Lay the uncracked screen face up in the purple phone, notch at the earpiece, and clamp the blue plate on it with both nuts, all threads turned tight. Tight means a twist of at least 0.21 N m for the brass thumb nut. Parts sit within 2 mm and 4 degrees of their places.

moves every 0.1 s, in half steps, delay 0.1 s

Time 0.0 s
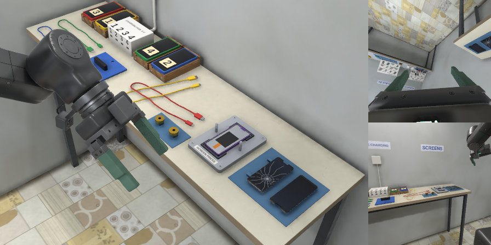C543 R487635369563565457534527590110e387545356

hold
R500506500
R500518500e500518500
R498532499e496536498
R498534499e497540497
R500524500e498528499
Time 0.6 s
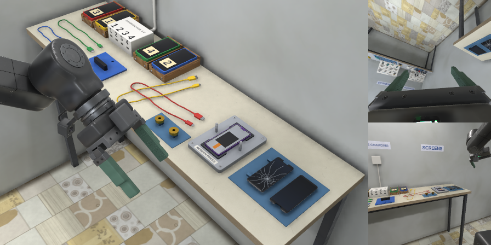C543 R487641369563565457534527590110e387550356

R500512500
hold
hold
hold
R500500500500500500460
R500500500503502499460
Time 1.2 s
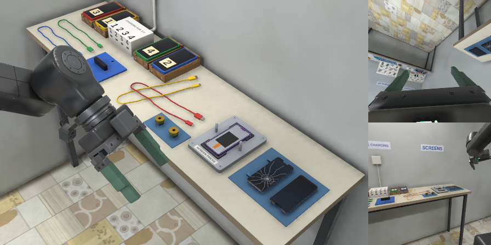C543 R487643369563565457534527590110e387552357

R502502501505504498460
R506504502508508497500
R509506504513514495500
R515508506521518491500
R518510509524522488500
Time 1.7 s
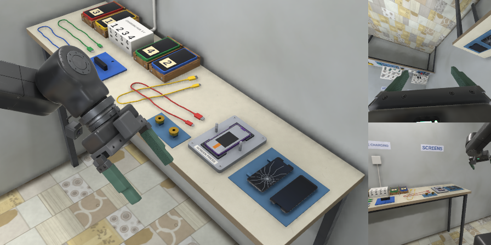C543 R489644370562566458545515588104e389552358

R518512509526524489464
R518512509525526491500
R518512509525526491500
R518512509526526489500
R518510509526526489500
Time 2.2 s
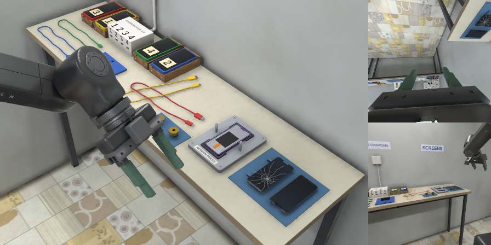C543 R494648373558571460565489575068e395553362

R518512509525526491500
R518512509523526490500
R519512508523528490500
R518512509523528490500
R516512509523528490500
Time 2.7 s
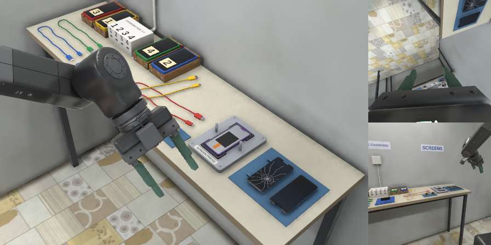C543 R499651375555575462580468551068e401555365

R516510509523528490500
R518510509523528492500
R518512509523528492500
R519512508523528492500
R519510508523528492500
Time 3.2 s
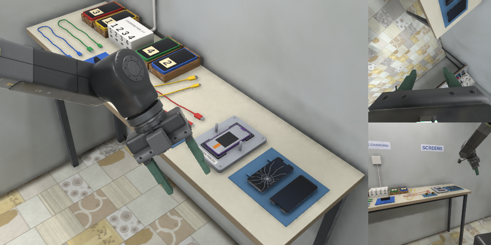C543 R504655378551578465586453519068e406557368

R516512509523530492500
R516512509523530492500
R516510509523530492500
R518510509521530491500
R518510509521530491500
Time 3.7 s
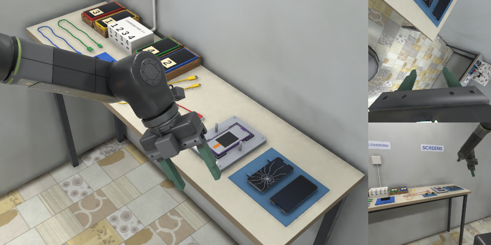C543 R510658381547582467583446484068e412559371

R516512509520530493500
R516510509520530493500
R516510509520530493500
R518512509520532493500
R516512509519532495500
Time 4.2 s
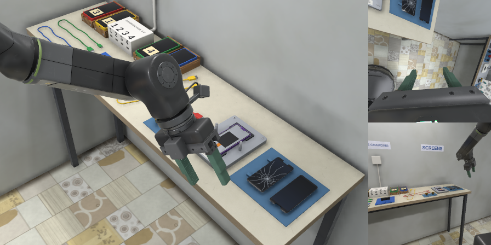C543 R515662384543585470569447450068e418561374

R516510509519532495500
R516510509520532493500
R518510509518532494500
R518510509518532494500
R516510509519532495500
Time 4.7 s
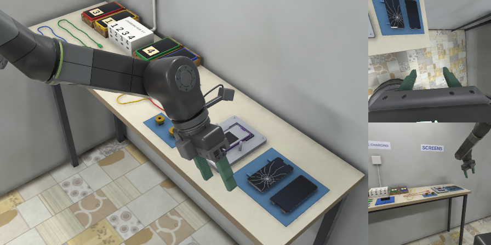C543 R520665386539588473547456424068e424565376

R517510507518532494500
R516510509518532494500
R516512509517534496500
R516510509517532496500
R509506504510518497500
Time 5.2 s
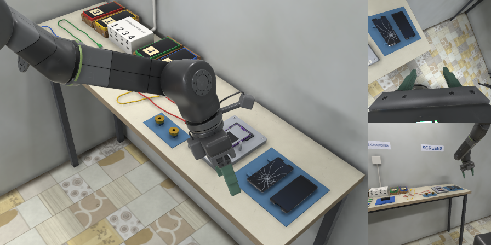C543 R525668389535591476518468407068e429568378

R500500500
R498498499500500500500
hold
R500500500501502498500
R507502505507514499500
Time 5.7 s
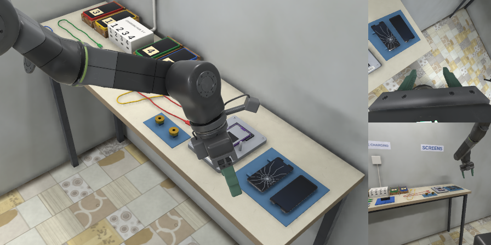C543 R525669389535591476515470406068e430568378

R512508507514528497500
R516512509517534496500
R518510509515534495500
R516510509514534497500
R516510509514534497500
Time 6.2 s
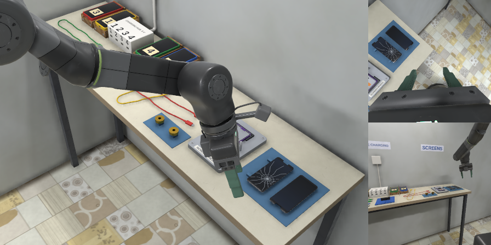C543 R530672392530593479486483403068e435572380

R516510509514534497500
R518510509514536497500
R516512509514536497500
R518510509514534497500
R516510509513534499500
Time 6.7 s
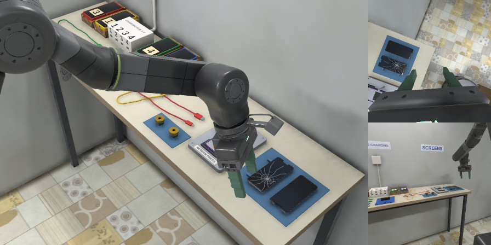C543 R535675394526595482454496411068e441577382

R516510509513536499500
R516510509513536499500
R516510509512536498500
R518510509512536498500
R518510509512534498500
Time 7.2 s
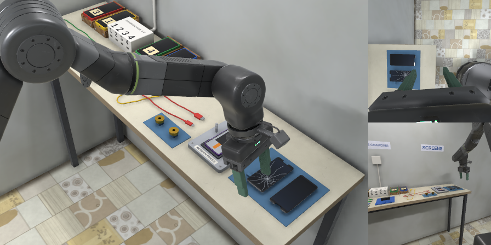C543 R540678397521597485426506433068e447582384

R516510509511534500500
R516512509511536500500
R516510509511536500500
R516510509511536500500
R516510509509536499500
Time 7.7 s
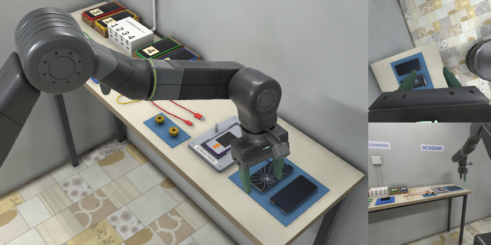C543 R545681400516598489408511462068e452588385

R516512509509536499500
R516510509510536502500
R516512509510538502500
R515512511508538501500
R516510509508536501500
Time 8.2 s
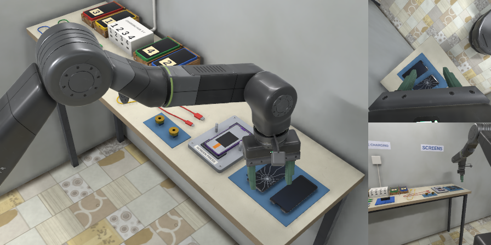C543 R550685402511599492401511498068e458596386

R516510509508536501500
R516512509507536503500
R516512509506536502500
R516512509506538502500
R516512509506538502500
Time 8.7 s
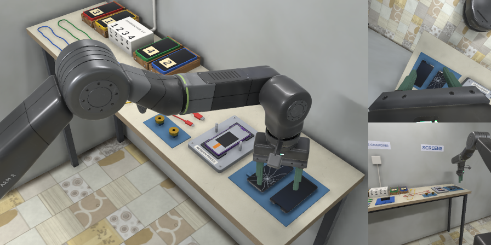C543 R555689405507600495406508533068e464604388

R516512509506536502500
R514512508506536502500
R513512510505536504500
R516510509505536504500
R516512509505536504500
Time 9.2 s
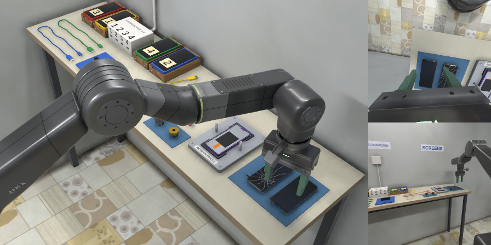C543 R559692407502600498423503563068e469615389

R516514509505530504500
R518516509504522502500
R520516510502512501500
R518514509500504500500
R508510506
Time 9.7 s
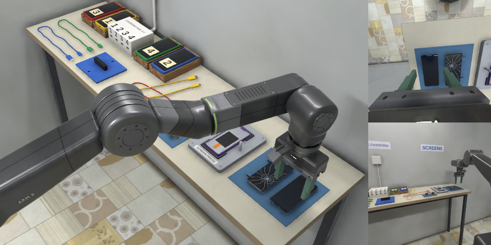C543 R565697410499600500435500576068e475629390

hold
hold
R498498499
hold
hold
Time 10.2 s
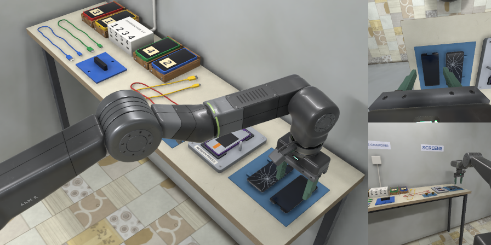C543 R565698410500600500435500576068e475630390

hold
hold
R496496498
hold
R496496500
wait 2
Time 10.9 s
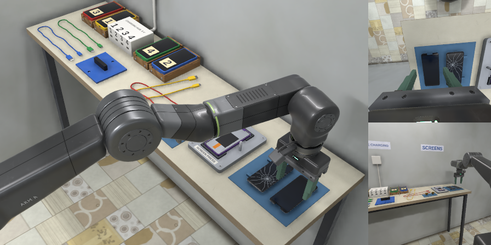C543 R565697410500600500435500576068e475629390

hold
R499518502
R498538504
R500546504
R500542504
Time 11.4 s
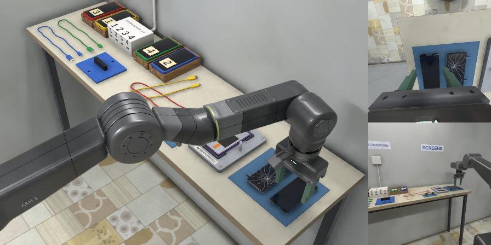C543 R565704411500600500435500576068e475633391

R498532504
R497516503
R496506500
hold
R498498499
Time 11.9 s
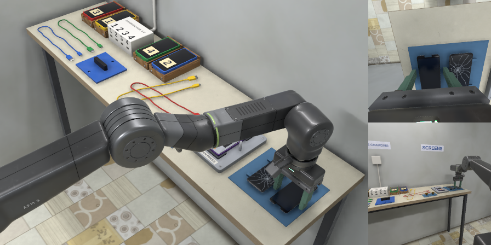C543 R565709412500600500435500576068e476635391

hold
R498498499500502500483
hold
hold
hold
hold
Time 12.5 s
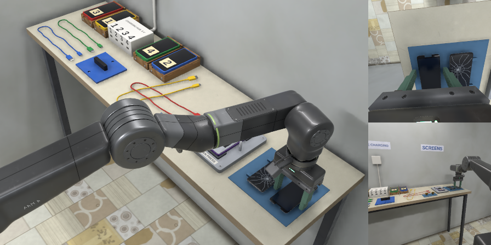C543 R566709412500600500436500577058e476636391

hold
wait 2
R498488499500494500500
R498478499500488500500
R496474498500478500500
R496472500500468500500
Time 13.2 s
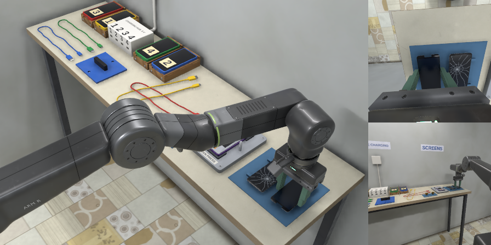C543 R566706412500600500431500572055e476635391

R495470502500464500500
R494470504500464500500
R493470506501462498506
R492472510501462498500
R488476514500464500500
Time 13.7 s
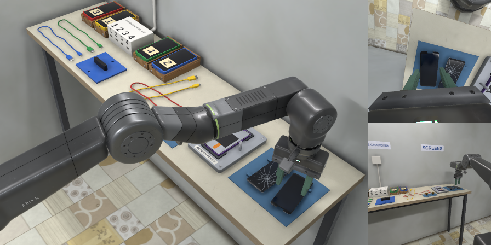C543 R565699413500600500410500544051e474630392

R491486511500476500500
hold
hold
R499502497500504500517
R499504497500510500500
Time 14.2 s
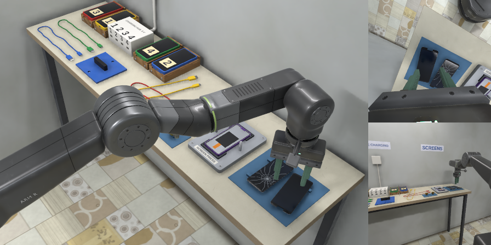C543 R564696415500600500405500531062e474630392

R498510495500518500500
R499514491500524500500
R502516490500528500500
R501518492500530500500
R500516494501526498500
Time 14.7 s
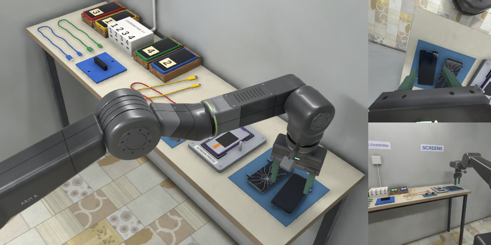C543 R565700413500600500413500550069e475631392

R499512493501520498500
R499508493500514500500
R500508496
R498506499500502500500
hold
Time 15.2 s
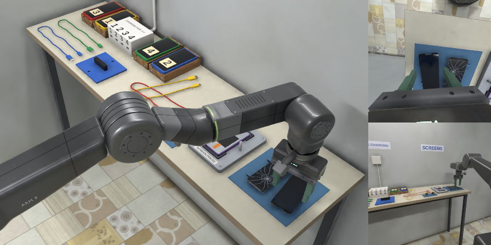C543 R565704411500600500421500562069e475632391

hold
hold
R498510499
R498522499
R498524499500502500500
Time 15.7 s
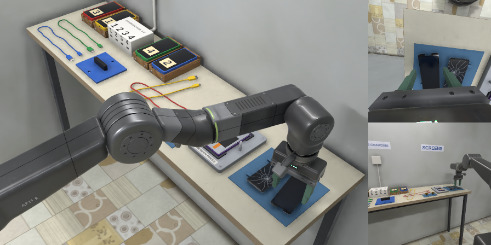C543 R565706411500600500421500562069e475633391

R498516499
hold
hold
hold
R496498498500500500483
hold
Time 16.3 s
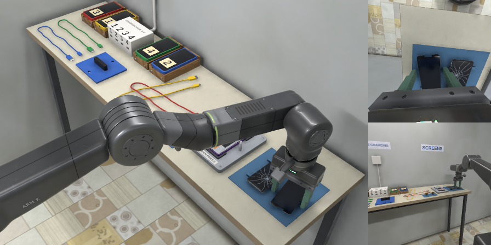C543 R565709411500600500422500563069e476634391

R498498499
hold
hold
hold
hold
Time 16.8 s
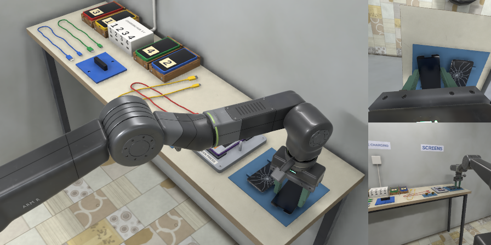C543 R565709411500600500422500563055e476634391

hold
R497488501500494500500
R497478501500486500500
R498470499501476498500
R496468498501468498500
R495466502500464500500
R493468506500462500500
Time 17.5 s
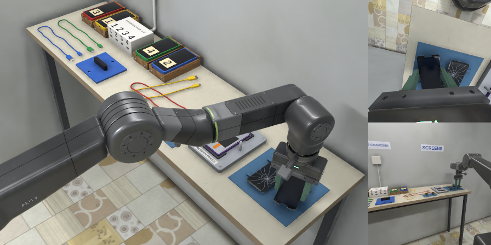C543 R565703411500600501411500545055e475631391

R492470510500462500500
R490470513500462500500
R486476518500462500500
R485482522498462499500
R484486524498462499500
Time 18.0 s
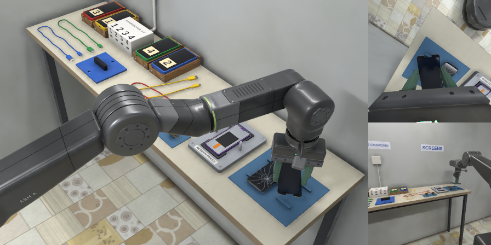C543 R563696415500600500401500510055e473627393

R483490525500462500500
R480494527500460500500
R480498527500460500500
R482498527500462500500
R482498527500462500500
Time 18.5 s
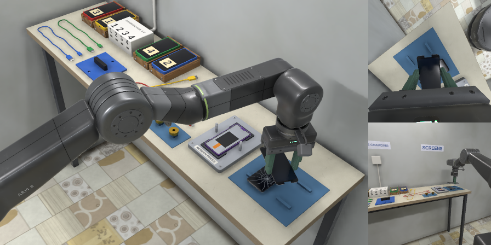C543 R559694422500600500404500473055e470624397

R482498527500462500500
R483498525500462500500
R480498527500462500500
R480498527500462500500
R482498527500462500500
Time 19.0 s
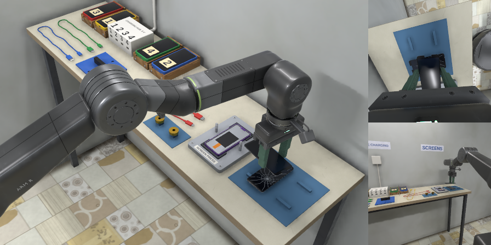C543 R554694430500600500420500440055e467621400

R483498525500462500500
R482498527500462500500
R482498527500462500500
R483498525500462500500
R483498525500460500500
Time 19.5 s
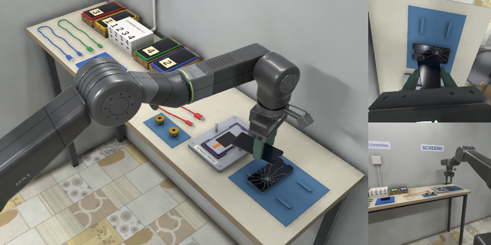C543 R550694438500600500447500415055e464621404

R482498527500460500500
R482498527500462500500
R481498525500462500500
R480498527502462501500
R482498527502462501500
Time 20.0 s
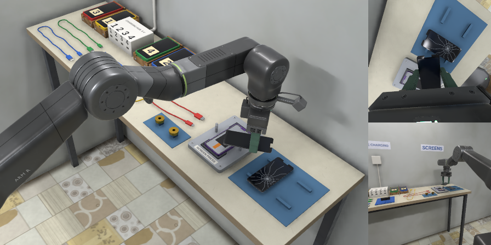C543 R545694445500600500481500402055e461620408

R483498525500462500500
R483498525500462500500
R482498527500462500500
R483498525500462500500
R483498525500462500500
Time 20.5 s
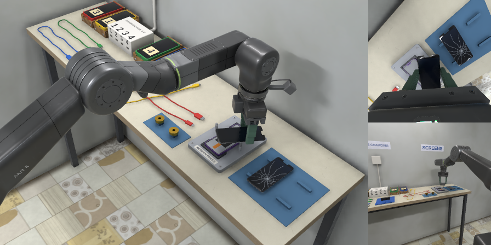C543 R541694453500600500518500402055e459621412

R483500525500462500500
R483504525500462500500
R484508524500462500500
R485514522500462500500
R486522518501468498500
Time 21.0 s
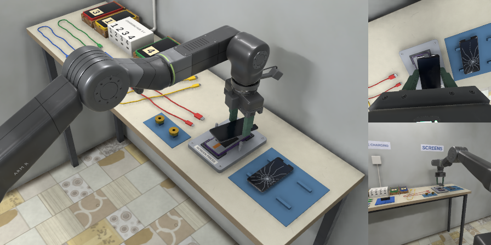C543 R537696460500600500552500415055e457623416

R491528511501476498500
R494530504500488500500
R497528501
R498516499
hold
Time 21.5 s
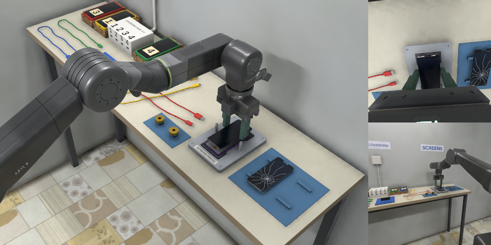C543 R535703463500600500564500423055e457625417

hold
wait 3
R500498496
hold
hold
hold
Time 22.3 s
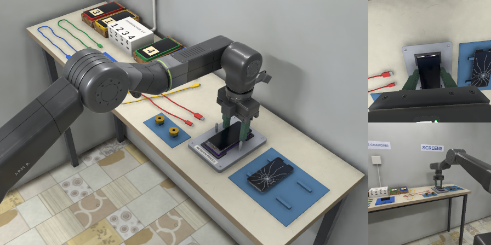C543 R536704463500600500564500423055e457625417

R495502496
R492504494500498500500
R492504494
R495502496
R497502497
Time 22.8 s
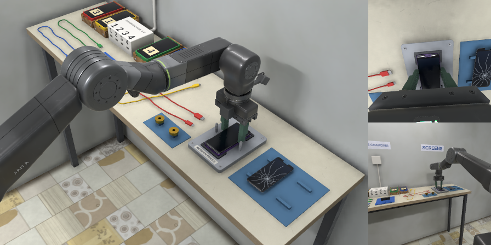C543 R534705462500600500564500424055e456623417

R498504499
hold
hold
R499498497500500500510
R499498497500500500509
hold
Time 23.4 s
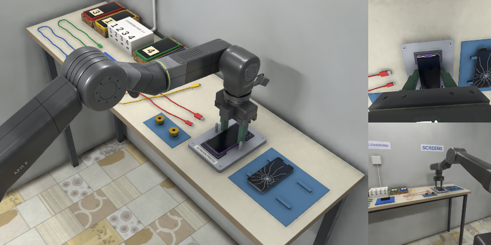C543 R534706462500600500564500424055e456624417

hold
hold
hold
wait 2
R498478499500500500476
R493456501503498499500
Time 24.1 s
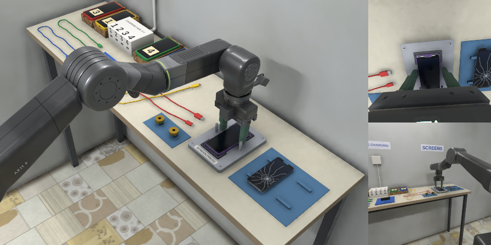C543 R534704462500600500564500424043e456623417

R473446519507488499500
R450444542511476500500
R430460560515470500500
R421480567516468498500
R417490570516466498500
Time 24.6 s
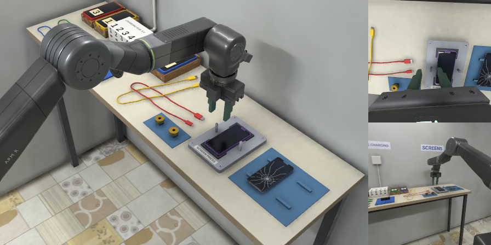C543 R520693474500599510579506439040e446608418

R417494572518466499500
R416496569518466499500
R416496569518466499500
R415496571517466501500
R415494571517466501500
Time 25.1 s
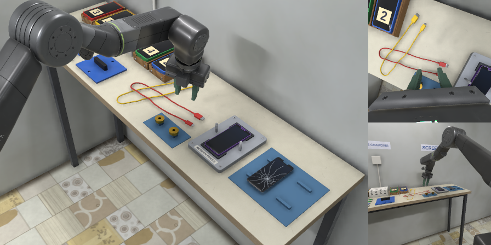C543 R497692494495597526594513470040e435601422

R416494569518466499500
R416494569518466499500
R416494569518466499500
R416494569518466499500
R414494567518466499500
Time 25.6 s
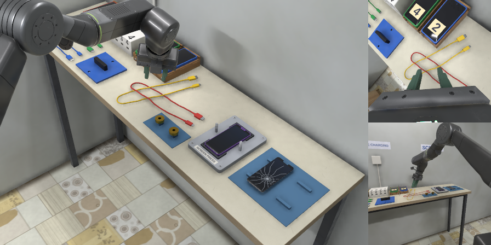C543 R474691514486591538599514504040e425599427

R414494567518466499500
R414494568518466499500
R414494568517466501500
R414494567517466501500
R414494567518468499500
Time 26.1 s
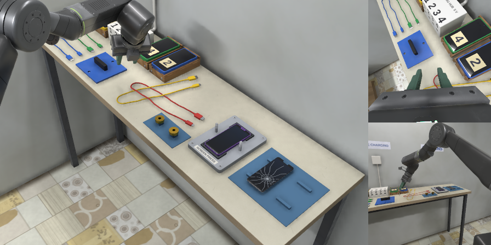C543 R450691533473585545592509537040e418604435

R414496567518468499500
R417502565518466499500
R430516554515470500500
R448530537513476499500
R473532519509486499500
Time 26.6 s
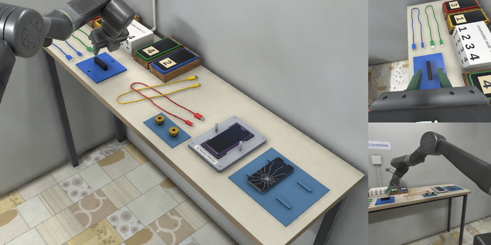C543 R430694549461579548578501562040e412614443

R490526504504494500500
R499514497
hold
hold
hold
hold
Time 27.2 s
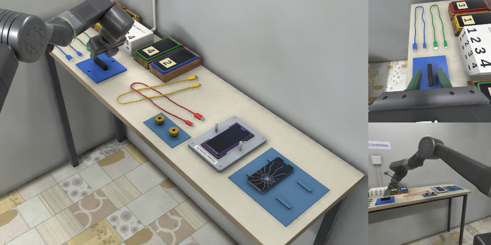C543 R429698550460578548576500564040e412617444

hold
R501496498
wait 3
R499510497
R499524497
R497532497
R497532497
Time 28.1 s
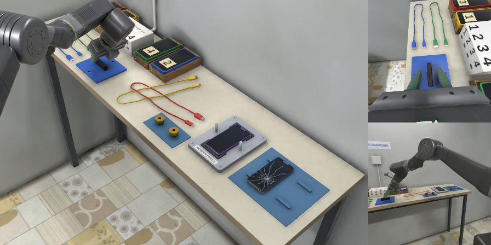C543 R429703550460578548576500564040e412619445

R499524497
R499514497
hold
R499500497
hold
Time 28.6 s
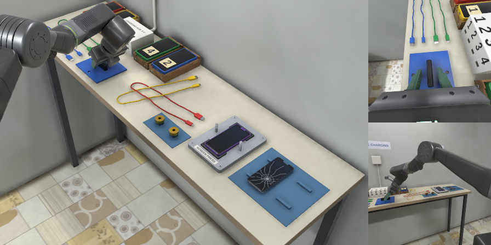C543 R429707550460578548576500564040e413621446

hold
R499496497500500500460
hold
hold
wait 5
R499478497
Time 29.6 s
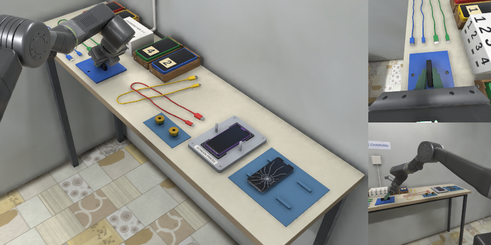C543 R429707550460578548576500565014e413621446

R502452496
R508420490500506500500
R521408480500514500500
R546422461502526501500
R567452441502534501500
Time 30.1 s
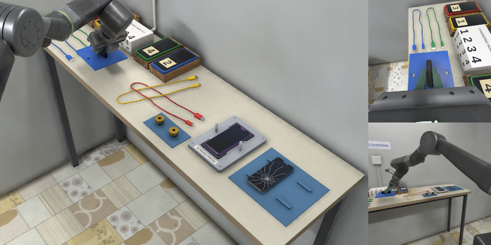C543 R434690546465578552583500556014e412607439

R581476429500536500500
R584490426500536500500
R585498425500536500500
R586498423500536500500
R586496423500536500500
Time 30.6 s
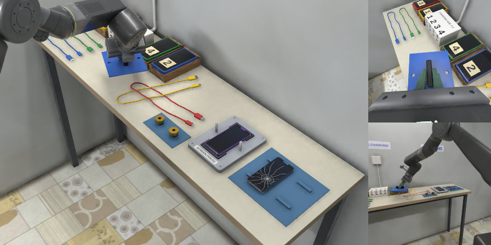C543 R458687526485578561597500524014e418593426

R586496423500536500500
R586496423498536499500
R586496423498538499500
R586496423500538500500
R586496423500536500500
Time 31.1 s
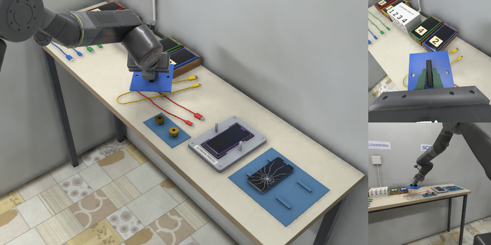C543 R482687506507578562599500489014e424586415

R586496421501536498500
R585496420501536498500
R585496420500538500500
R586496421500538500500
R586498421500536500500
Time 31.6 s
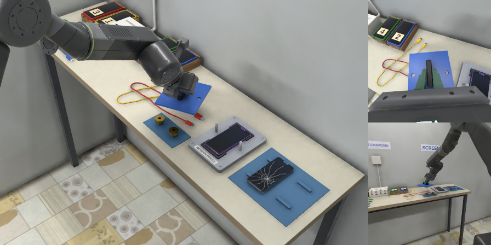C543 R506687484528578556589500455014e430583408

R585498420500536500500
R585498420501538498500
R582500421501536498500
R571510432500532500500
R557522445500526500500
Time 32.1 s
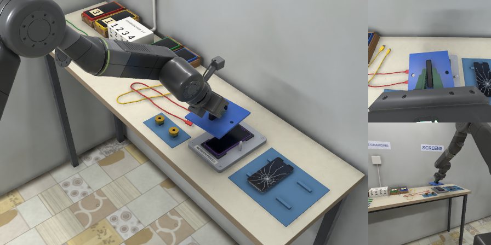C543 R528688464545578544570500429014e437585402

R530528469500516500500
R509526489
R499514497
hold
hold
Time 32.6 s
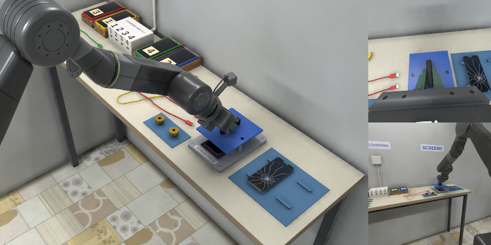C543 R532694460548578541565500424014e441588403

R498496499
R498496499501500498500
R498500499
R496504498
R496506498
R496506498
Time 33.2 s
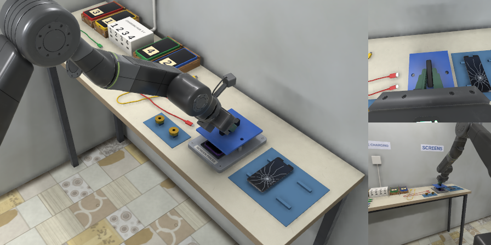C543 R532695460548578541565500424014e441589404

R498506499
R498508499
R498508499
R499508497
R499506497
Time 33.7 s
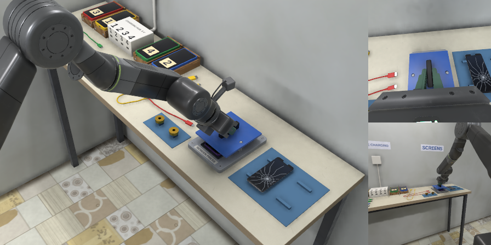C543 R532698460548578541565500424014e442591405

R499506497
R498506499
R498508499
R498506499
hold
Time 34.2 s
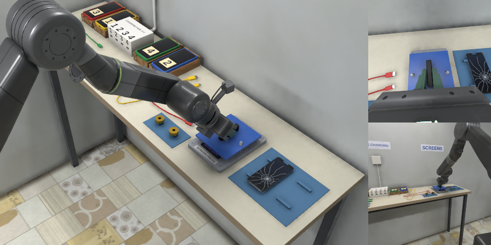C543 R532700460549577540565499424014e443592405

hold
R498502499
R497498497
hold
R497502497
R498500499
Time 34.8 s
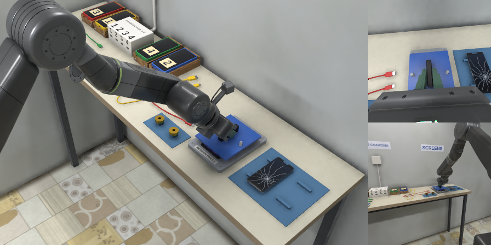C543 R532701460548578541565500424014e443592405

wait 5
R498498499
hold
hold
hold
R498500499500500500526
hold
hold
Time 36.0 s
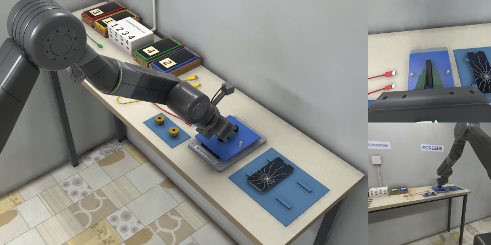C543 R532701460548578541565500424028e443592405

hold
hold
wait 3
R498480499
R496462500
R480454502493496506500
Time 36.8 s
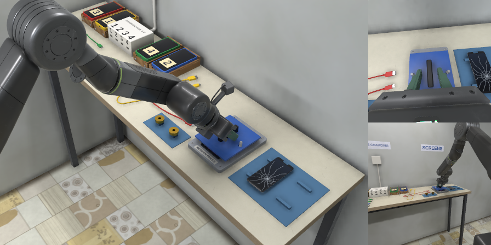C543 R532699460548578541565500424040e441590404

R459460505486492514500
R443474511480490518500
R435492512476490521500
R433502511476488521500
R431504511476488522500
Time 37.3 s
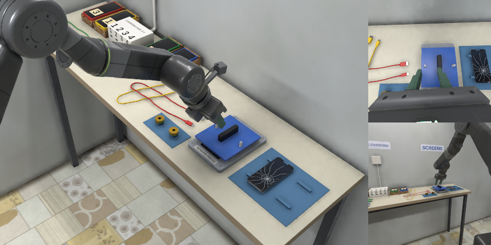C543 R518692463533589530571498429040e434585406

R430504512476488522500
R431504511476486522500
R433508511476486522500
R438512509478488521500
R450520506479490520500
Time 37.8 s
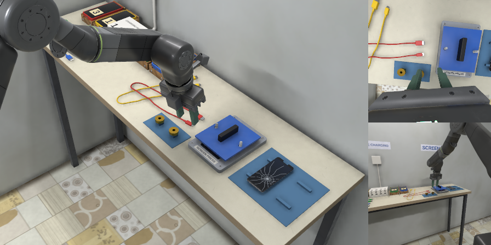C543 R500694466511599511579498439040e431587412

R465526501482492517500
R483526499489494511500
R494520498496498505500
R499510497499500502500
R499502497
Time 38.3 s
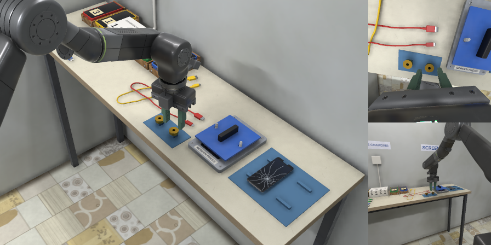C543 R494700467500600500583500444040e432593417

hold
hold
R499516497
R499532497500502500500
R499534497
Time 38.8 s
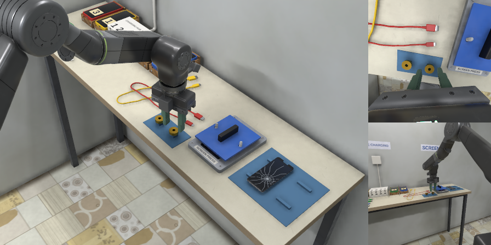C543 R494704467500600500582500443040e433595418

R498522499
R498512499
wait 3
R499498497500500500460
hold
hold
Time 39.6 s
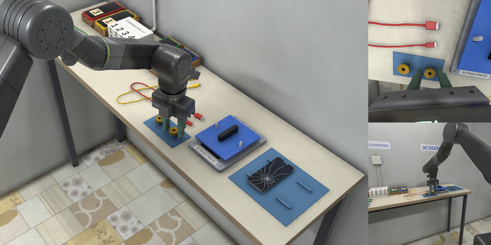C543 R493708467500600500582500443040e434596419

hold
hold
hold
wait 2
R501480498500498500500
R501460498500494500500
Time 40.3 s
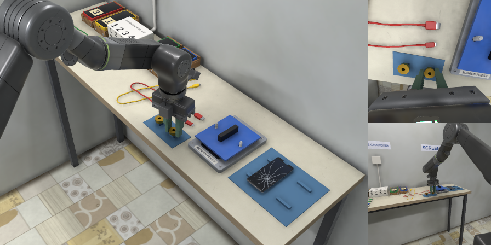C543 R494707467500600500583500444026e434596418

R512438498500484500500
R527432498500472500500
R554448500500466500500
R577474501500466500500
R590492502500466500500
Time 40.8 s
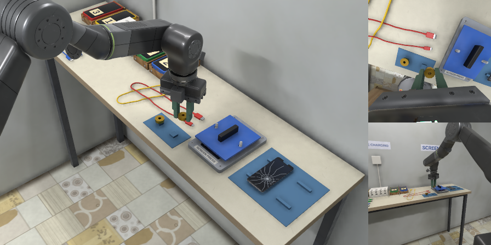C543 R505693467500600500594500466026e437597416

R588498501500466500500
R575504501501470498500
R560512501501476498500
R535518499500484500500
R513520499500490500500
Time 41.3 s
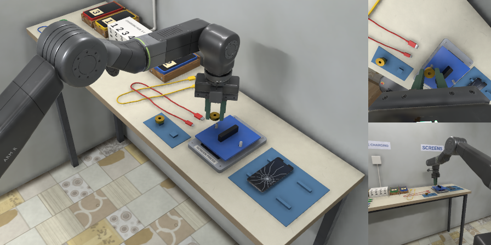C543 R523696468499600499600501490026e449613418

R503510499
R499502497
hold
hold
R498502499
R498504499
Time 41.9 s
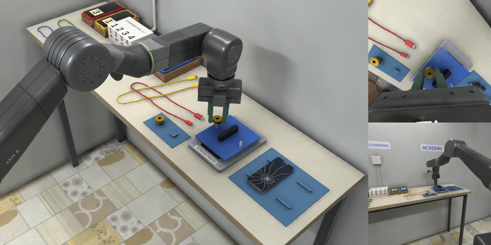C543 R524698468500600499600500492026e449614419

R498506499
R499506497503500499500
R499504497
R499500497
hold
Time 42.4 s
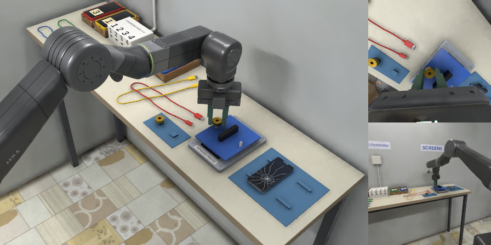C543 R524700468500600500600500492026e449614419

hold
R499502497
R499506497
R499506497
R498502499500508500500
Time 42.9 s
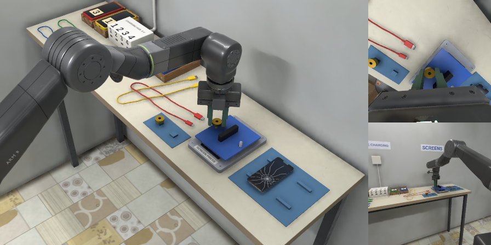C543 R524701468500600500600500492026e449614419

R498500499500546500500
R498500499500586500500
R499500497500604500500
R499500497500606500500
R499498497500608500500
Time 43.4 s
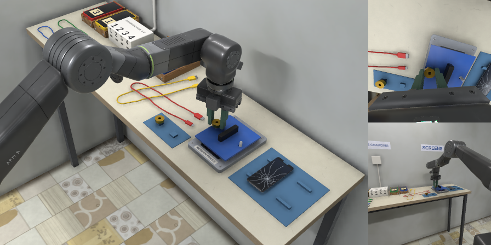C543 R523701468500600500575500434026e449615419

R498498499500608500500
R498498499500608500500
R498498499502608501500
R498498499502608501500
R499498497502608501500
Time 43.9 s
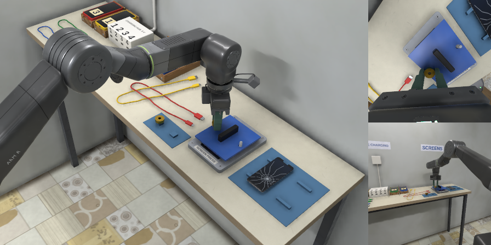C543 R523701468500600500483500401026e449615419

R499498497502608501500
R498498499500608500500
R498498499500608500500
R498498499502608501500
R499498497502608501500
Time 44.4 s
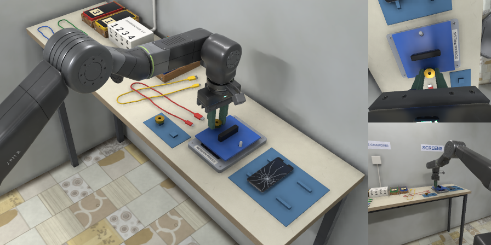C543 R523701468500600500407500463026e449615419

R499496497500608500500
R499496497500608500500
R498496499500600500500
R498496499500562500500
R498496499500522500500
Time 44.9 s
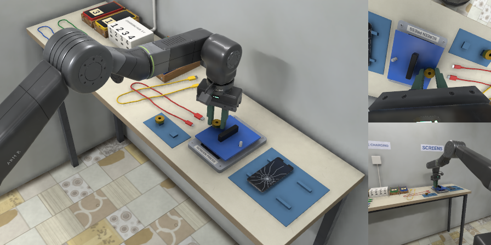C543 R524701468500600500416500554026e449615419

hold
hold
R499496497500500500510
hold
hold
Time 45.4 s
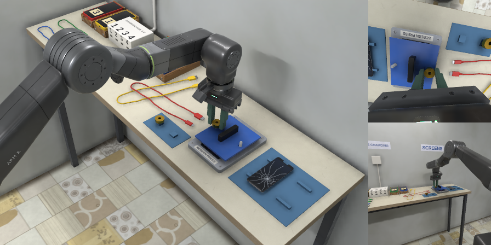C543 R524701468500600500418500557037e449615419

hold
hold
hold
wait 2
R498498499500454500500
R498498499500408500500
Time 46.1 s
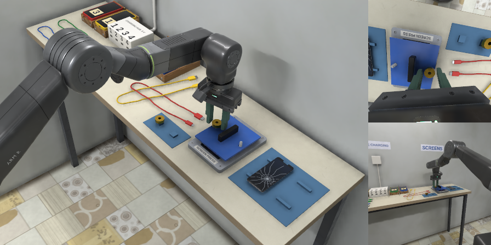C543 R523701468500600500411500546036e449615419

R499498497500392500500
R499498497500392500500
R499498497502392501500
R498498499502392501500
R499498497500392500500
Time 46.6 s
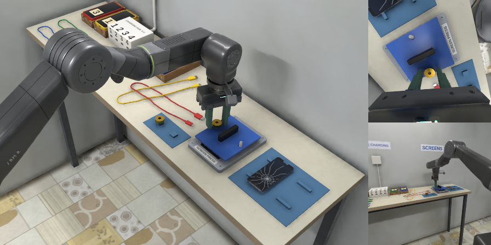C543 R523701468500600500414500448036e450615419

R499498497501390498500
R499498497500390500500
R499498497500392500500
R498500499500392500500
R498498499500392500500
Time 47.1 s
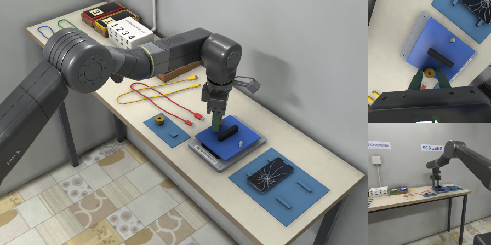C543 R523701468500600500500500400036e449615419

R499498497500392500500
R499498497500390500500
R499498497500390500500
R498498499500392500500
R499498497500392500500
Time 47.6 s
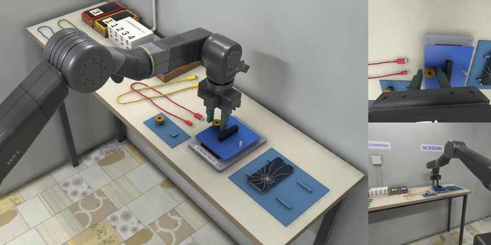C543 R523701468500600500591500458036e449615419

R499498497501392498500
R499498497501392498500
R498498499500390500500
R500498500500390500500
R501498498500392500500
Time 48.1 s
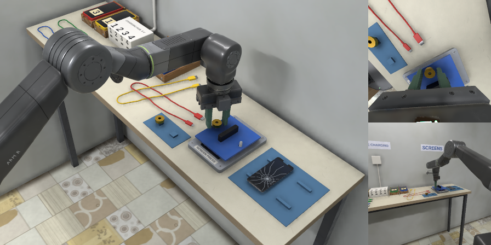C543 R523701468500600500588500547036e449615419

R499498497500392500500
R499498497500392500500
R499498497500390500500
R499498497500390500500
R498498499501392498500
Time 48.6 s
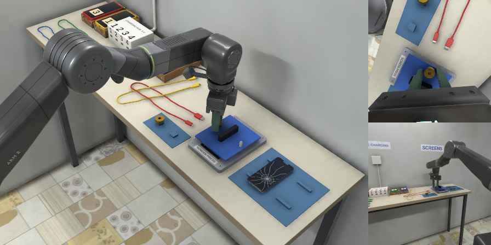C543 R524701468500600500505500600036e450615419

R498498499501400498500
R499498497500436500500
R499498497
hold
hold
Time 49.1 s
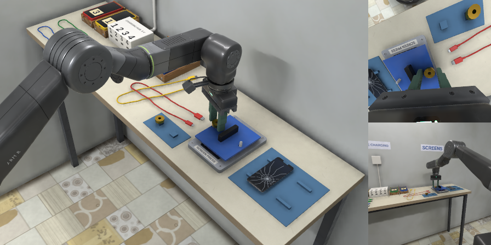C543 R523701468500600500458500591036e449615419

R499498497500500500464
hold
hold
hold
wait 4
R498498499500546500500
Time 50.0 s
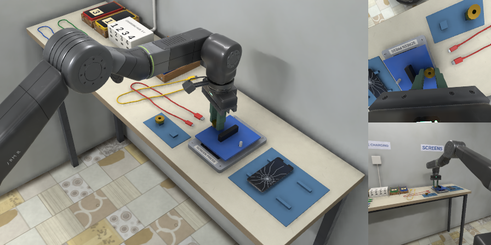C543 R524701468500600500458500591026e449615419

R498498499502592501500
R498498499502608501500
R498498499500608500500
R498498499500608500500
R498498499500608500500
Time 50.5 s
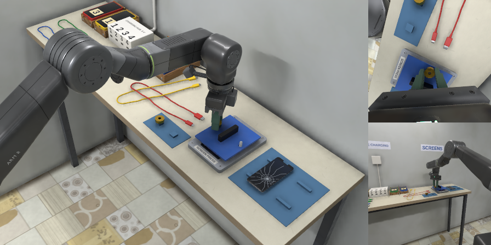C543 R524701468500600500558500582026e449615419

R498498499500610500500
R498498499500610500500
R498498499500608500500
R498498499500608500500
R498498499500608500500
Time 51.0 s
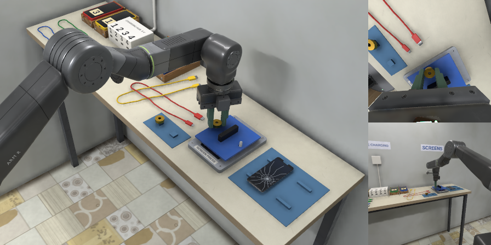C543 R523701468500600500600500503026e449615419

R498498499500608500500
R498498499500610500500
R498498499500610500500
R498498499500608500500
R498498499500608500500
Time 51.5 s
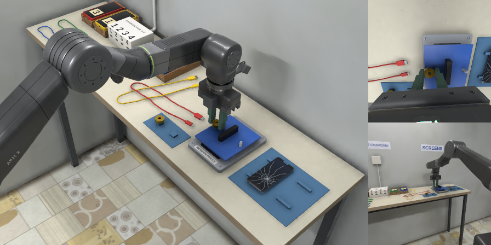C543 R523701468500600500554500416026e449615419

R498498499500610500500
R498498499500610500500
R498498499500608500500
R498498499500608500500
R498498499500610500500
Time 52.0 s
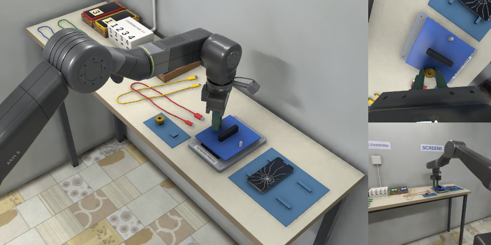C543 R523701468500600500456500410026e449615419

R498498499500610500500
R498498499500608500500
R498498499500608500500
R498498499500608500500
R498498499500610500500
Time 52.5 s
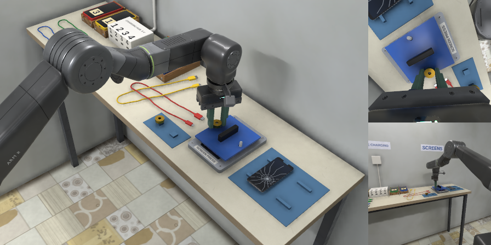C543 R523701468500600500400500491026e449615419

R498498499500610500500
R498498499500602500500
R498498499500562500500
R498498499500522500500
hold
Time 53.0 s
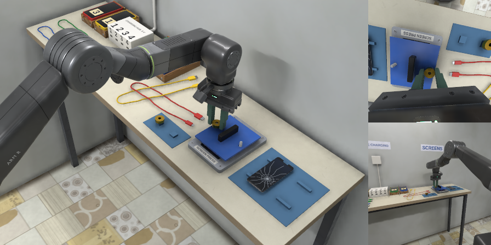C543 R524702468500600500418500557026e449615419

hold
R498498499500498500510
hold
hold
hold
hold
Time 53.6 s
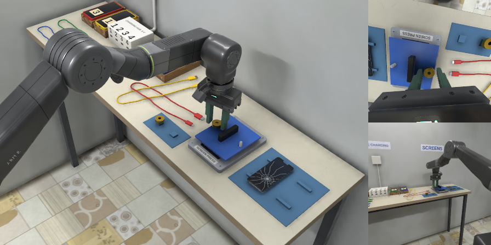C543 R523702468500600500418500557036e449615419

hold
hold
hold
R500498496
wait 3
R499498497500456500500
R499498497500410500500
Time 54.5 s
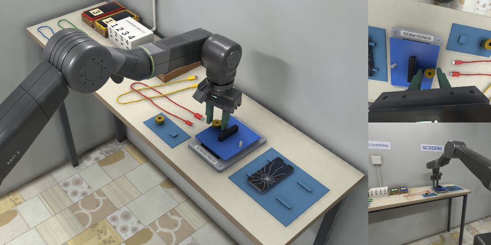C543 R524702468500600500416500553036e450615419

R499498497502392501500
R499498497502390501500
R499498497501392498500
R498498499501392498500
R498498499500390500500
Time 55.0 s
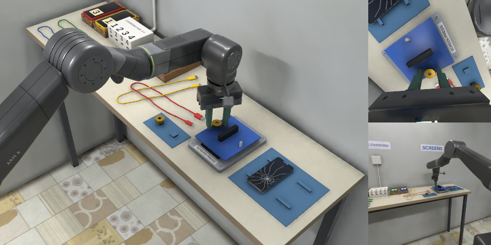C543 R523702468500600500410500457036e449614419

R501498498500390500500
R501498498500392500500
R499498497500392500500
R499498497500392500500
R499498497500392500500
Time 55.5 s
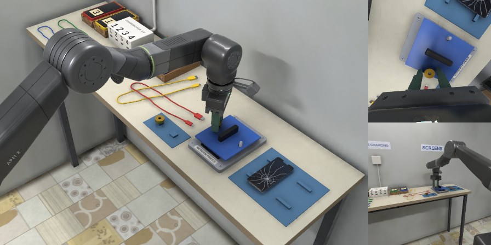C543 R524702468500600500490500400036e450615419

R499498497500392500500
R498498499500390500500
R498498499500390500500
R499500497500392500500
R499498497501392498500
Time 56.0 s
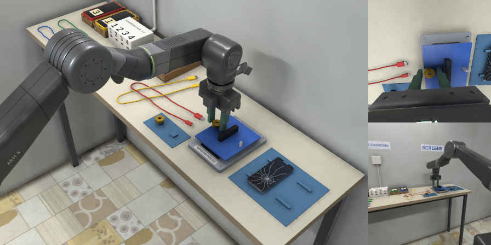C543 R524702468499600500580500440036e450615419

R499498497501392498500
R498498499500390500500
R498498499500390500500
R499498497500392500500
R499498497500392500500
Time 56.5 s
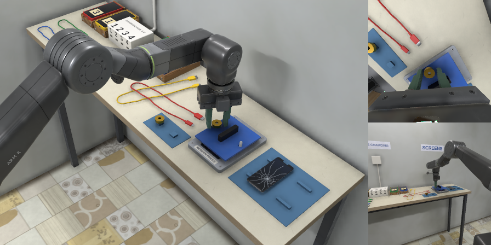C543 R524702468500600500592500538036e450615419

R499498497500392500500
R499498497501392498500
R499498497501390498500
R498498499500390500500
R498498499500392500500
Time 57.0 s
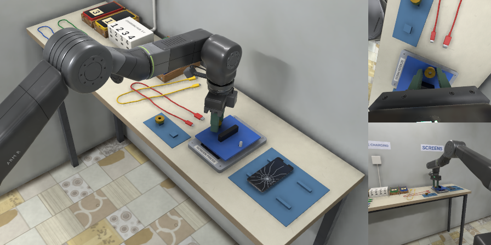C543 R524702468500600500515500599036e450615419

R499498497500400500500
R499498497500436500500
hold
hold
hold
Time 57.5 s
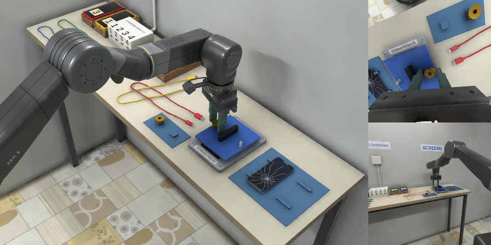C543 R524702468500600500458500591036e450615419

R499498497500500500464
hold
hold
hold
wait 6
R499498497500546500500
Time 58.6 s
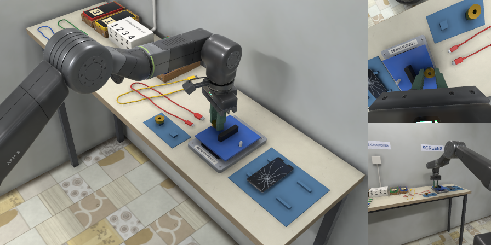C543 R523702468500600500457500591026e450615419

R499498497500592500500
R499498497500608500500
R499498497500608500500
R499498497500608500500
R499498497500608500500
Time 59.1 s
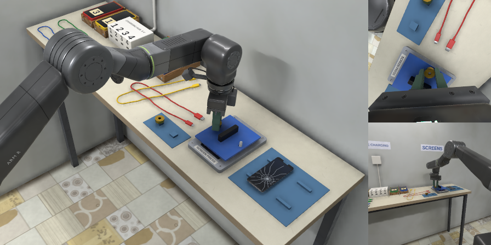C543 R523702468500600500540500592026e450615419

R499498497500610500500
R499498497500610500500
R499498497500608500500
R499498497500608500500
R499498497500610500500
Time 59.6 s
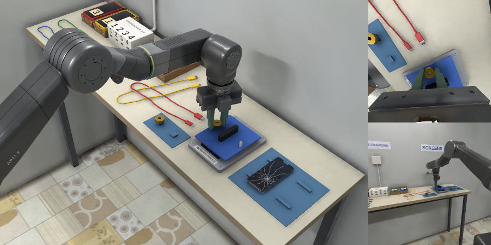C543 R523702468500600500599500513026e450615419

R499498497500610500500
R499498497500608500500
R499498497500608500500
R499498497500610500500
R499498497500610500500
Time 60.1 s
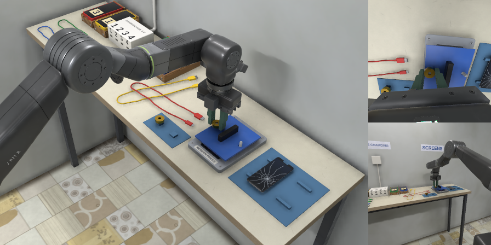C543 R524702468500600500562500422026e449615419

R499498497500608500500
R499498497500608500500
R499498497500610500500
R499498497500610500500
R499498497500608500500
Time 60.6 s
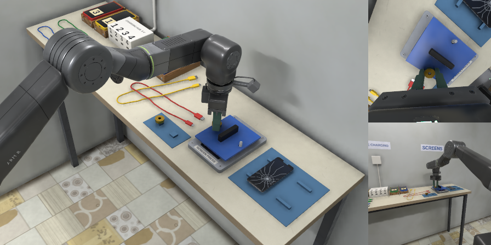C543 R524702468500600500465500406026e449615419

R499498497500608500500
R499498497500608500500
R499498497500610500500
R499498497500610500500
R499498497500608500500
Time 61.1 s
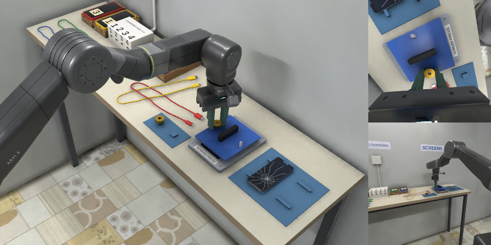C543 R523702468500600500402500482026e450615419

R499498497500608500500
R499498497500602500500
R499498497500564500500
hold
R499498497500504500500
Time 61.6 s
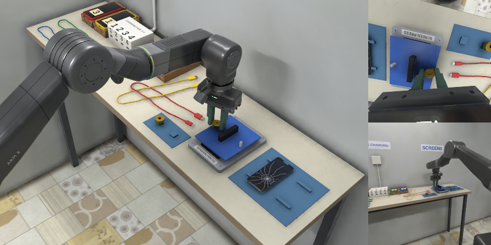C543 R523702468500600500418500557026e450615419

hold
hold
R499498497500500500510
hold
hold
hold
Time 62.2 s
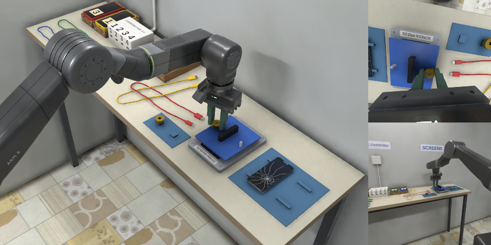C543 R524702468500600500418500558036e450615419

hold
hold
R499498497500454500500
R499498497500408500500
R499498497502392501500
R498498499502392501500
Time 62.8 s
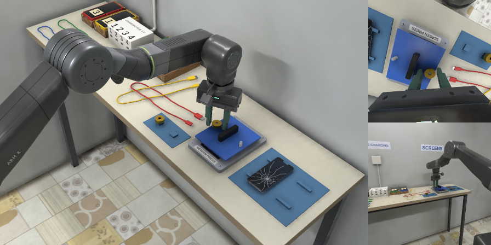C543 R524702468500600500402500517036e450615419

R499498497501392498500
R499498497501390498500
R499498497500390500500
R500498500500392500500
R500498500500392500500
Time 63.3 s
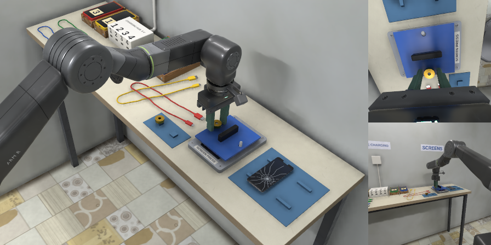C543 R524702468500600500434500425036e450615419

R499498497500390500500
R499498497500390500500
R499498497500392500500
R499498497500392500500
R499498497500392500500
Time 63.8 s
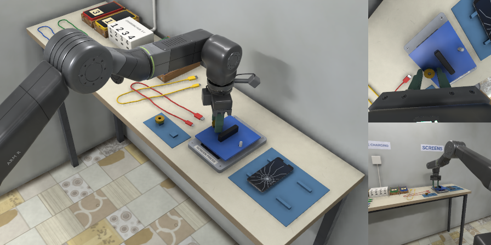C543 R524702468500600500531500405036e450615419

R498498499500392500500
R498498499500390500500
R499498497500390500500
R499498497501392498500
R499498497501392498500
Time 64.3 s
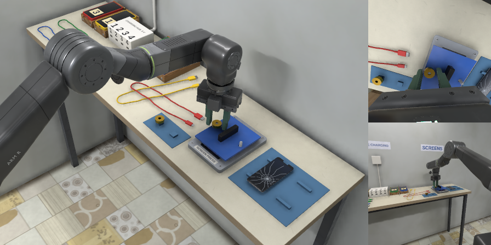C543 R524702468500600500597500477036e450615419

R498498499500392500500
R498498499500392500500
R499498497500390500500
R499498497500390500500
R499498497500392500500
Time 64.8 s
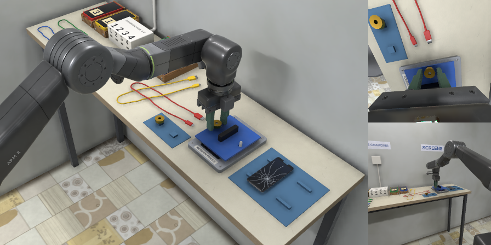C543 R524702468500600500570500572036e450615419

R499498497501392498500
R499498497501392498500
R498498499500392500500
R498498499500398500500
R499498497500436500500
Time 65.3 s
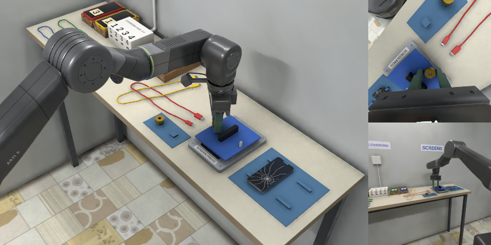C543 R524702468500600500476500597036e450615419

R499498497500478500500
hold
hold
R499498497500500500464
hold
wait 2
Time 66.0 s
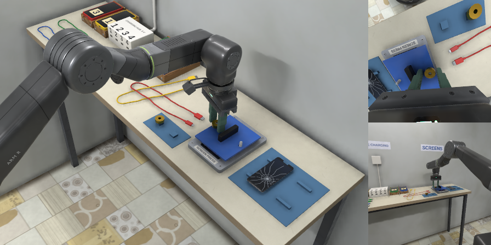C543 R524702468500600500458500591036e450615419

hold
hold
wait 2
R499498497500546500500
R499498497500592500500
R499498497500608500500
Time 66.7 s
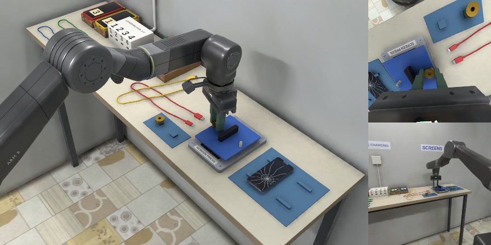C543 R523702468500600500480500598026e450615419

R499498497500608500500
R499498497500608500500
R499498497500610500500
R500498496500610500500
R500498496500608500500
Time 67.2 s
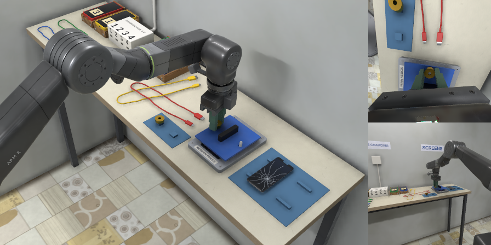C543 R523702468500600500574500568026e450615419

R500498496500608500500
R499498497500610500500
R499498497500610500500
R499498497500608500500
R500498496500608500500
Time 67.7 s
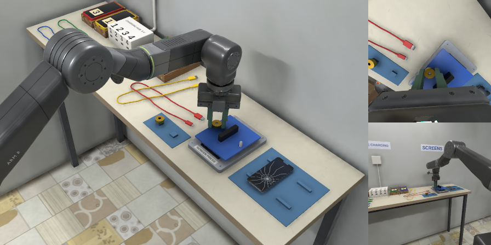C543 R524702468500600500596500472026e450615419

R500498496500610500500
R500498496500610500500
R499498497500608500500
R499498497500608500500
R499498497500610500500
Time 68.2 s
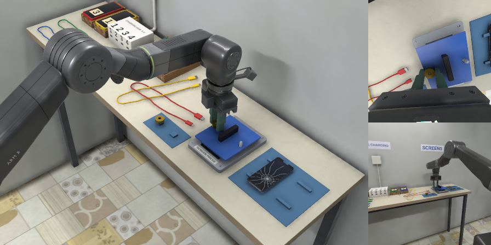C543 R524702468500600500526500403026e450615419

R499498497500610500500
R499498497500608500500
R499498497500608500500
R499498497500610500500
R499498497500610500500
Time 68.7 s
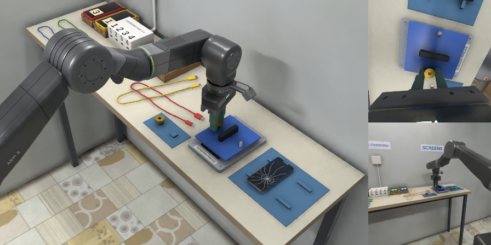C543 R524702468500600500430500428026e450615419

R499498497500608500500
R499498497500608500500
R499498497500610500500
R499498497500610500500
R499498497500600500500
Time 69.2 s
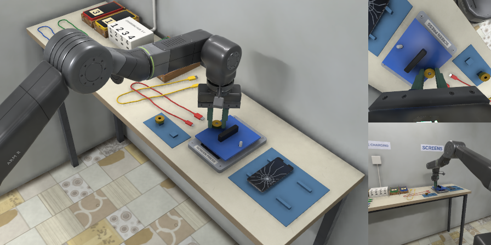C543 R523702468500600500403500523026e450615419

R499498497500562500500
R499498497500524500500
hold
hold
R499498497500498500510
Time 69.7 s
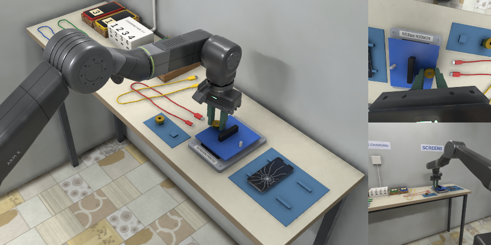C543 R523702468500600500419500558026e450615419

hold
hold
hold
hold
hold
hold
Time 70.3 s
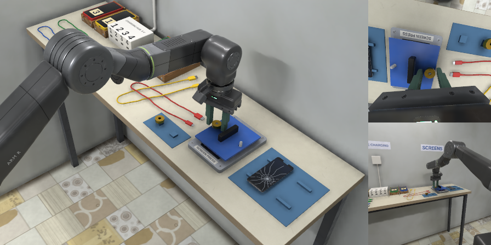C543 R524702468500600500418500557036e450615419

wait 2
R499498497500456500500
R499498497500410500500
R499498497500392500500
R499498497502390501500
R498498499502390501500
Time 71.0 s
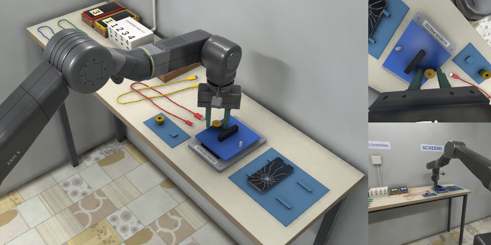C543 R523702468500600500401500487036e450615419

R501498498500392500500
R499498497501392498500
R499498497500392500500
R498496499500392500500
R500498500500390500500
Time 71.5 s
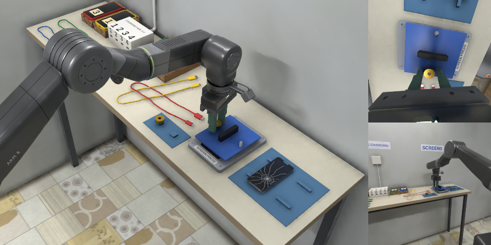C543 R524702468500600500460500408036e450615419

R499498497500390500500
R499498497500392500500
R499498497500392500500
R499498497500392500500
R499500497500392500500
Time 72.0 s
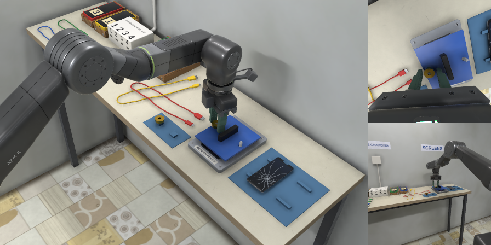C543 R524702468500600500558500418036e450615419

R498498499500390500500
R498498499500390500500
R499498497500392500500
R499498497500392500500
R499498497500392500500
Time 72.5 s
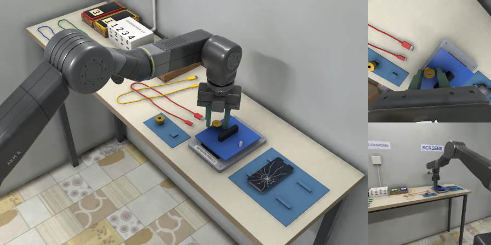C543 R524702468500600500600500508036e450615419

R498498499501392498500
R498498499501390498500
R499498497500390500500
R499498497500392500500
R499498497500392500500
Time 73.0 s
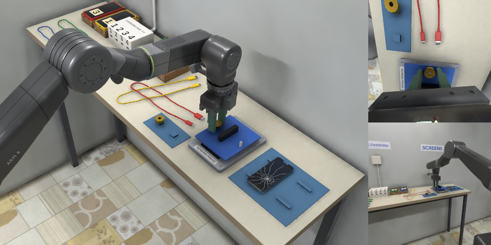C543 R524702468500600500545500589036e450615419

R498498499500392500500
R498498499500392500500
R499498497500398500500
R499498497500436500500
R499498497500478500500
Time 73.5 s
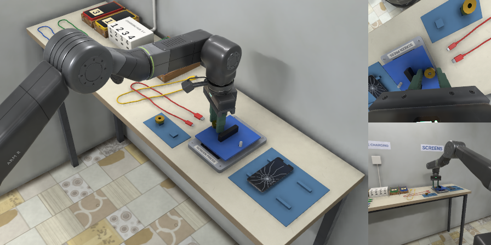C543 R523702468500600500459500591036e450615419

hold
hold
R499498497502500501464
hold
hold
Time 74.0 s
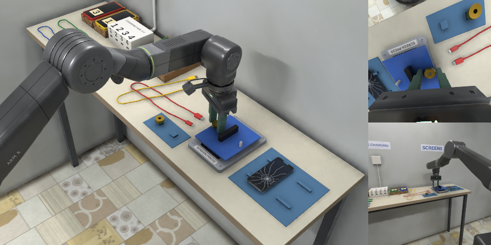C543 R523702468499600500458499591027e450615419

hold
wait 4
R501498498498546499500
R501498498498590499500
R501498498500606500500
R501498498500608500500
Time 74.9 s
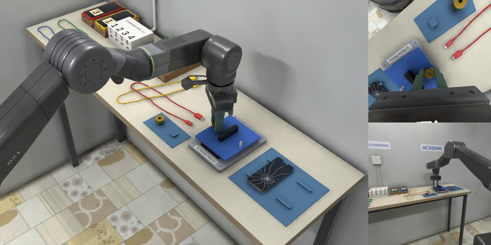C543 R523702468499600500509500600026e450615419

R502498496500608500500
R500498496500608500500
R500498496500608500500
R500498496500608500500
R500498496500610500500
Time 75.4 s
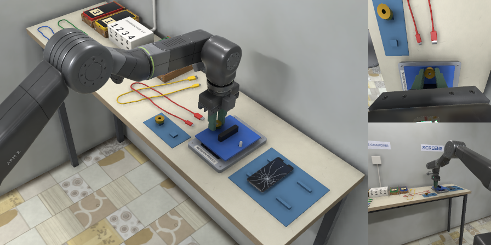C543 R523702468500600500584500554026e450615419

R500498496500610500500
R500498496500608500500
R500498496500608500500
R500496496500608500500
R500496496500608500500
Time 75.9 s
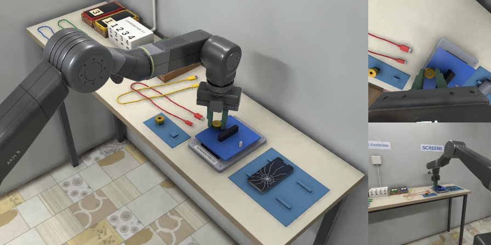C543 R524702468500600500590500457026e449615419

R500496496499608502500
R500496496499608502500
R499496497500608500500
R499496497500610500500
R499496497500610500500
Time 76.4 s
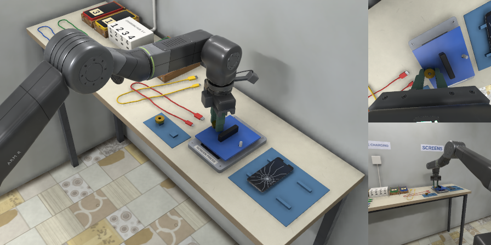C543 R524703468500600500512500401026e450615419

R499496497500600500500
R499496497500562500500
hold
hold
hold
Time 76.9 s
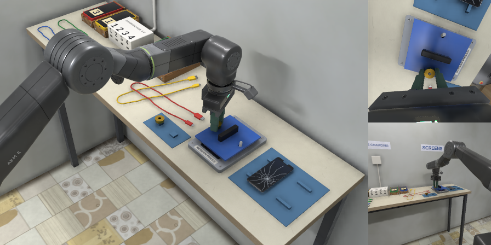C543 R524703468500600500455500411026e450615419

hold
hold
R499494497
hold
hold
R498494499500500500514
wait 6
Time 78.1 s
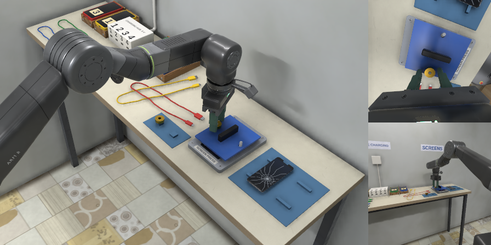C543 R524702468500600500455500411040e450615419

hold
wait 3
R499500497
hold
R499500497
hold
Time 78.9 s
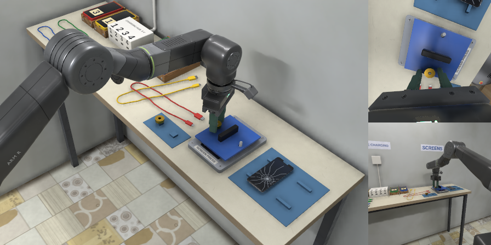C543 R524702468500600500455500411040e450616419

hold
R497478497
R494458498500498500500
R482454501501488498500
R469464507500476500500
R462476508500466500500
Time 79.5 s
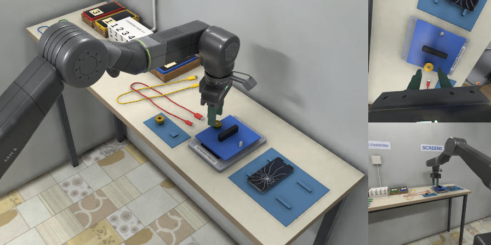C543 R520694469500600500463500407040e446609418

R461488510500462500500
R459494509500462500500
R459498509500462500500
R459498509502462501500
R460498507502462501500
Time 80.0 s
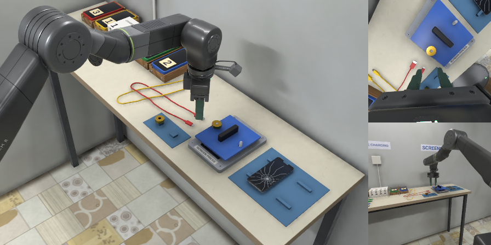C543 R509693472500600500499500400040e440602419

R459498509500462500500
R458500509500462500500
R459500509500462500500
R459498509500462500500
R458500509500464500500
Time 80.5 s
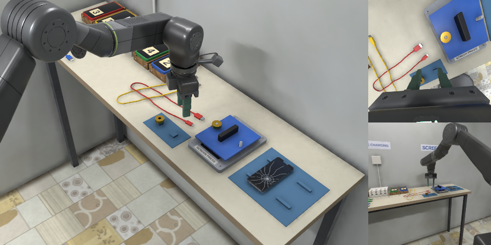C543 R498693475500600500535500406040e434597419

R458498507500464500500
R459500509500462500500
R460502507500462500500
R460506507500462500500
R465510507500462500500
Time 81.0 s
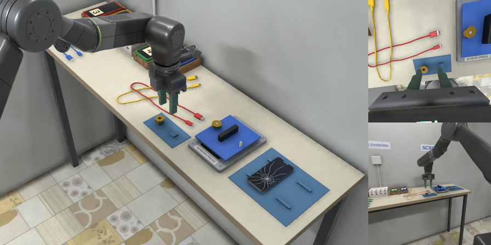C543 R487694478500600500566500425040e427593420

R472518506500466500500
R483522504502472501500
R492520499500482500500
R499516497500490500500
hold
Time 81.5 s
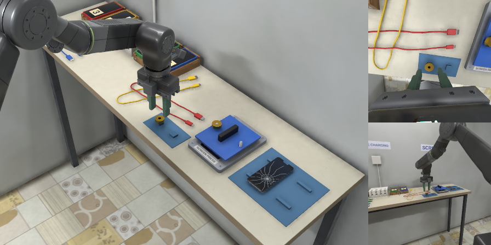C543 R483700479500600500581500441040e426594422

hold
R499498497
R499498497
R499500497
R499508497500498500500
R499520497
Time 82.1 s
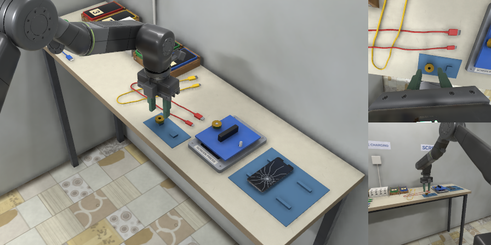C543 R483701479500600500582500442040e426594422

R498528499
R498528499500498500500
R498520499
R499512497
hold
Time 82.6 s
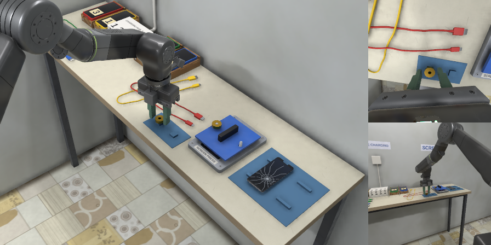C543 R483707479500600500582500443040e428598424

hold
hold
R499498497500500500460
hold
hold
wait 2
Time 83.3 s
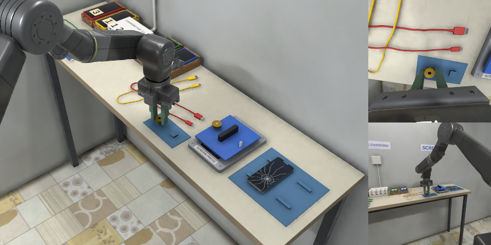C543 R483708479500600500582500443026e428598424

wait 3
R501478498500498500500
R503454497500492500500
R518434488502480501500
R538428477502470501500
R565450464500464500500
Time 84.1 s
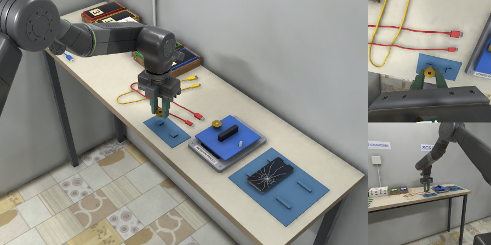C543 R486698478500600500588501452026e428593420

R586480453500462500500
R596498446500462500500
R596498446501464498500
R596498446501464498500
R597498447501462498500
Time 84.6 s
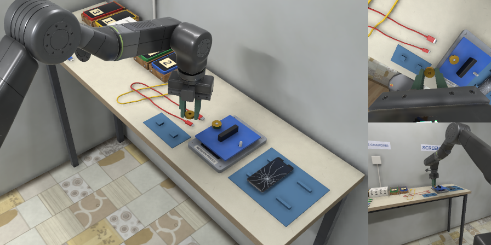C543 R510693465499600501599501485026e442599414

R596498446499462497500
R593498447499462497500
R584504454500466500500
R567512463500472500500
R540518477501482498500
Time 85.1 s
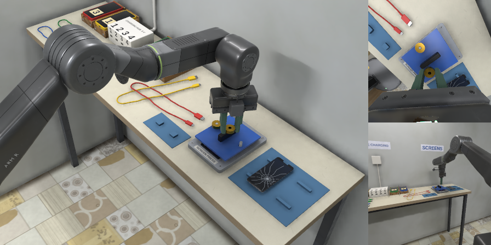C543 R535694452499600500598501519026e456613410

R515520489501490498500
R503512497
hold
R498498499500500500500
hold
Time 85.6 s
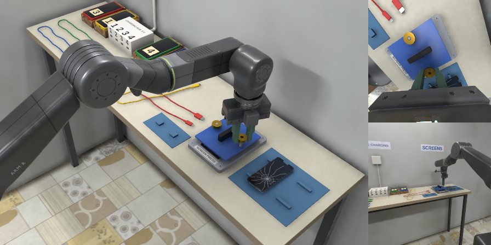C543 R539698450500600500597500526026e458616410

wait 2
R499502497
R499506497
R498508499
R498508499
hold
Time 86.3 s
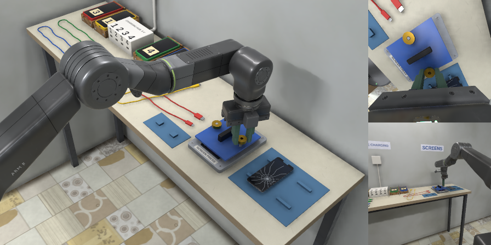C543 R539700450500600500597500526026e458617410

hold
hold
hold
R498502499
R498506499
R498508499
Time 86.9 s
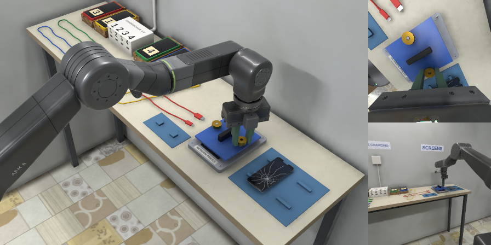C543 R539701450500600500597500526026e458617410

R499504497500508500500
R499502497500546500500
R499502497500586500500
R498502499500606500500
R498500499500610500500
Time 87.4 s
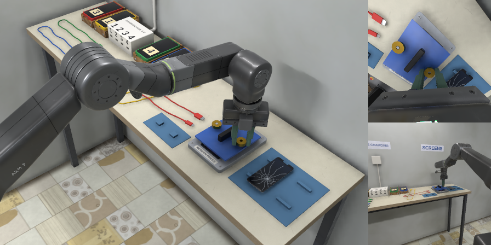C543 R539701450500600500596500473026e458617410

R498500499500612500500
R498500499500612500500
R498500499500610500500
R498500499500610500500
R498500499500610500500
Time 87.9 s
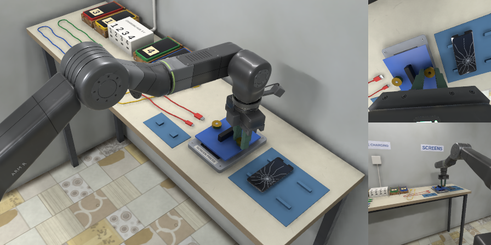C543 R538701450500600500525500403026e458617410

R499500497500610500500
R499500497502610501500
R501500498502610501500
R501500498500610500500
R501500498500610500500
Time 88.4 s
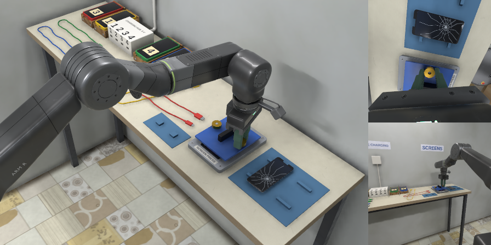C543 R538701450500600500430500429026e458617410

R501500498500610500500
R501500498500610500500
R499500497500608500500
R499500497500608500500
R499500497500610500500
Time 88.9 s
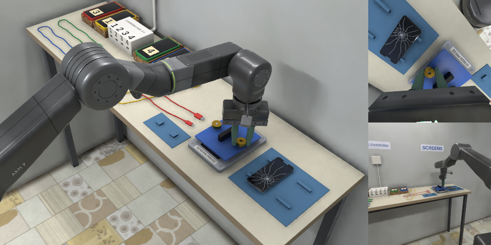C543 R539701450500600500403500524026e458618410

R499500497500604500500
R499500497500564500500
R499500497500522500500
hold
hold
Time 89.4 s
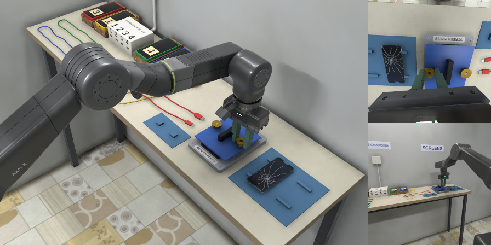C543 R539701450500600500426500567026e459618410

R499500497500500500510
hold
hold
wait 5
R498496499
hold
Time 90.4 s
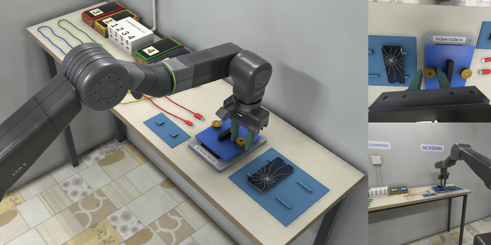C543 R539702450500600500426500567036e459618410

hold
hold
R498498499500454500500
R498498499500408500500
R498500499500392500500
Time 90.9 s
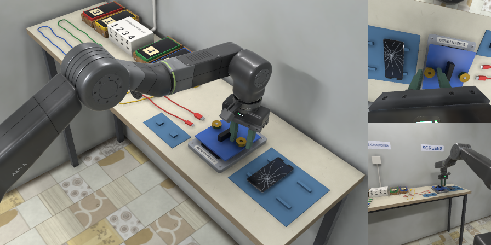C543 R539701450500600500408500539036e458618410

R498500499500392500500
R499498497502392501500
R499498497502392501500
R499498497500390500500
R498498499501390498500
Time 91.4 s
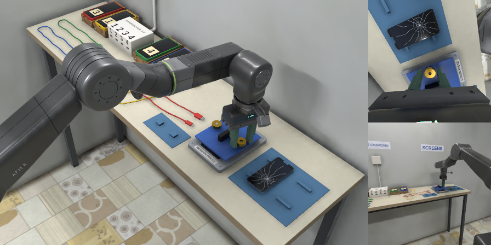C543 R539701450500600500419500441036e459618410

R498498499501392498500
R499498497500392500500
R498498499500392500500
R498498499500392500500
R496498498500390500500
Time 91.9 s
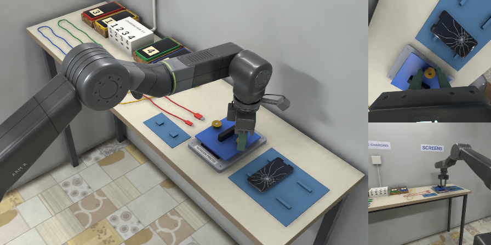C543 R539701450500600500508500400036e459618410

R499498497500390500500
R499498497501392498500
R499498497501392498500
R498498499500392500500
R498498499500392500500
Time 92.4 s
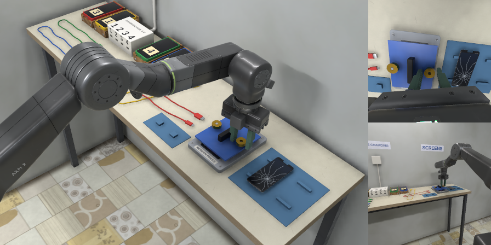C543 R539701450500600500590501455036e459618410

R498500499500390500500
R499498497501390498500
R499498497501392498500
R499496497500392500500
R498498499500392500500
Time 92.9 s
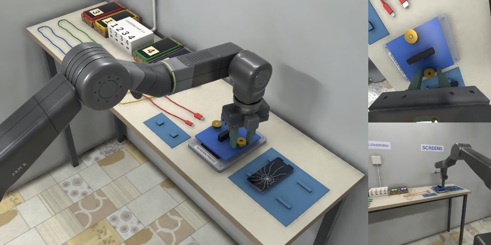C543 R539701450499600500584500554036e459618410

R498500499501392498500
R496498498501390498500
R497498497500390500500
R499498497500392500500
R500498500501400498500
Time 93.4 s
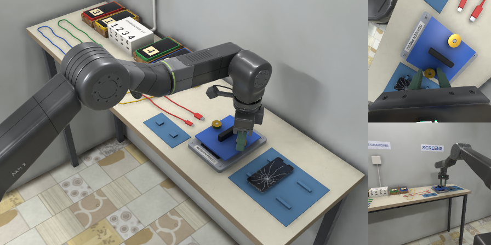C543 R539701450499600500497500600036e459618410

R498498499501436498500
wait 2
R498498499500500500500
hold
R498498499500500500464
hold
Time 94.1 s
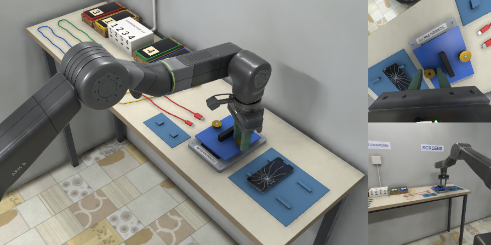C543 R538701450500600500469500595036e458617410

hold
hold
hold
hold
R499498497500546500500
R499498497500592500500
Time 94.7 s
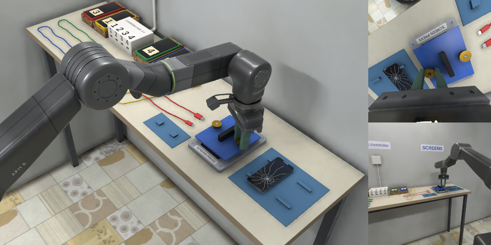C543 R539701450500600500483500598026e458617410

R499498497500608500500
R499498497500608500500
R499498497500608500500
R499498497500610500500
R499498497500610500500
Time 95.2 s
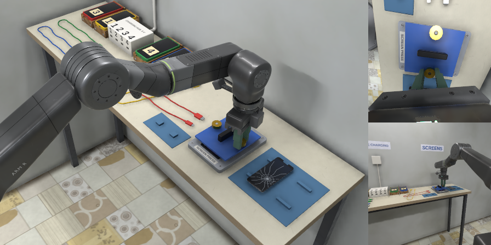C543 R539701450500600500575500566026e458617410

R499498497500608500500
R499498497500608500500
R499498497502610501500
R499498497502610501500
R499498497500608500500
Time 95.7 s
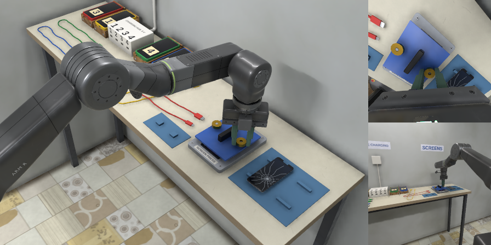C543 R539701450500600500595500470026e458617410

R497498497499608502500
R497498497500610500500
R497498497500610500500
R497498497501608503500
R497498497501608503500
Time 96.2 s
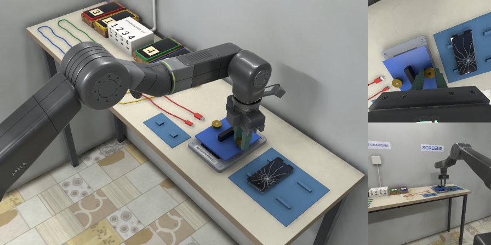C543 R539702450500600500524500403026e458617410

R496498498500608500500
R496498498500610500500
R496498498502610501500
R498498499502608501500
R498498499500608500500
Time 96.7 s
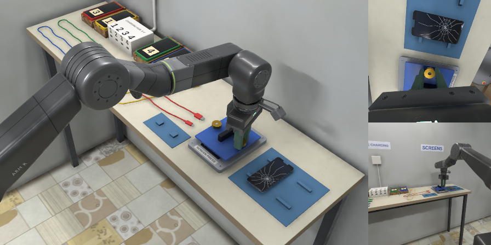C543 R539702450500600500429500430026e458617410

R498498499500610500500
R498498499502610501500
R498498499502608501500
R498498499500608500500
R498498499500608500500
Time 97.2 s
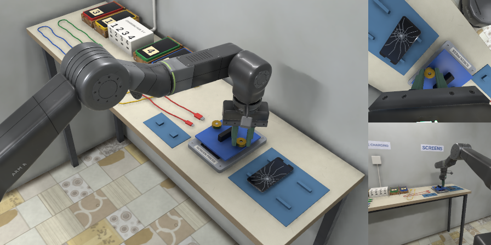C543 R539702450500600500403500525026e458618410

R498498499500602500500
R498498499500564500500
hold
hold
hold
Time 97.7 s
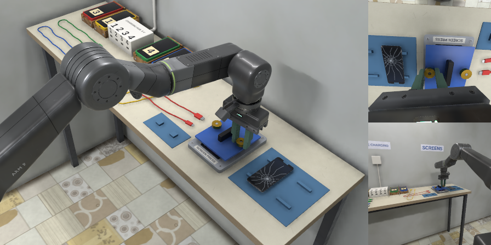C543 R539702450500600500426500567026e458617410

R498498499500500500510
hold
hold
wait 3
R499498497500456500500
R499498497500410500500
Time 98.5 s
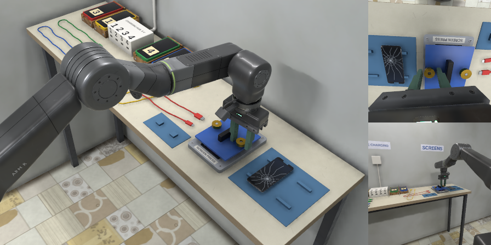C543 R539702450500600500423500564036e458618410

R499500497502392501500
R498500499502392501500
R498498499500392500500
R498498499501390498500
R499498497501390498500
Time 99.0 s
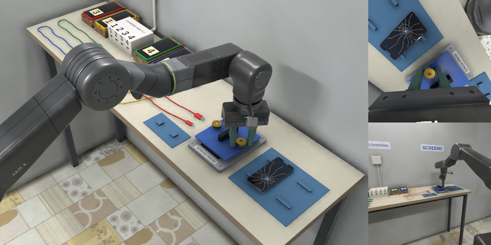C543 R539702450500600500405500469036e458617410

R499496497500392500500
R498498499500392500500
R498500499500392500500
R498498499500390500500
R498498499500390500500
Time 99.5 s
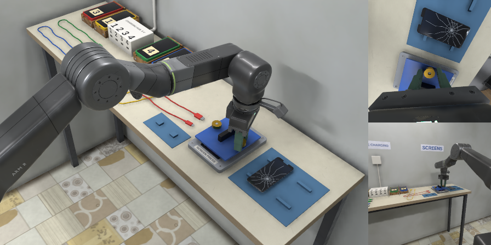C543 R539702450500600500477500403036e459618410

R499498497500392500500
R499498497501392498500
R499498497501392498500
R498498499500392500500
R498498499500390500500
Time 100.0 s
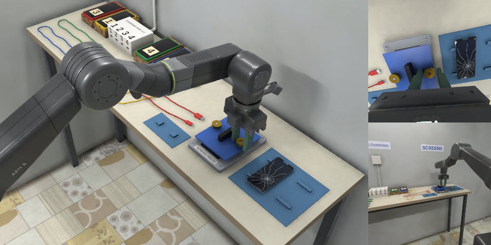C543 R539702450500600500578500438036e459618410

R498498499500390500500
R499498497500392500500
R499498497501392498500
R498498499501392498500
R498498499500392500500
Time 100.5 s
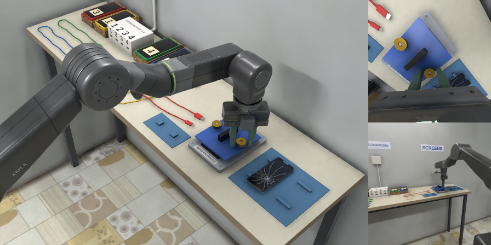C543 R539702450500600500597500526036e458617410

R498498499500390500500
R499498497501390498500
R499498497501392498500
R498498499500392500500
R498498499500392500500
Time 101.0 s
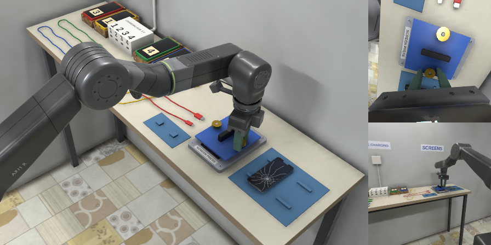C543 R539702450500600500528500596036e459618410

R498498499500398500500
R499498497500436500500
hold
hold
R498498499501500498500
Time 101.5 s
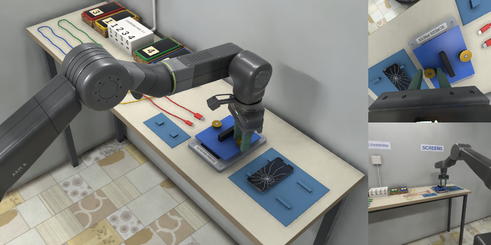C543 R539702450499600500470500595036e459618410

hold
R498498499500500500500
hold
hold
R499498497500500500464
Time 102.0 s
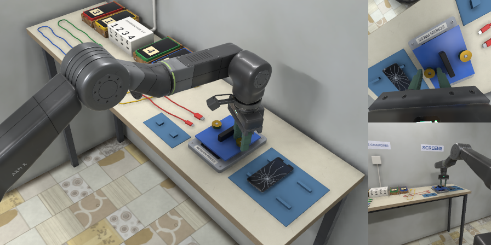C543 R539702450500600500469500595036e459618410

hold
hold
R498498499
hold
hold
R498498499500546500500
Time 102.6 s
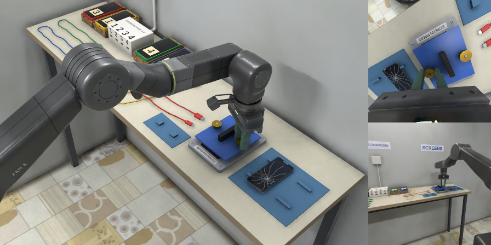C543 R539702450500600500469500595026e459618410

R498498499500592500500
R498498499500608500500
R498498499500608500500
R498498499500608500500
R498498499500608500500
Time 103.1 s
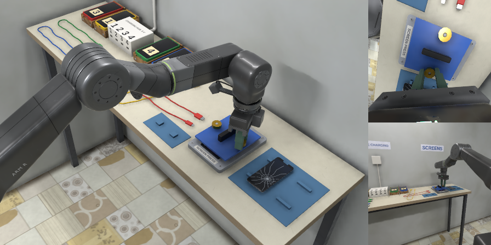C543 R539702450500600500560500580026e459618410

R498498499500610500500
R498498499500610500500
R498498499500608500500
R498498499500608500500
R498498499500610500500
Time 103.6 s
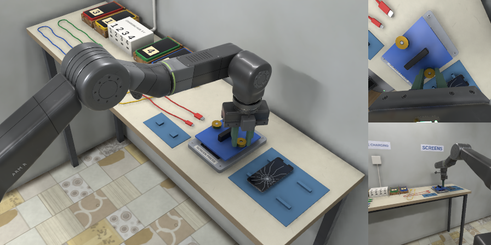C543 R539702450500600500600500490026e458618410

R498498499500610500500
R498498499500608500500
R498498499502608501500
R498498499502608501500
R498498499500610500500
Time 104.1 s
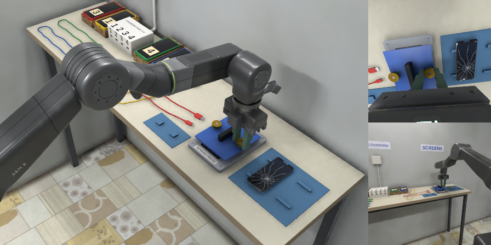C543 R539702450500600500543500410026e458618410

R498498499500610500500
R498498499502608501500
R498498499502608501500
R498498499500610500500
R498498499500610500500
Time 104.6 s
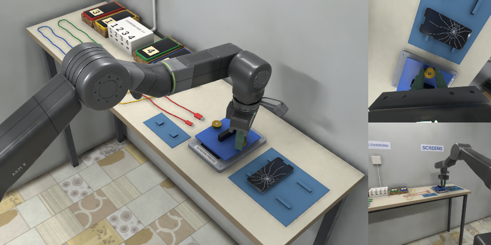C543 R539702450500600500445500417026e458618410

R498498499502608501500
R499498497500608500500
R499498497500610500500
R498498499500610500500
R498498499500608500500
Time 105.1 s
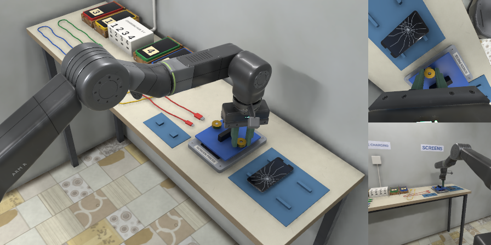C543 R539702450500600500400500505026e459618410

R498498499500608500500
R498498499500602500500
R498498499500564500500
hold
hold
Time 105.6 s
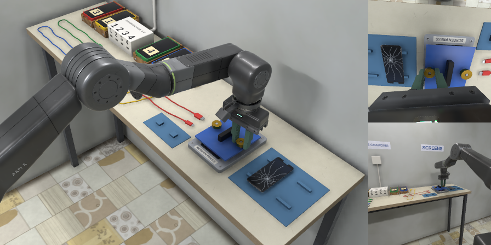C543 R539702450500600500426500567026e458618410

R499498497500500500500
R499498497500500500510
hold
hold
hold
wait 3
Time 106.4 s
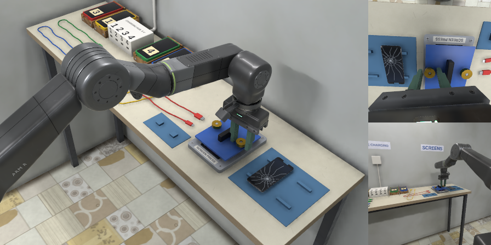C543 R539702450500600500426500567036e459618410

hold
R498498499500454500500
R498498499500408500500
R498498499500394500500
R498500499500392500500
R498500499500390500500
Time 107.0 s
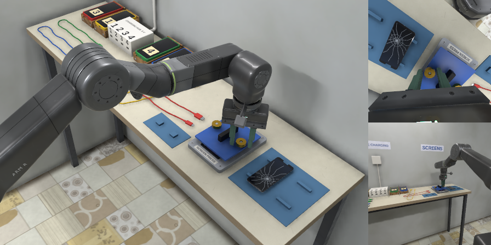C543 R539702450500600500400500499036e459618410

R498498499502392501500
R497498497502392501500
R499498497500392500500
R499498497501390498500
R498498499501390498500
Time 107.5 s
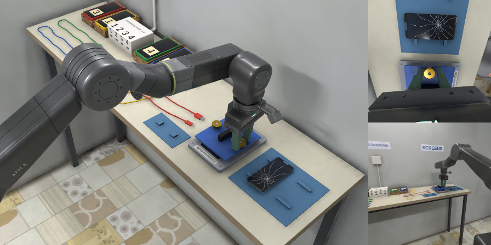C543 R539702450500600500449500414036e459618410

R498496499500392500500
R498498499500392500500
R499500497500392500500
R499498497500392500500
R498498499500390500500
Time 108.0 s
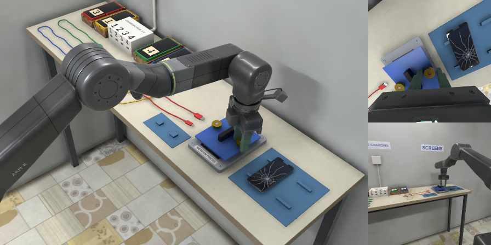C543 R539702450499600500547500412036e459618410

R498498499501390498500
R498498499501392498500
R499498497500392500500
R499498497500392500500
R498498499500392500500
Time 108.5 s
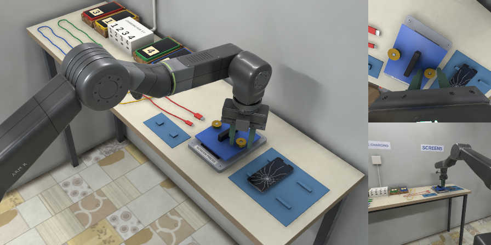C543 R539702450499600500600501495036e459618410

R498498499501390498500
R498498499501390498500
R499498497500392500500
R499498497500392500500
R498498499501392498500
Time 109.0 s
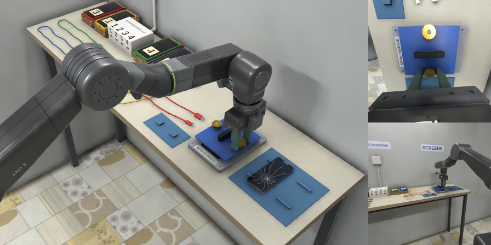C543 R539702450499600500556500583036e459618410

R498498499501392498500
R498498499500390500500
R499498497500398500500
R499498497500436500500
hold
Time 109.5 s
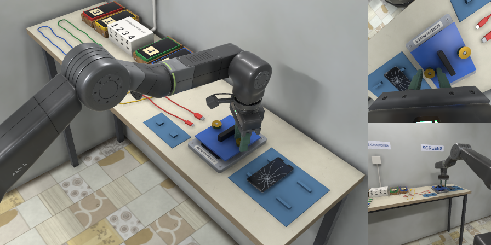C543 R539702450500600500471500596036e459618410

hold
hold
R498498499500500500464
hold
hold
hold
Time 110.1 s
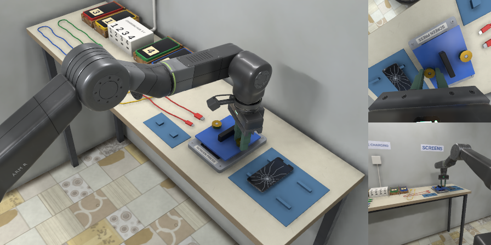C543 R539702450499600500469500595026e459618410

hold
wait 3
R498498499500546500500
R498498499500592500500
R498498499500608500500
R499498497500608500500
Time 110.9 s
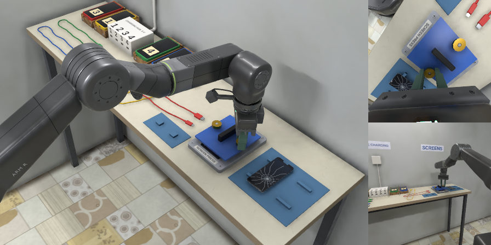C543 R539702450500600500523500597026e459618410

R499498497500608500500
R499498497500610500500
R498498499500610500500
R498498499500608500500
R498498499500608500500
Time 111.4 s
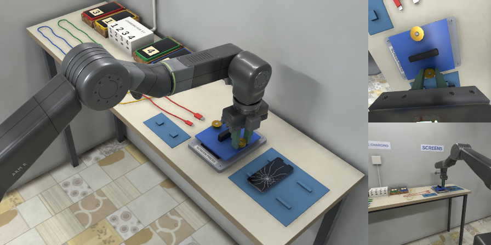C543 R539702450500600500595500531026e459618410

R499498497500608500500
R499498497500610500500
R499500497500610500500
R498500499500608500500
R498500499500608500500
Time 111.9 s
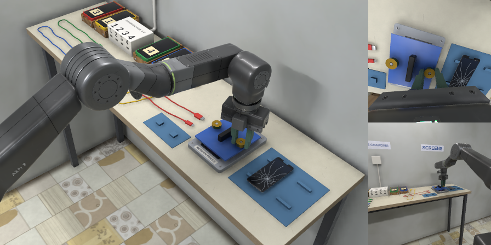C543 R539702450500600500576500434026e458618410

R498500499500610500500
R498500499502610501500
R498500499502608501500
R498500499502608501500
R498500499502610501500
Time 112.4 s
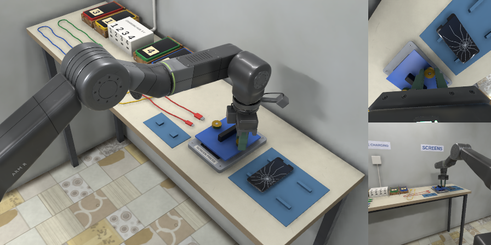C543 R539702450500600500483500401026e458618410

R498500499502610501500
R498500499502608501500
R498500499502608501500
R498500499502608501500
R498500499500610500500
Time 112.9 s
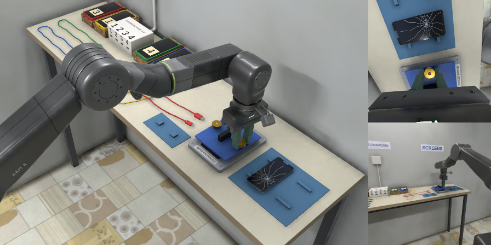C543 R539702450500600500407500464026e459618410

R498500499500610500500
R498500499500608500500
R498500499500608500500
R498500499500602500500
R498500499500564500500
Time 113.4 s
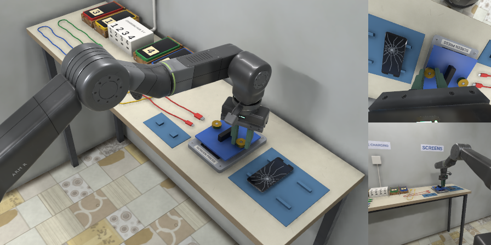C543 R539702450500600500420500560026e459618410

hold
hold
R498500499500500500500
hold
R498500499500500500510
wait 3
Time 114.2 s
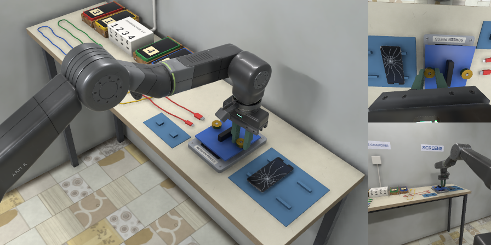C543 R539702450500600500426500568034e459618410

hold
R499496497
hold
hold
hold
R498498499500454500500
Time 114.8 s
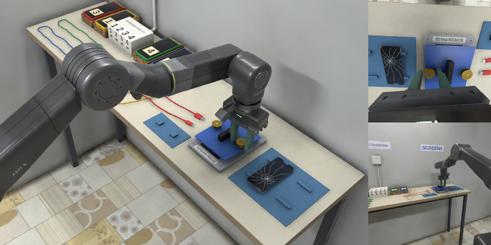C543 R539702450500600500426500567036e459618410

R498498499500408500500
R498498499500392500500
R499498497502392501500
R499498497502392501500
R499498497501392498500
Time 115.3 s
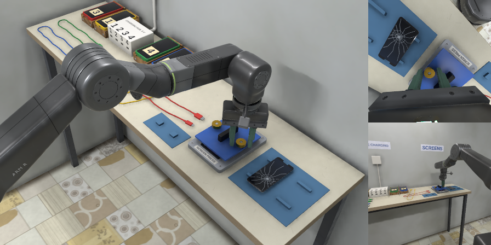C543 R539702450499600500401499489036e459618410

R498498499501390498500
R498498499500390500500
R498498499500392500500
R499498497500392500500
R499498497500392500500
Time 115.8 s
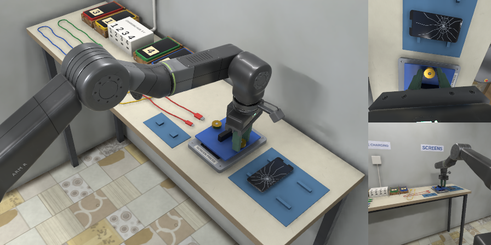C543 R539702450500600500458500409036e459618410

R498498499500392500500
R498498499500390500500
R498498499501390498500
R499500497501392498500
R499498497500392500500
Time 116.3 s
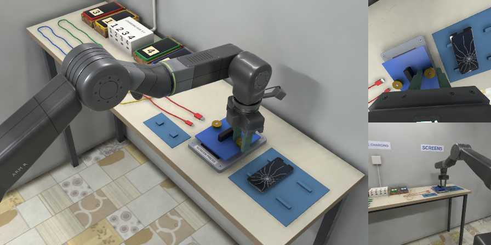C543 R539702450500600500556500417036e458618410

R498498499500392500500
R498498499500390500500
R498498499500390500500
R499498497501392498500
R499498497501392498500
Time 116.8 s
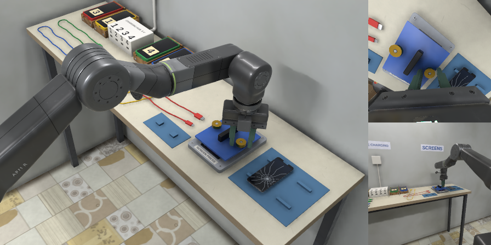C543 R539702450499600500600501506036e459618410

R499498497500392500500
R498498499500392500500
R498498499501390498500
R498498499501390498500
R498498499500392500500
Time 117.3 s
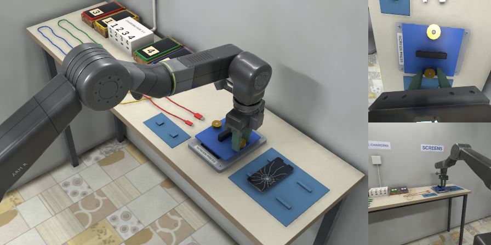C543 R539702450500600500547500588036e459618410

R498498499500392500500
R499498497500398500500
R499498497500436500500
hold
hold
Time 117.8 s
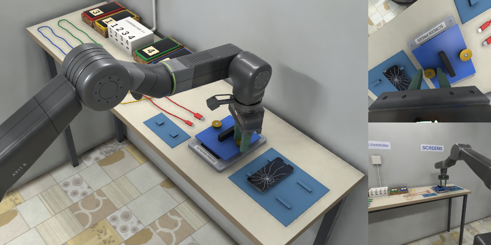C543 R539702450499600500470500595036e459618410

hold
R498498499501500498464
hold
R498498499500500500500
hold
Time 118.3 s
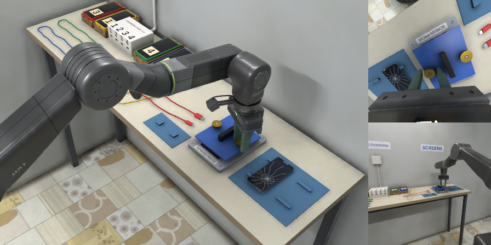C543 R539702450500600500469500595036e458618410

hold
hold
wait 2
R498498499500516500500
R498498499500538500500
R498498499500568500500
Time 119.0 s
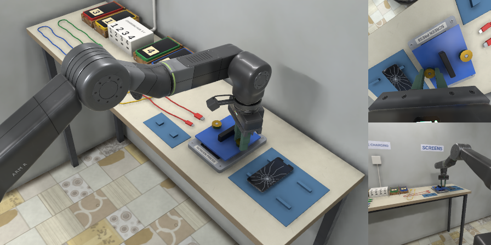C543 R539702450500600500478500598026e459618410

R499498497500596500500
R499498497500608500500
R499498497500610500500
R498498499500610500500
R498498499500610500500
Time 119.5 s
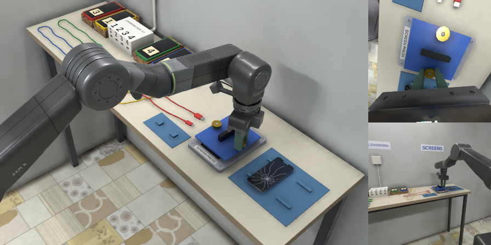C543 R539702450500600500564500577026e459618410

R498498499500610500500
R499498497500610500500
R499498497500612500500
R499498497500612500500
R499498497500610500500
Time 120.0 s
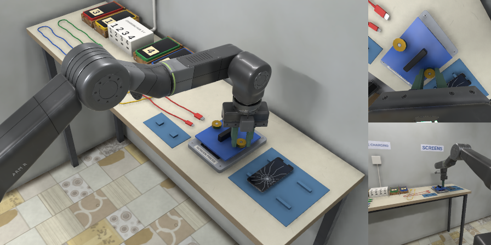C543 R539703450500600500598500483026e459618410

R499498497500610500500
R498498499500610500500
R498498499500610500500
R498498499502610501500
R498496499502612501500
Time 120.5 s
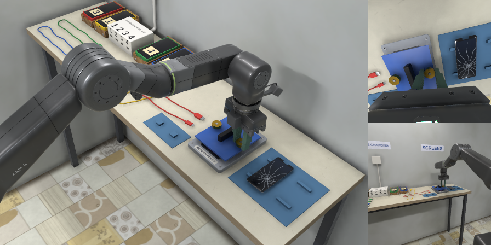C543 R539703450500600500535500406026e459618410

R498496499502612501500
R498496499500610500500
R498496499500612500500
R498496499500614500500
R498498499500614500500
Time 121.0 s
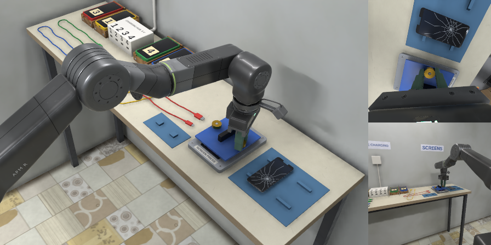C543 R539703450500600500438500422028e459618410

R499498497500606500500
R499498497500566500500
R499498497501524498500
hold
R498498499500502500500
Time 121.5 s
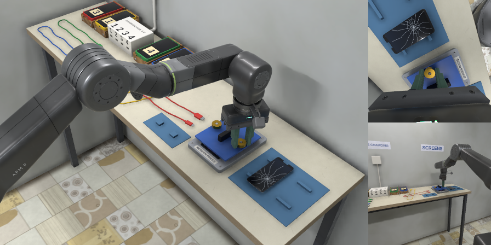C543 R539702450500600500404500471027e459618410

hold
hold
R498498499502500501513
hold
hold
hold
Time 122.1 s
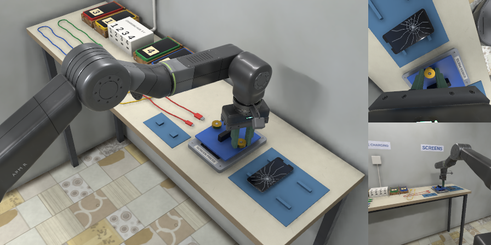C543 R539702450500600500404500472032e459618410

hold
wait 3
R499486497500496500500
R498470499500490500500
R492460503500480500500
R487462512500472500500
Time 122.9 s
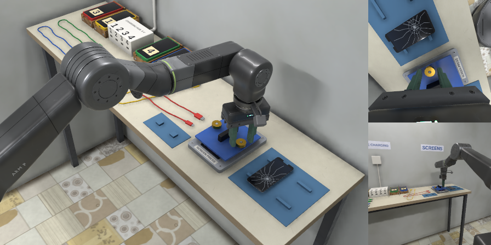C543 R539698450499600500406500466040e458616410

R477474525500466500500
R469486535501464498500
R465494538501464498500
R465498538498464499500
R467500538500462500500
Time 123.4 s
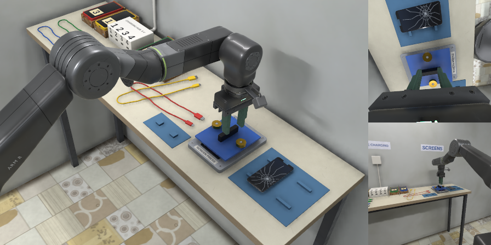C543 R531694458500600500422500438040e453612414

R467500538500464500500
R469508533500464500500
R473520528500466500500
R483528515500472500500
R492528503500478500500
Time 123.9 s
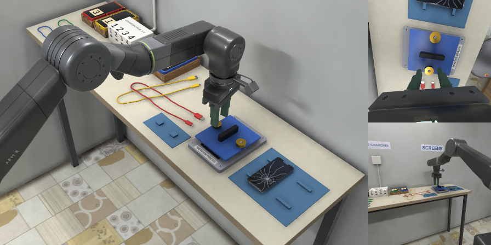C543 R524697468500600500447500415040e449613419

R498524499502486501500
R498518499
R499510497
hold
hold
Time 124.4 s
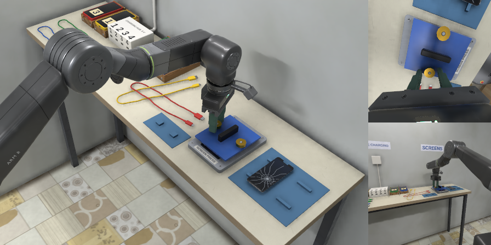C543 R523702468500600500454500411040e450615419

hold
R499498497500500500460
hold
hold
hold
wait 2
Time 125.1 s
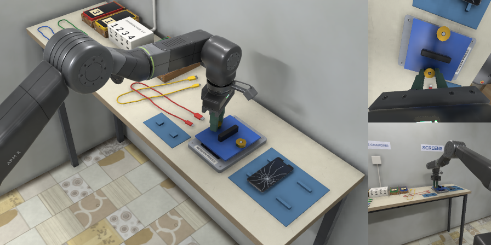C543 R523702468500600500454500411026e450615419

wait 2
R499498497500536500500
R499498497500574500500
R499498497500598500500
R499498497500610500500
R499498497500612500500
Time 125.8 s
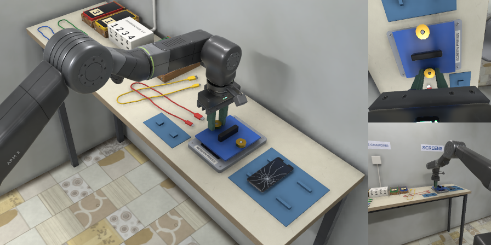C543 R523702468500600500405500468027e450615419

R499498497500604500500
R499498497500566500500
R498498499500526500500
hold
hold
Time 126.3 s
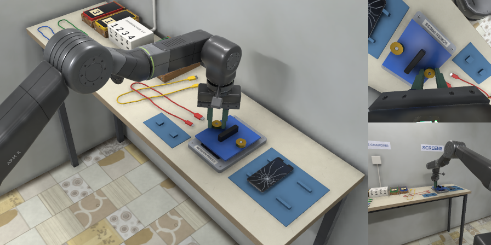C543 R523702468500600500400500507026e450615419

R498498499500500500514
hold
hold
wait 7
R500498496
hold
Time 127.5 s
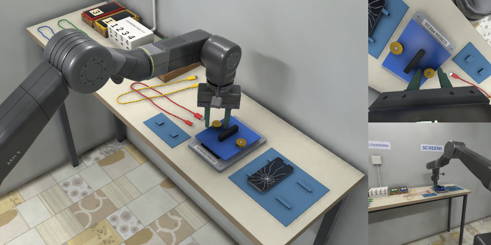C543 R523702468500600500400500507040e450615419

hold
hold
R499478497
R499454497503500499500
R494430493508500490500
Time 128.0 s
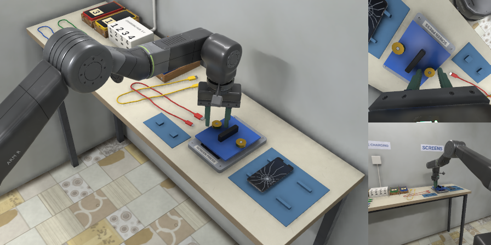C543 R524698468500600501400500507040e449613418

R487420488514500482500
R477414482519500475500
R469420474522500472500
R466432473520500473500
R469446474517500479500
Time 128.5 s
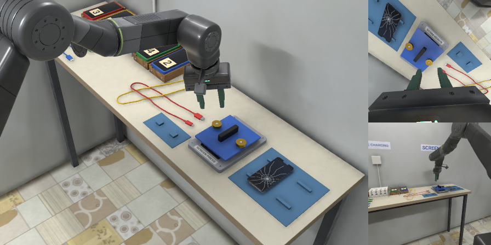C543 R517677463522596517403521509040e434584405

R477464482512500486500
R486478488506500490500
R492490493
R495496496
R499498497502500501500
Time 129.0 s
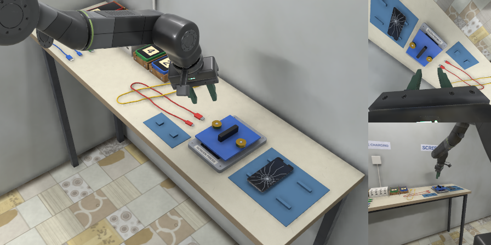C543 R514672460530593523405528511040e428577400

hold
hold
hold
hold
hold
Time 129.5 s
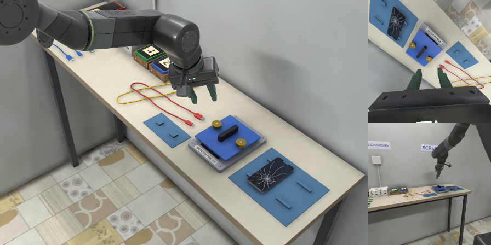C543 R514672460529593524404527511040e428577400

hold
hold
hold
hold
hold
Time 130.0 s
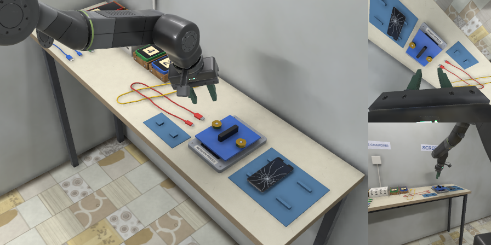C543 R514672460529593524404527511040e428577400

done
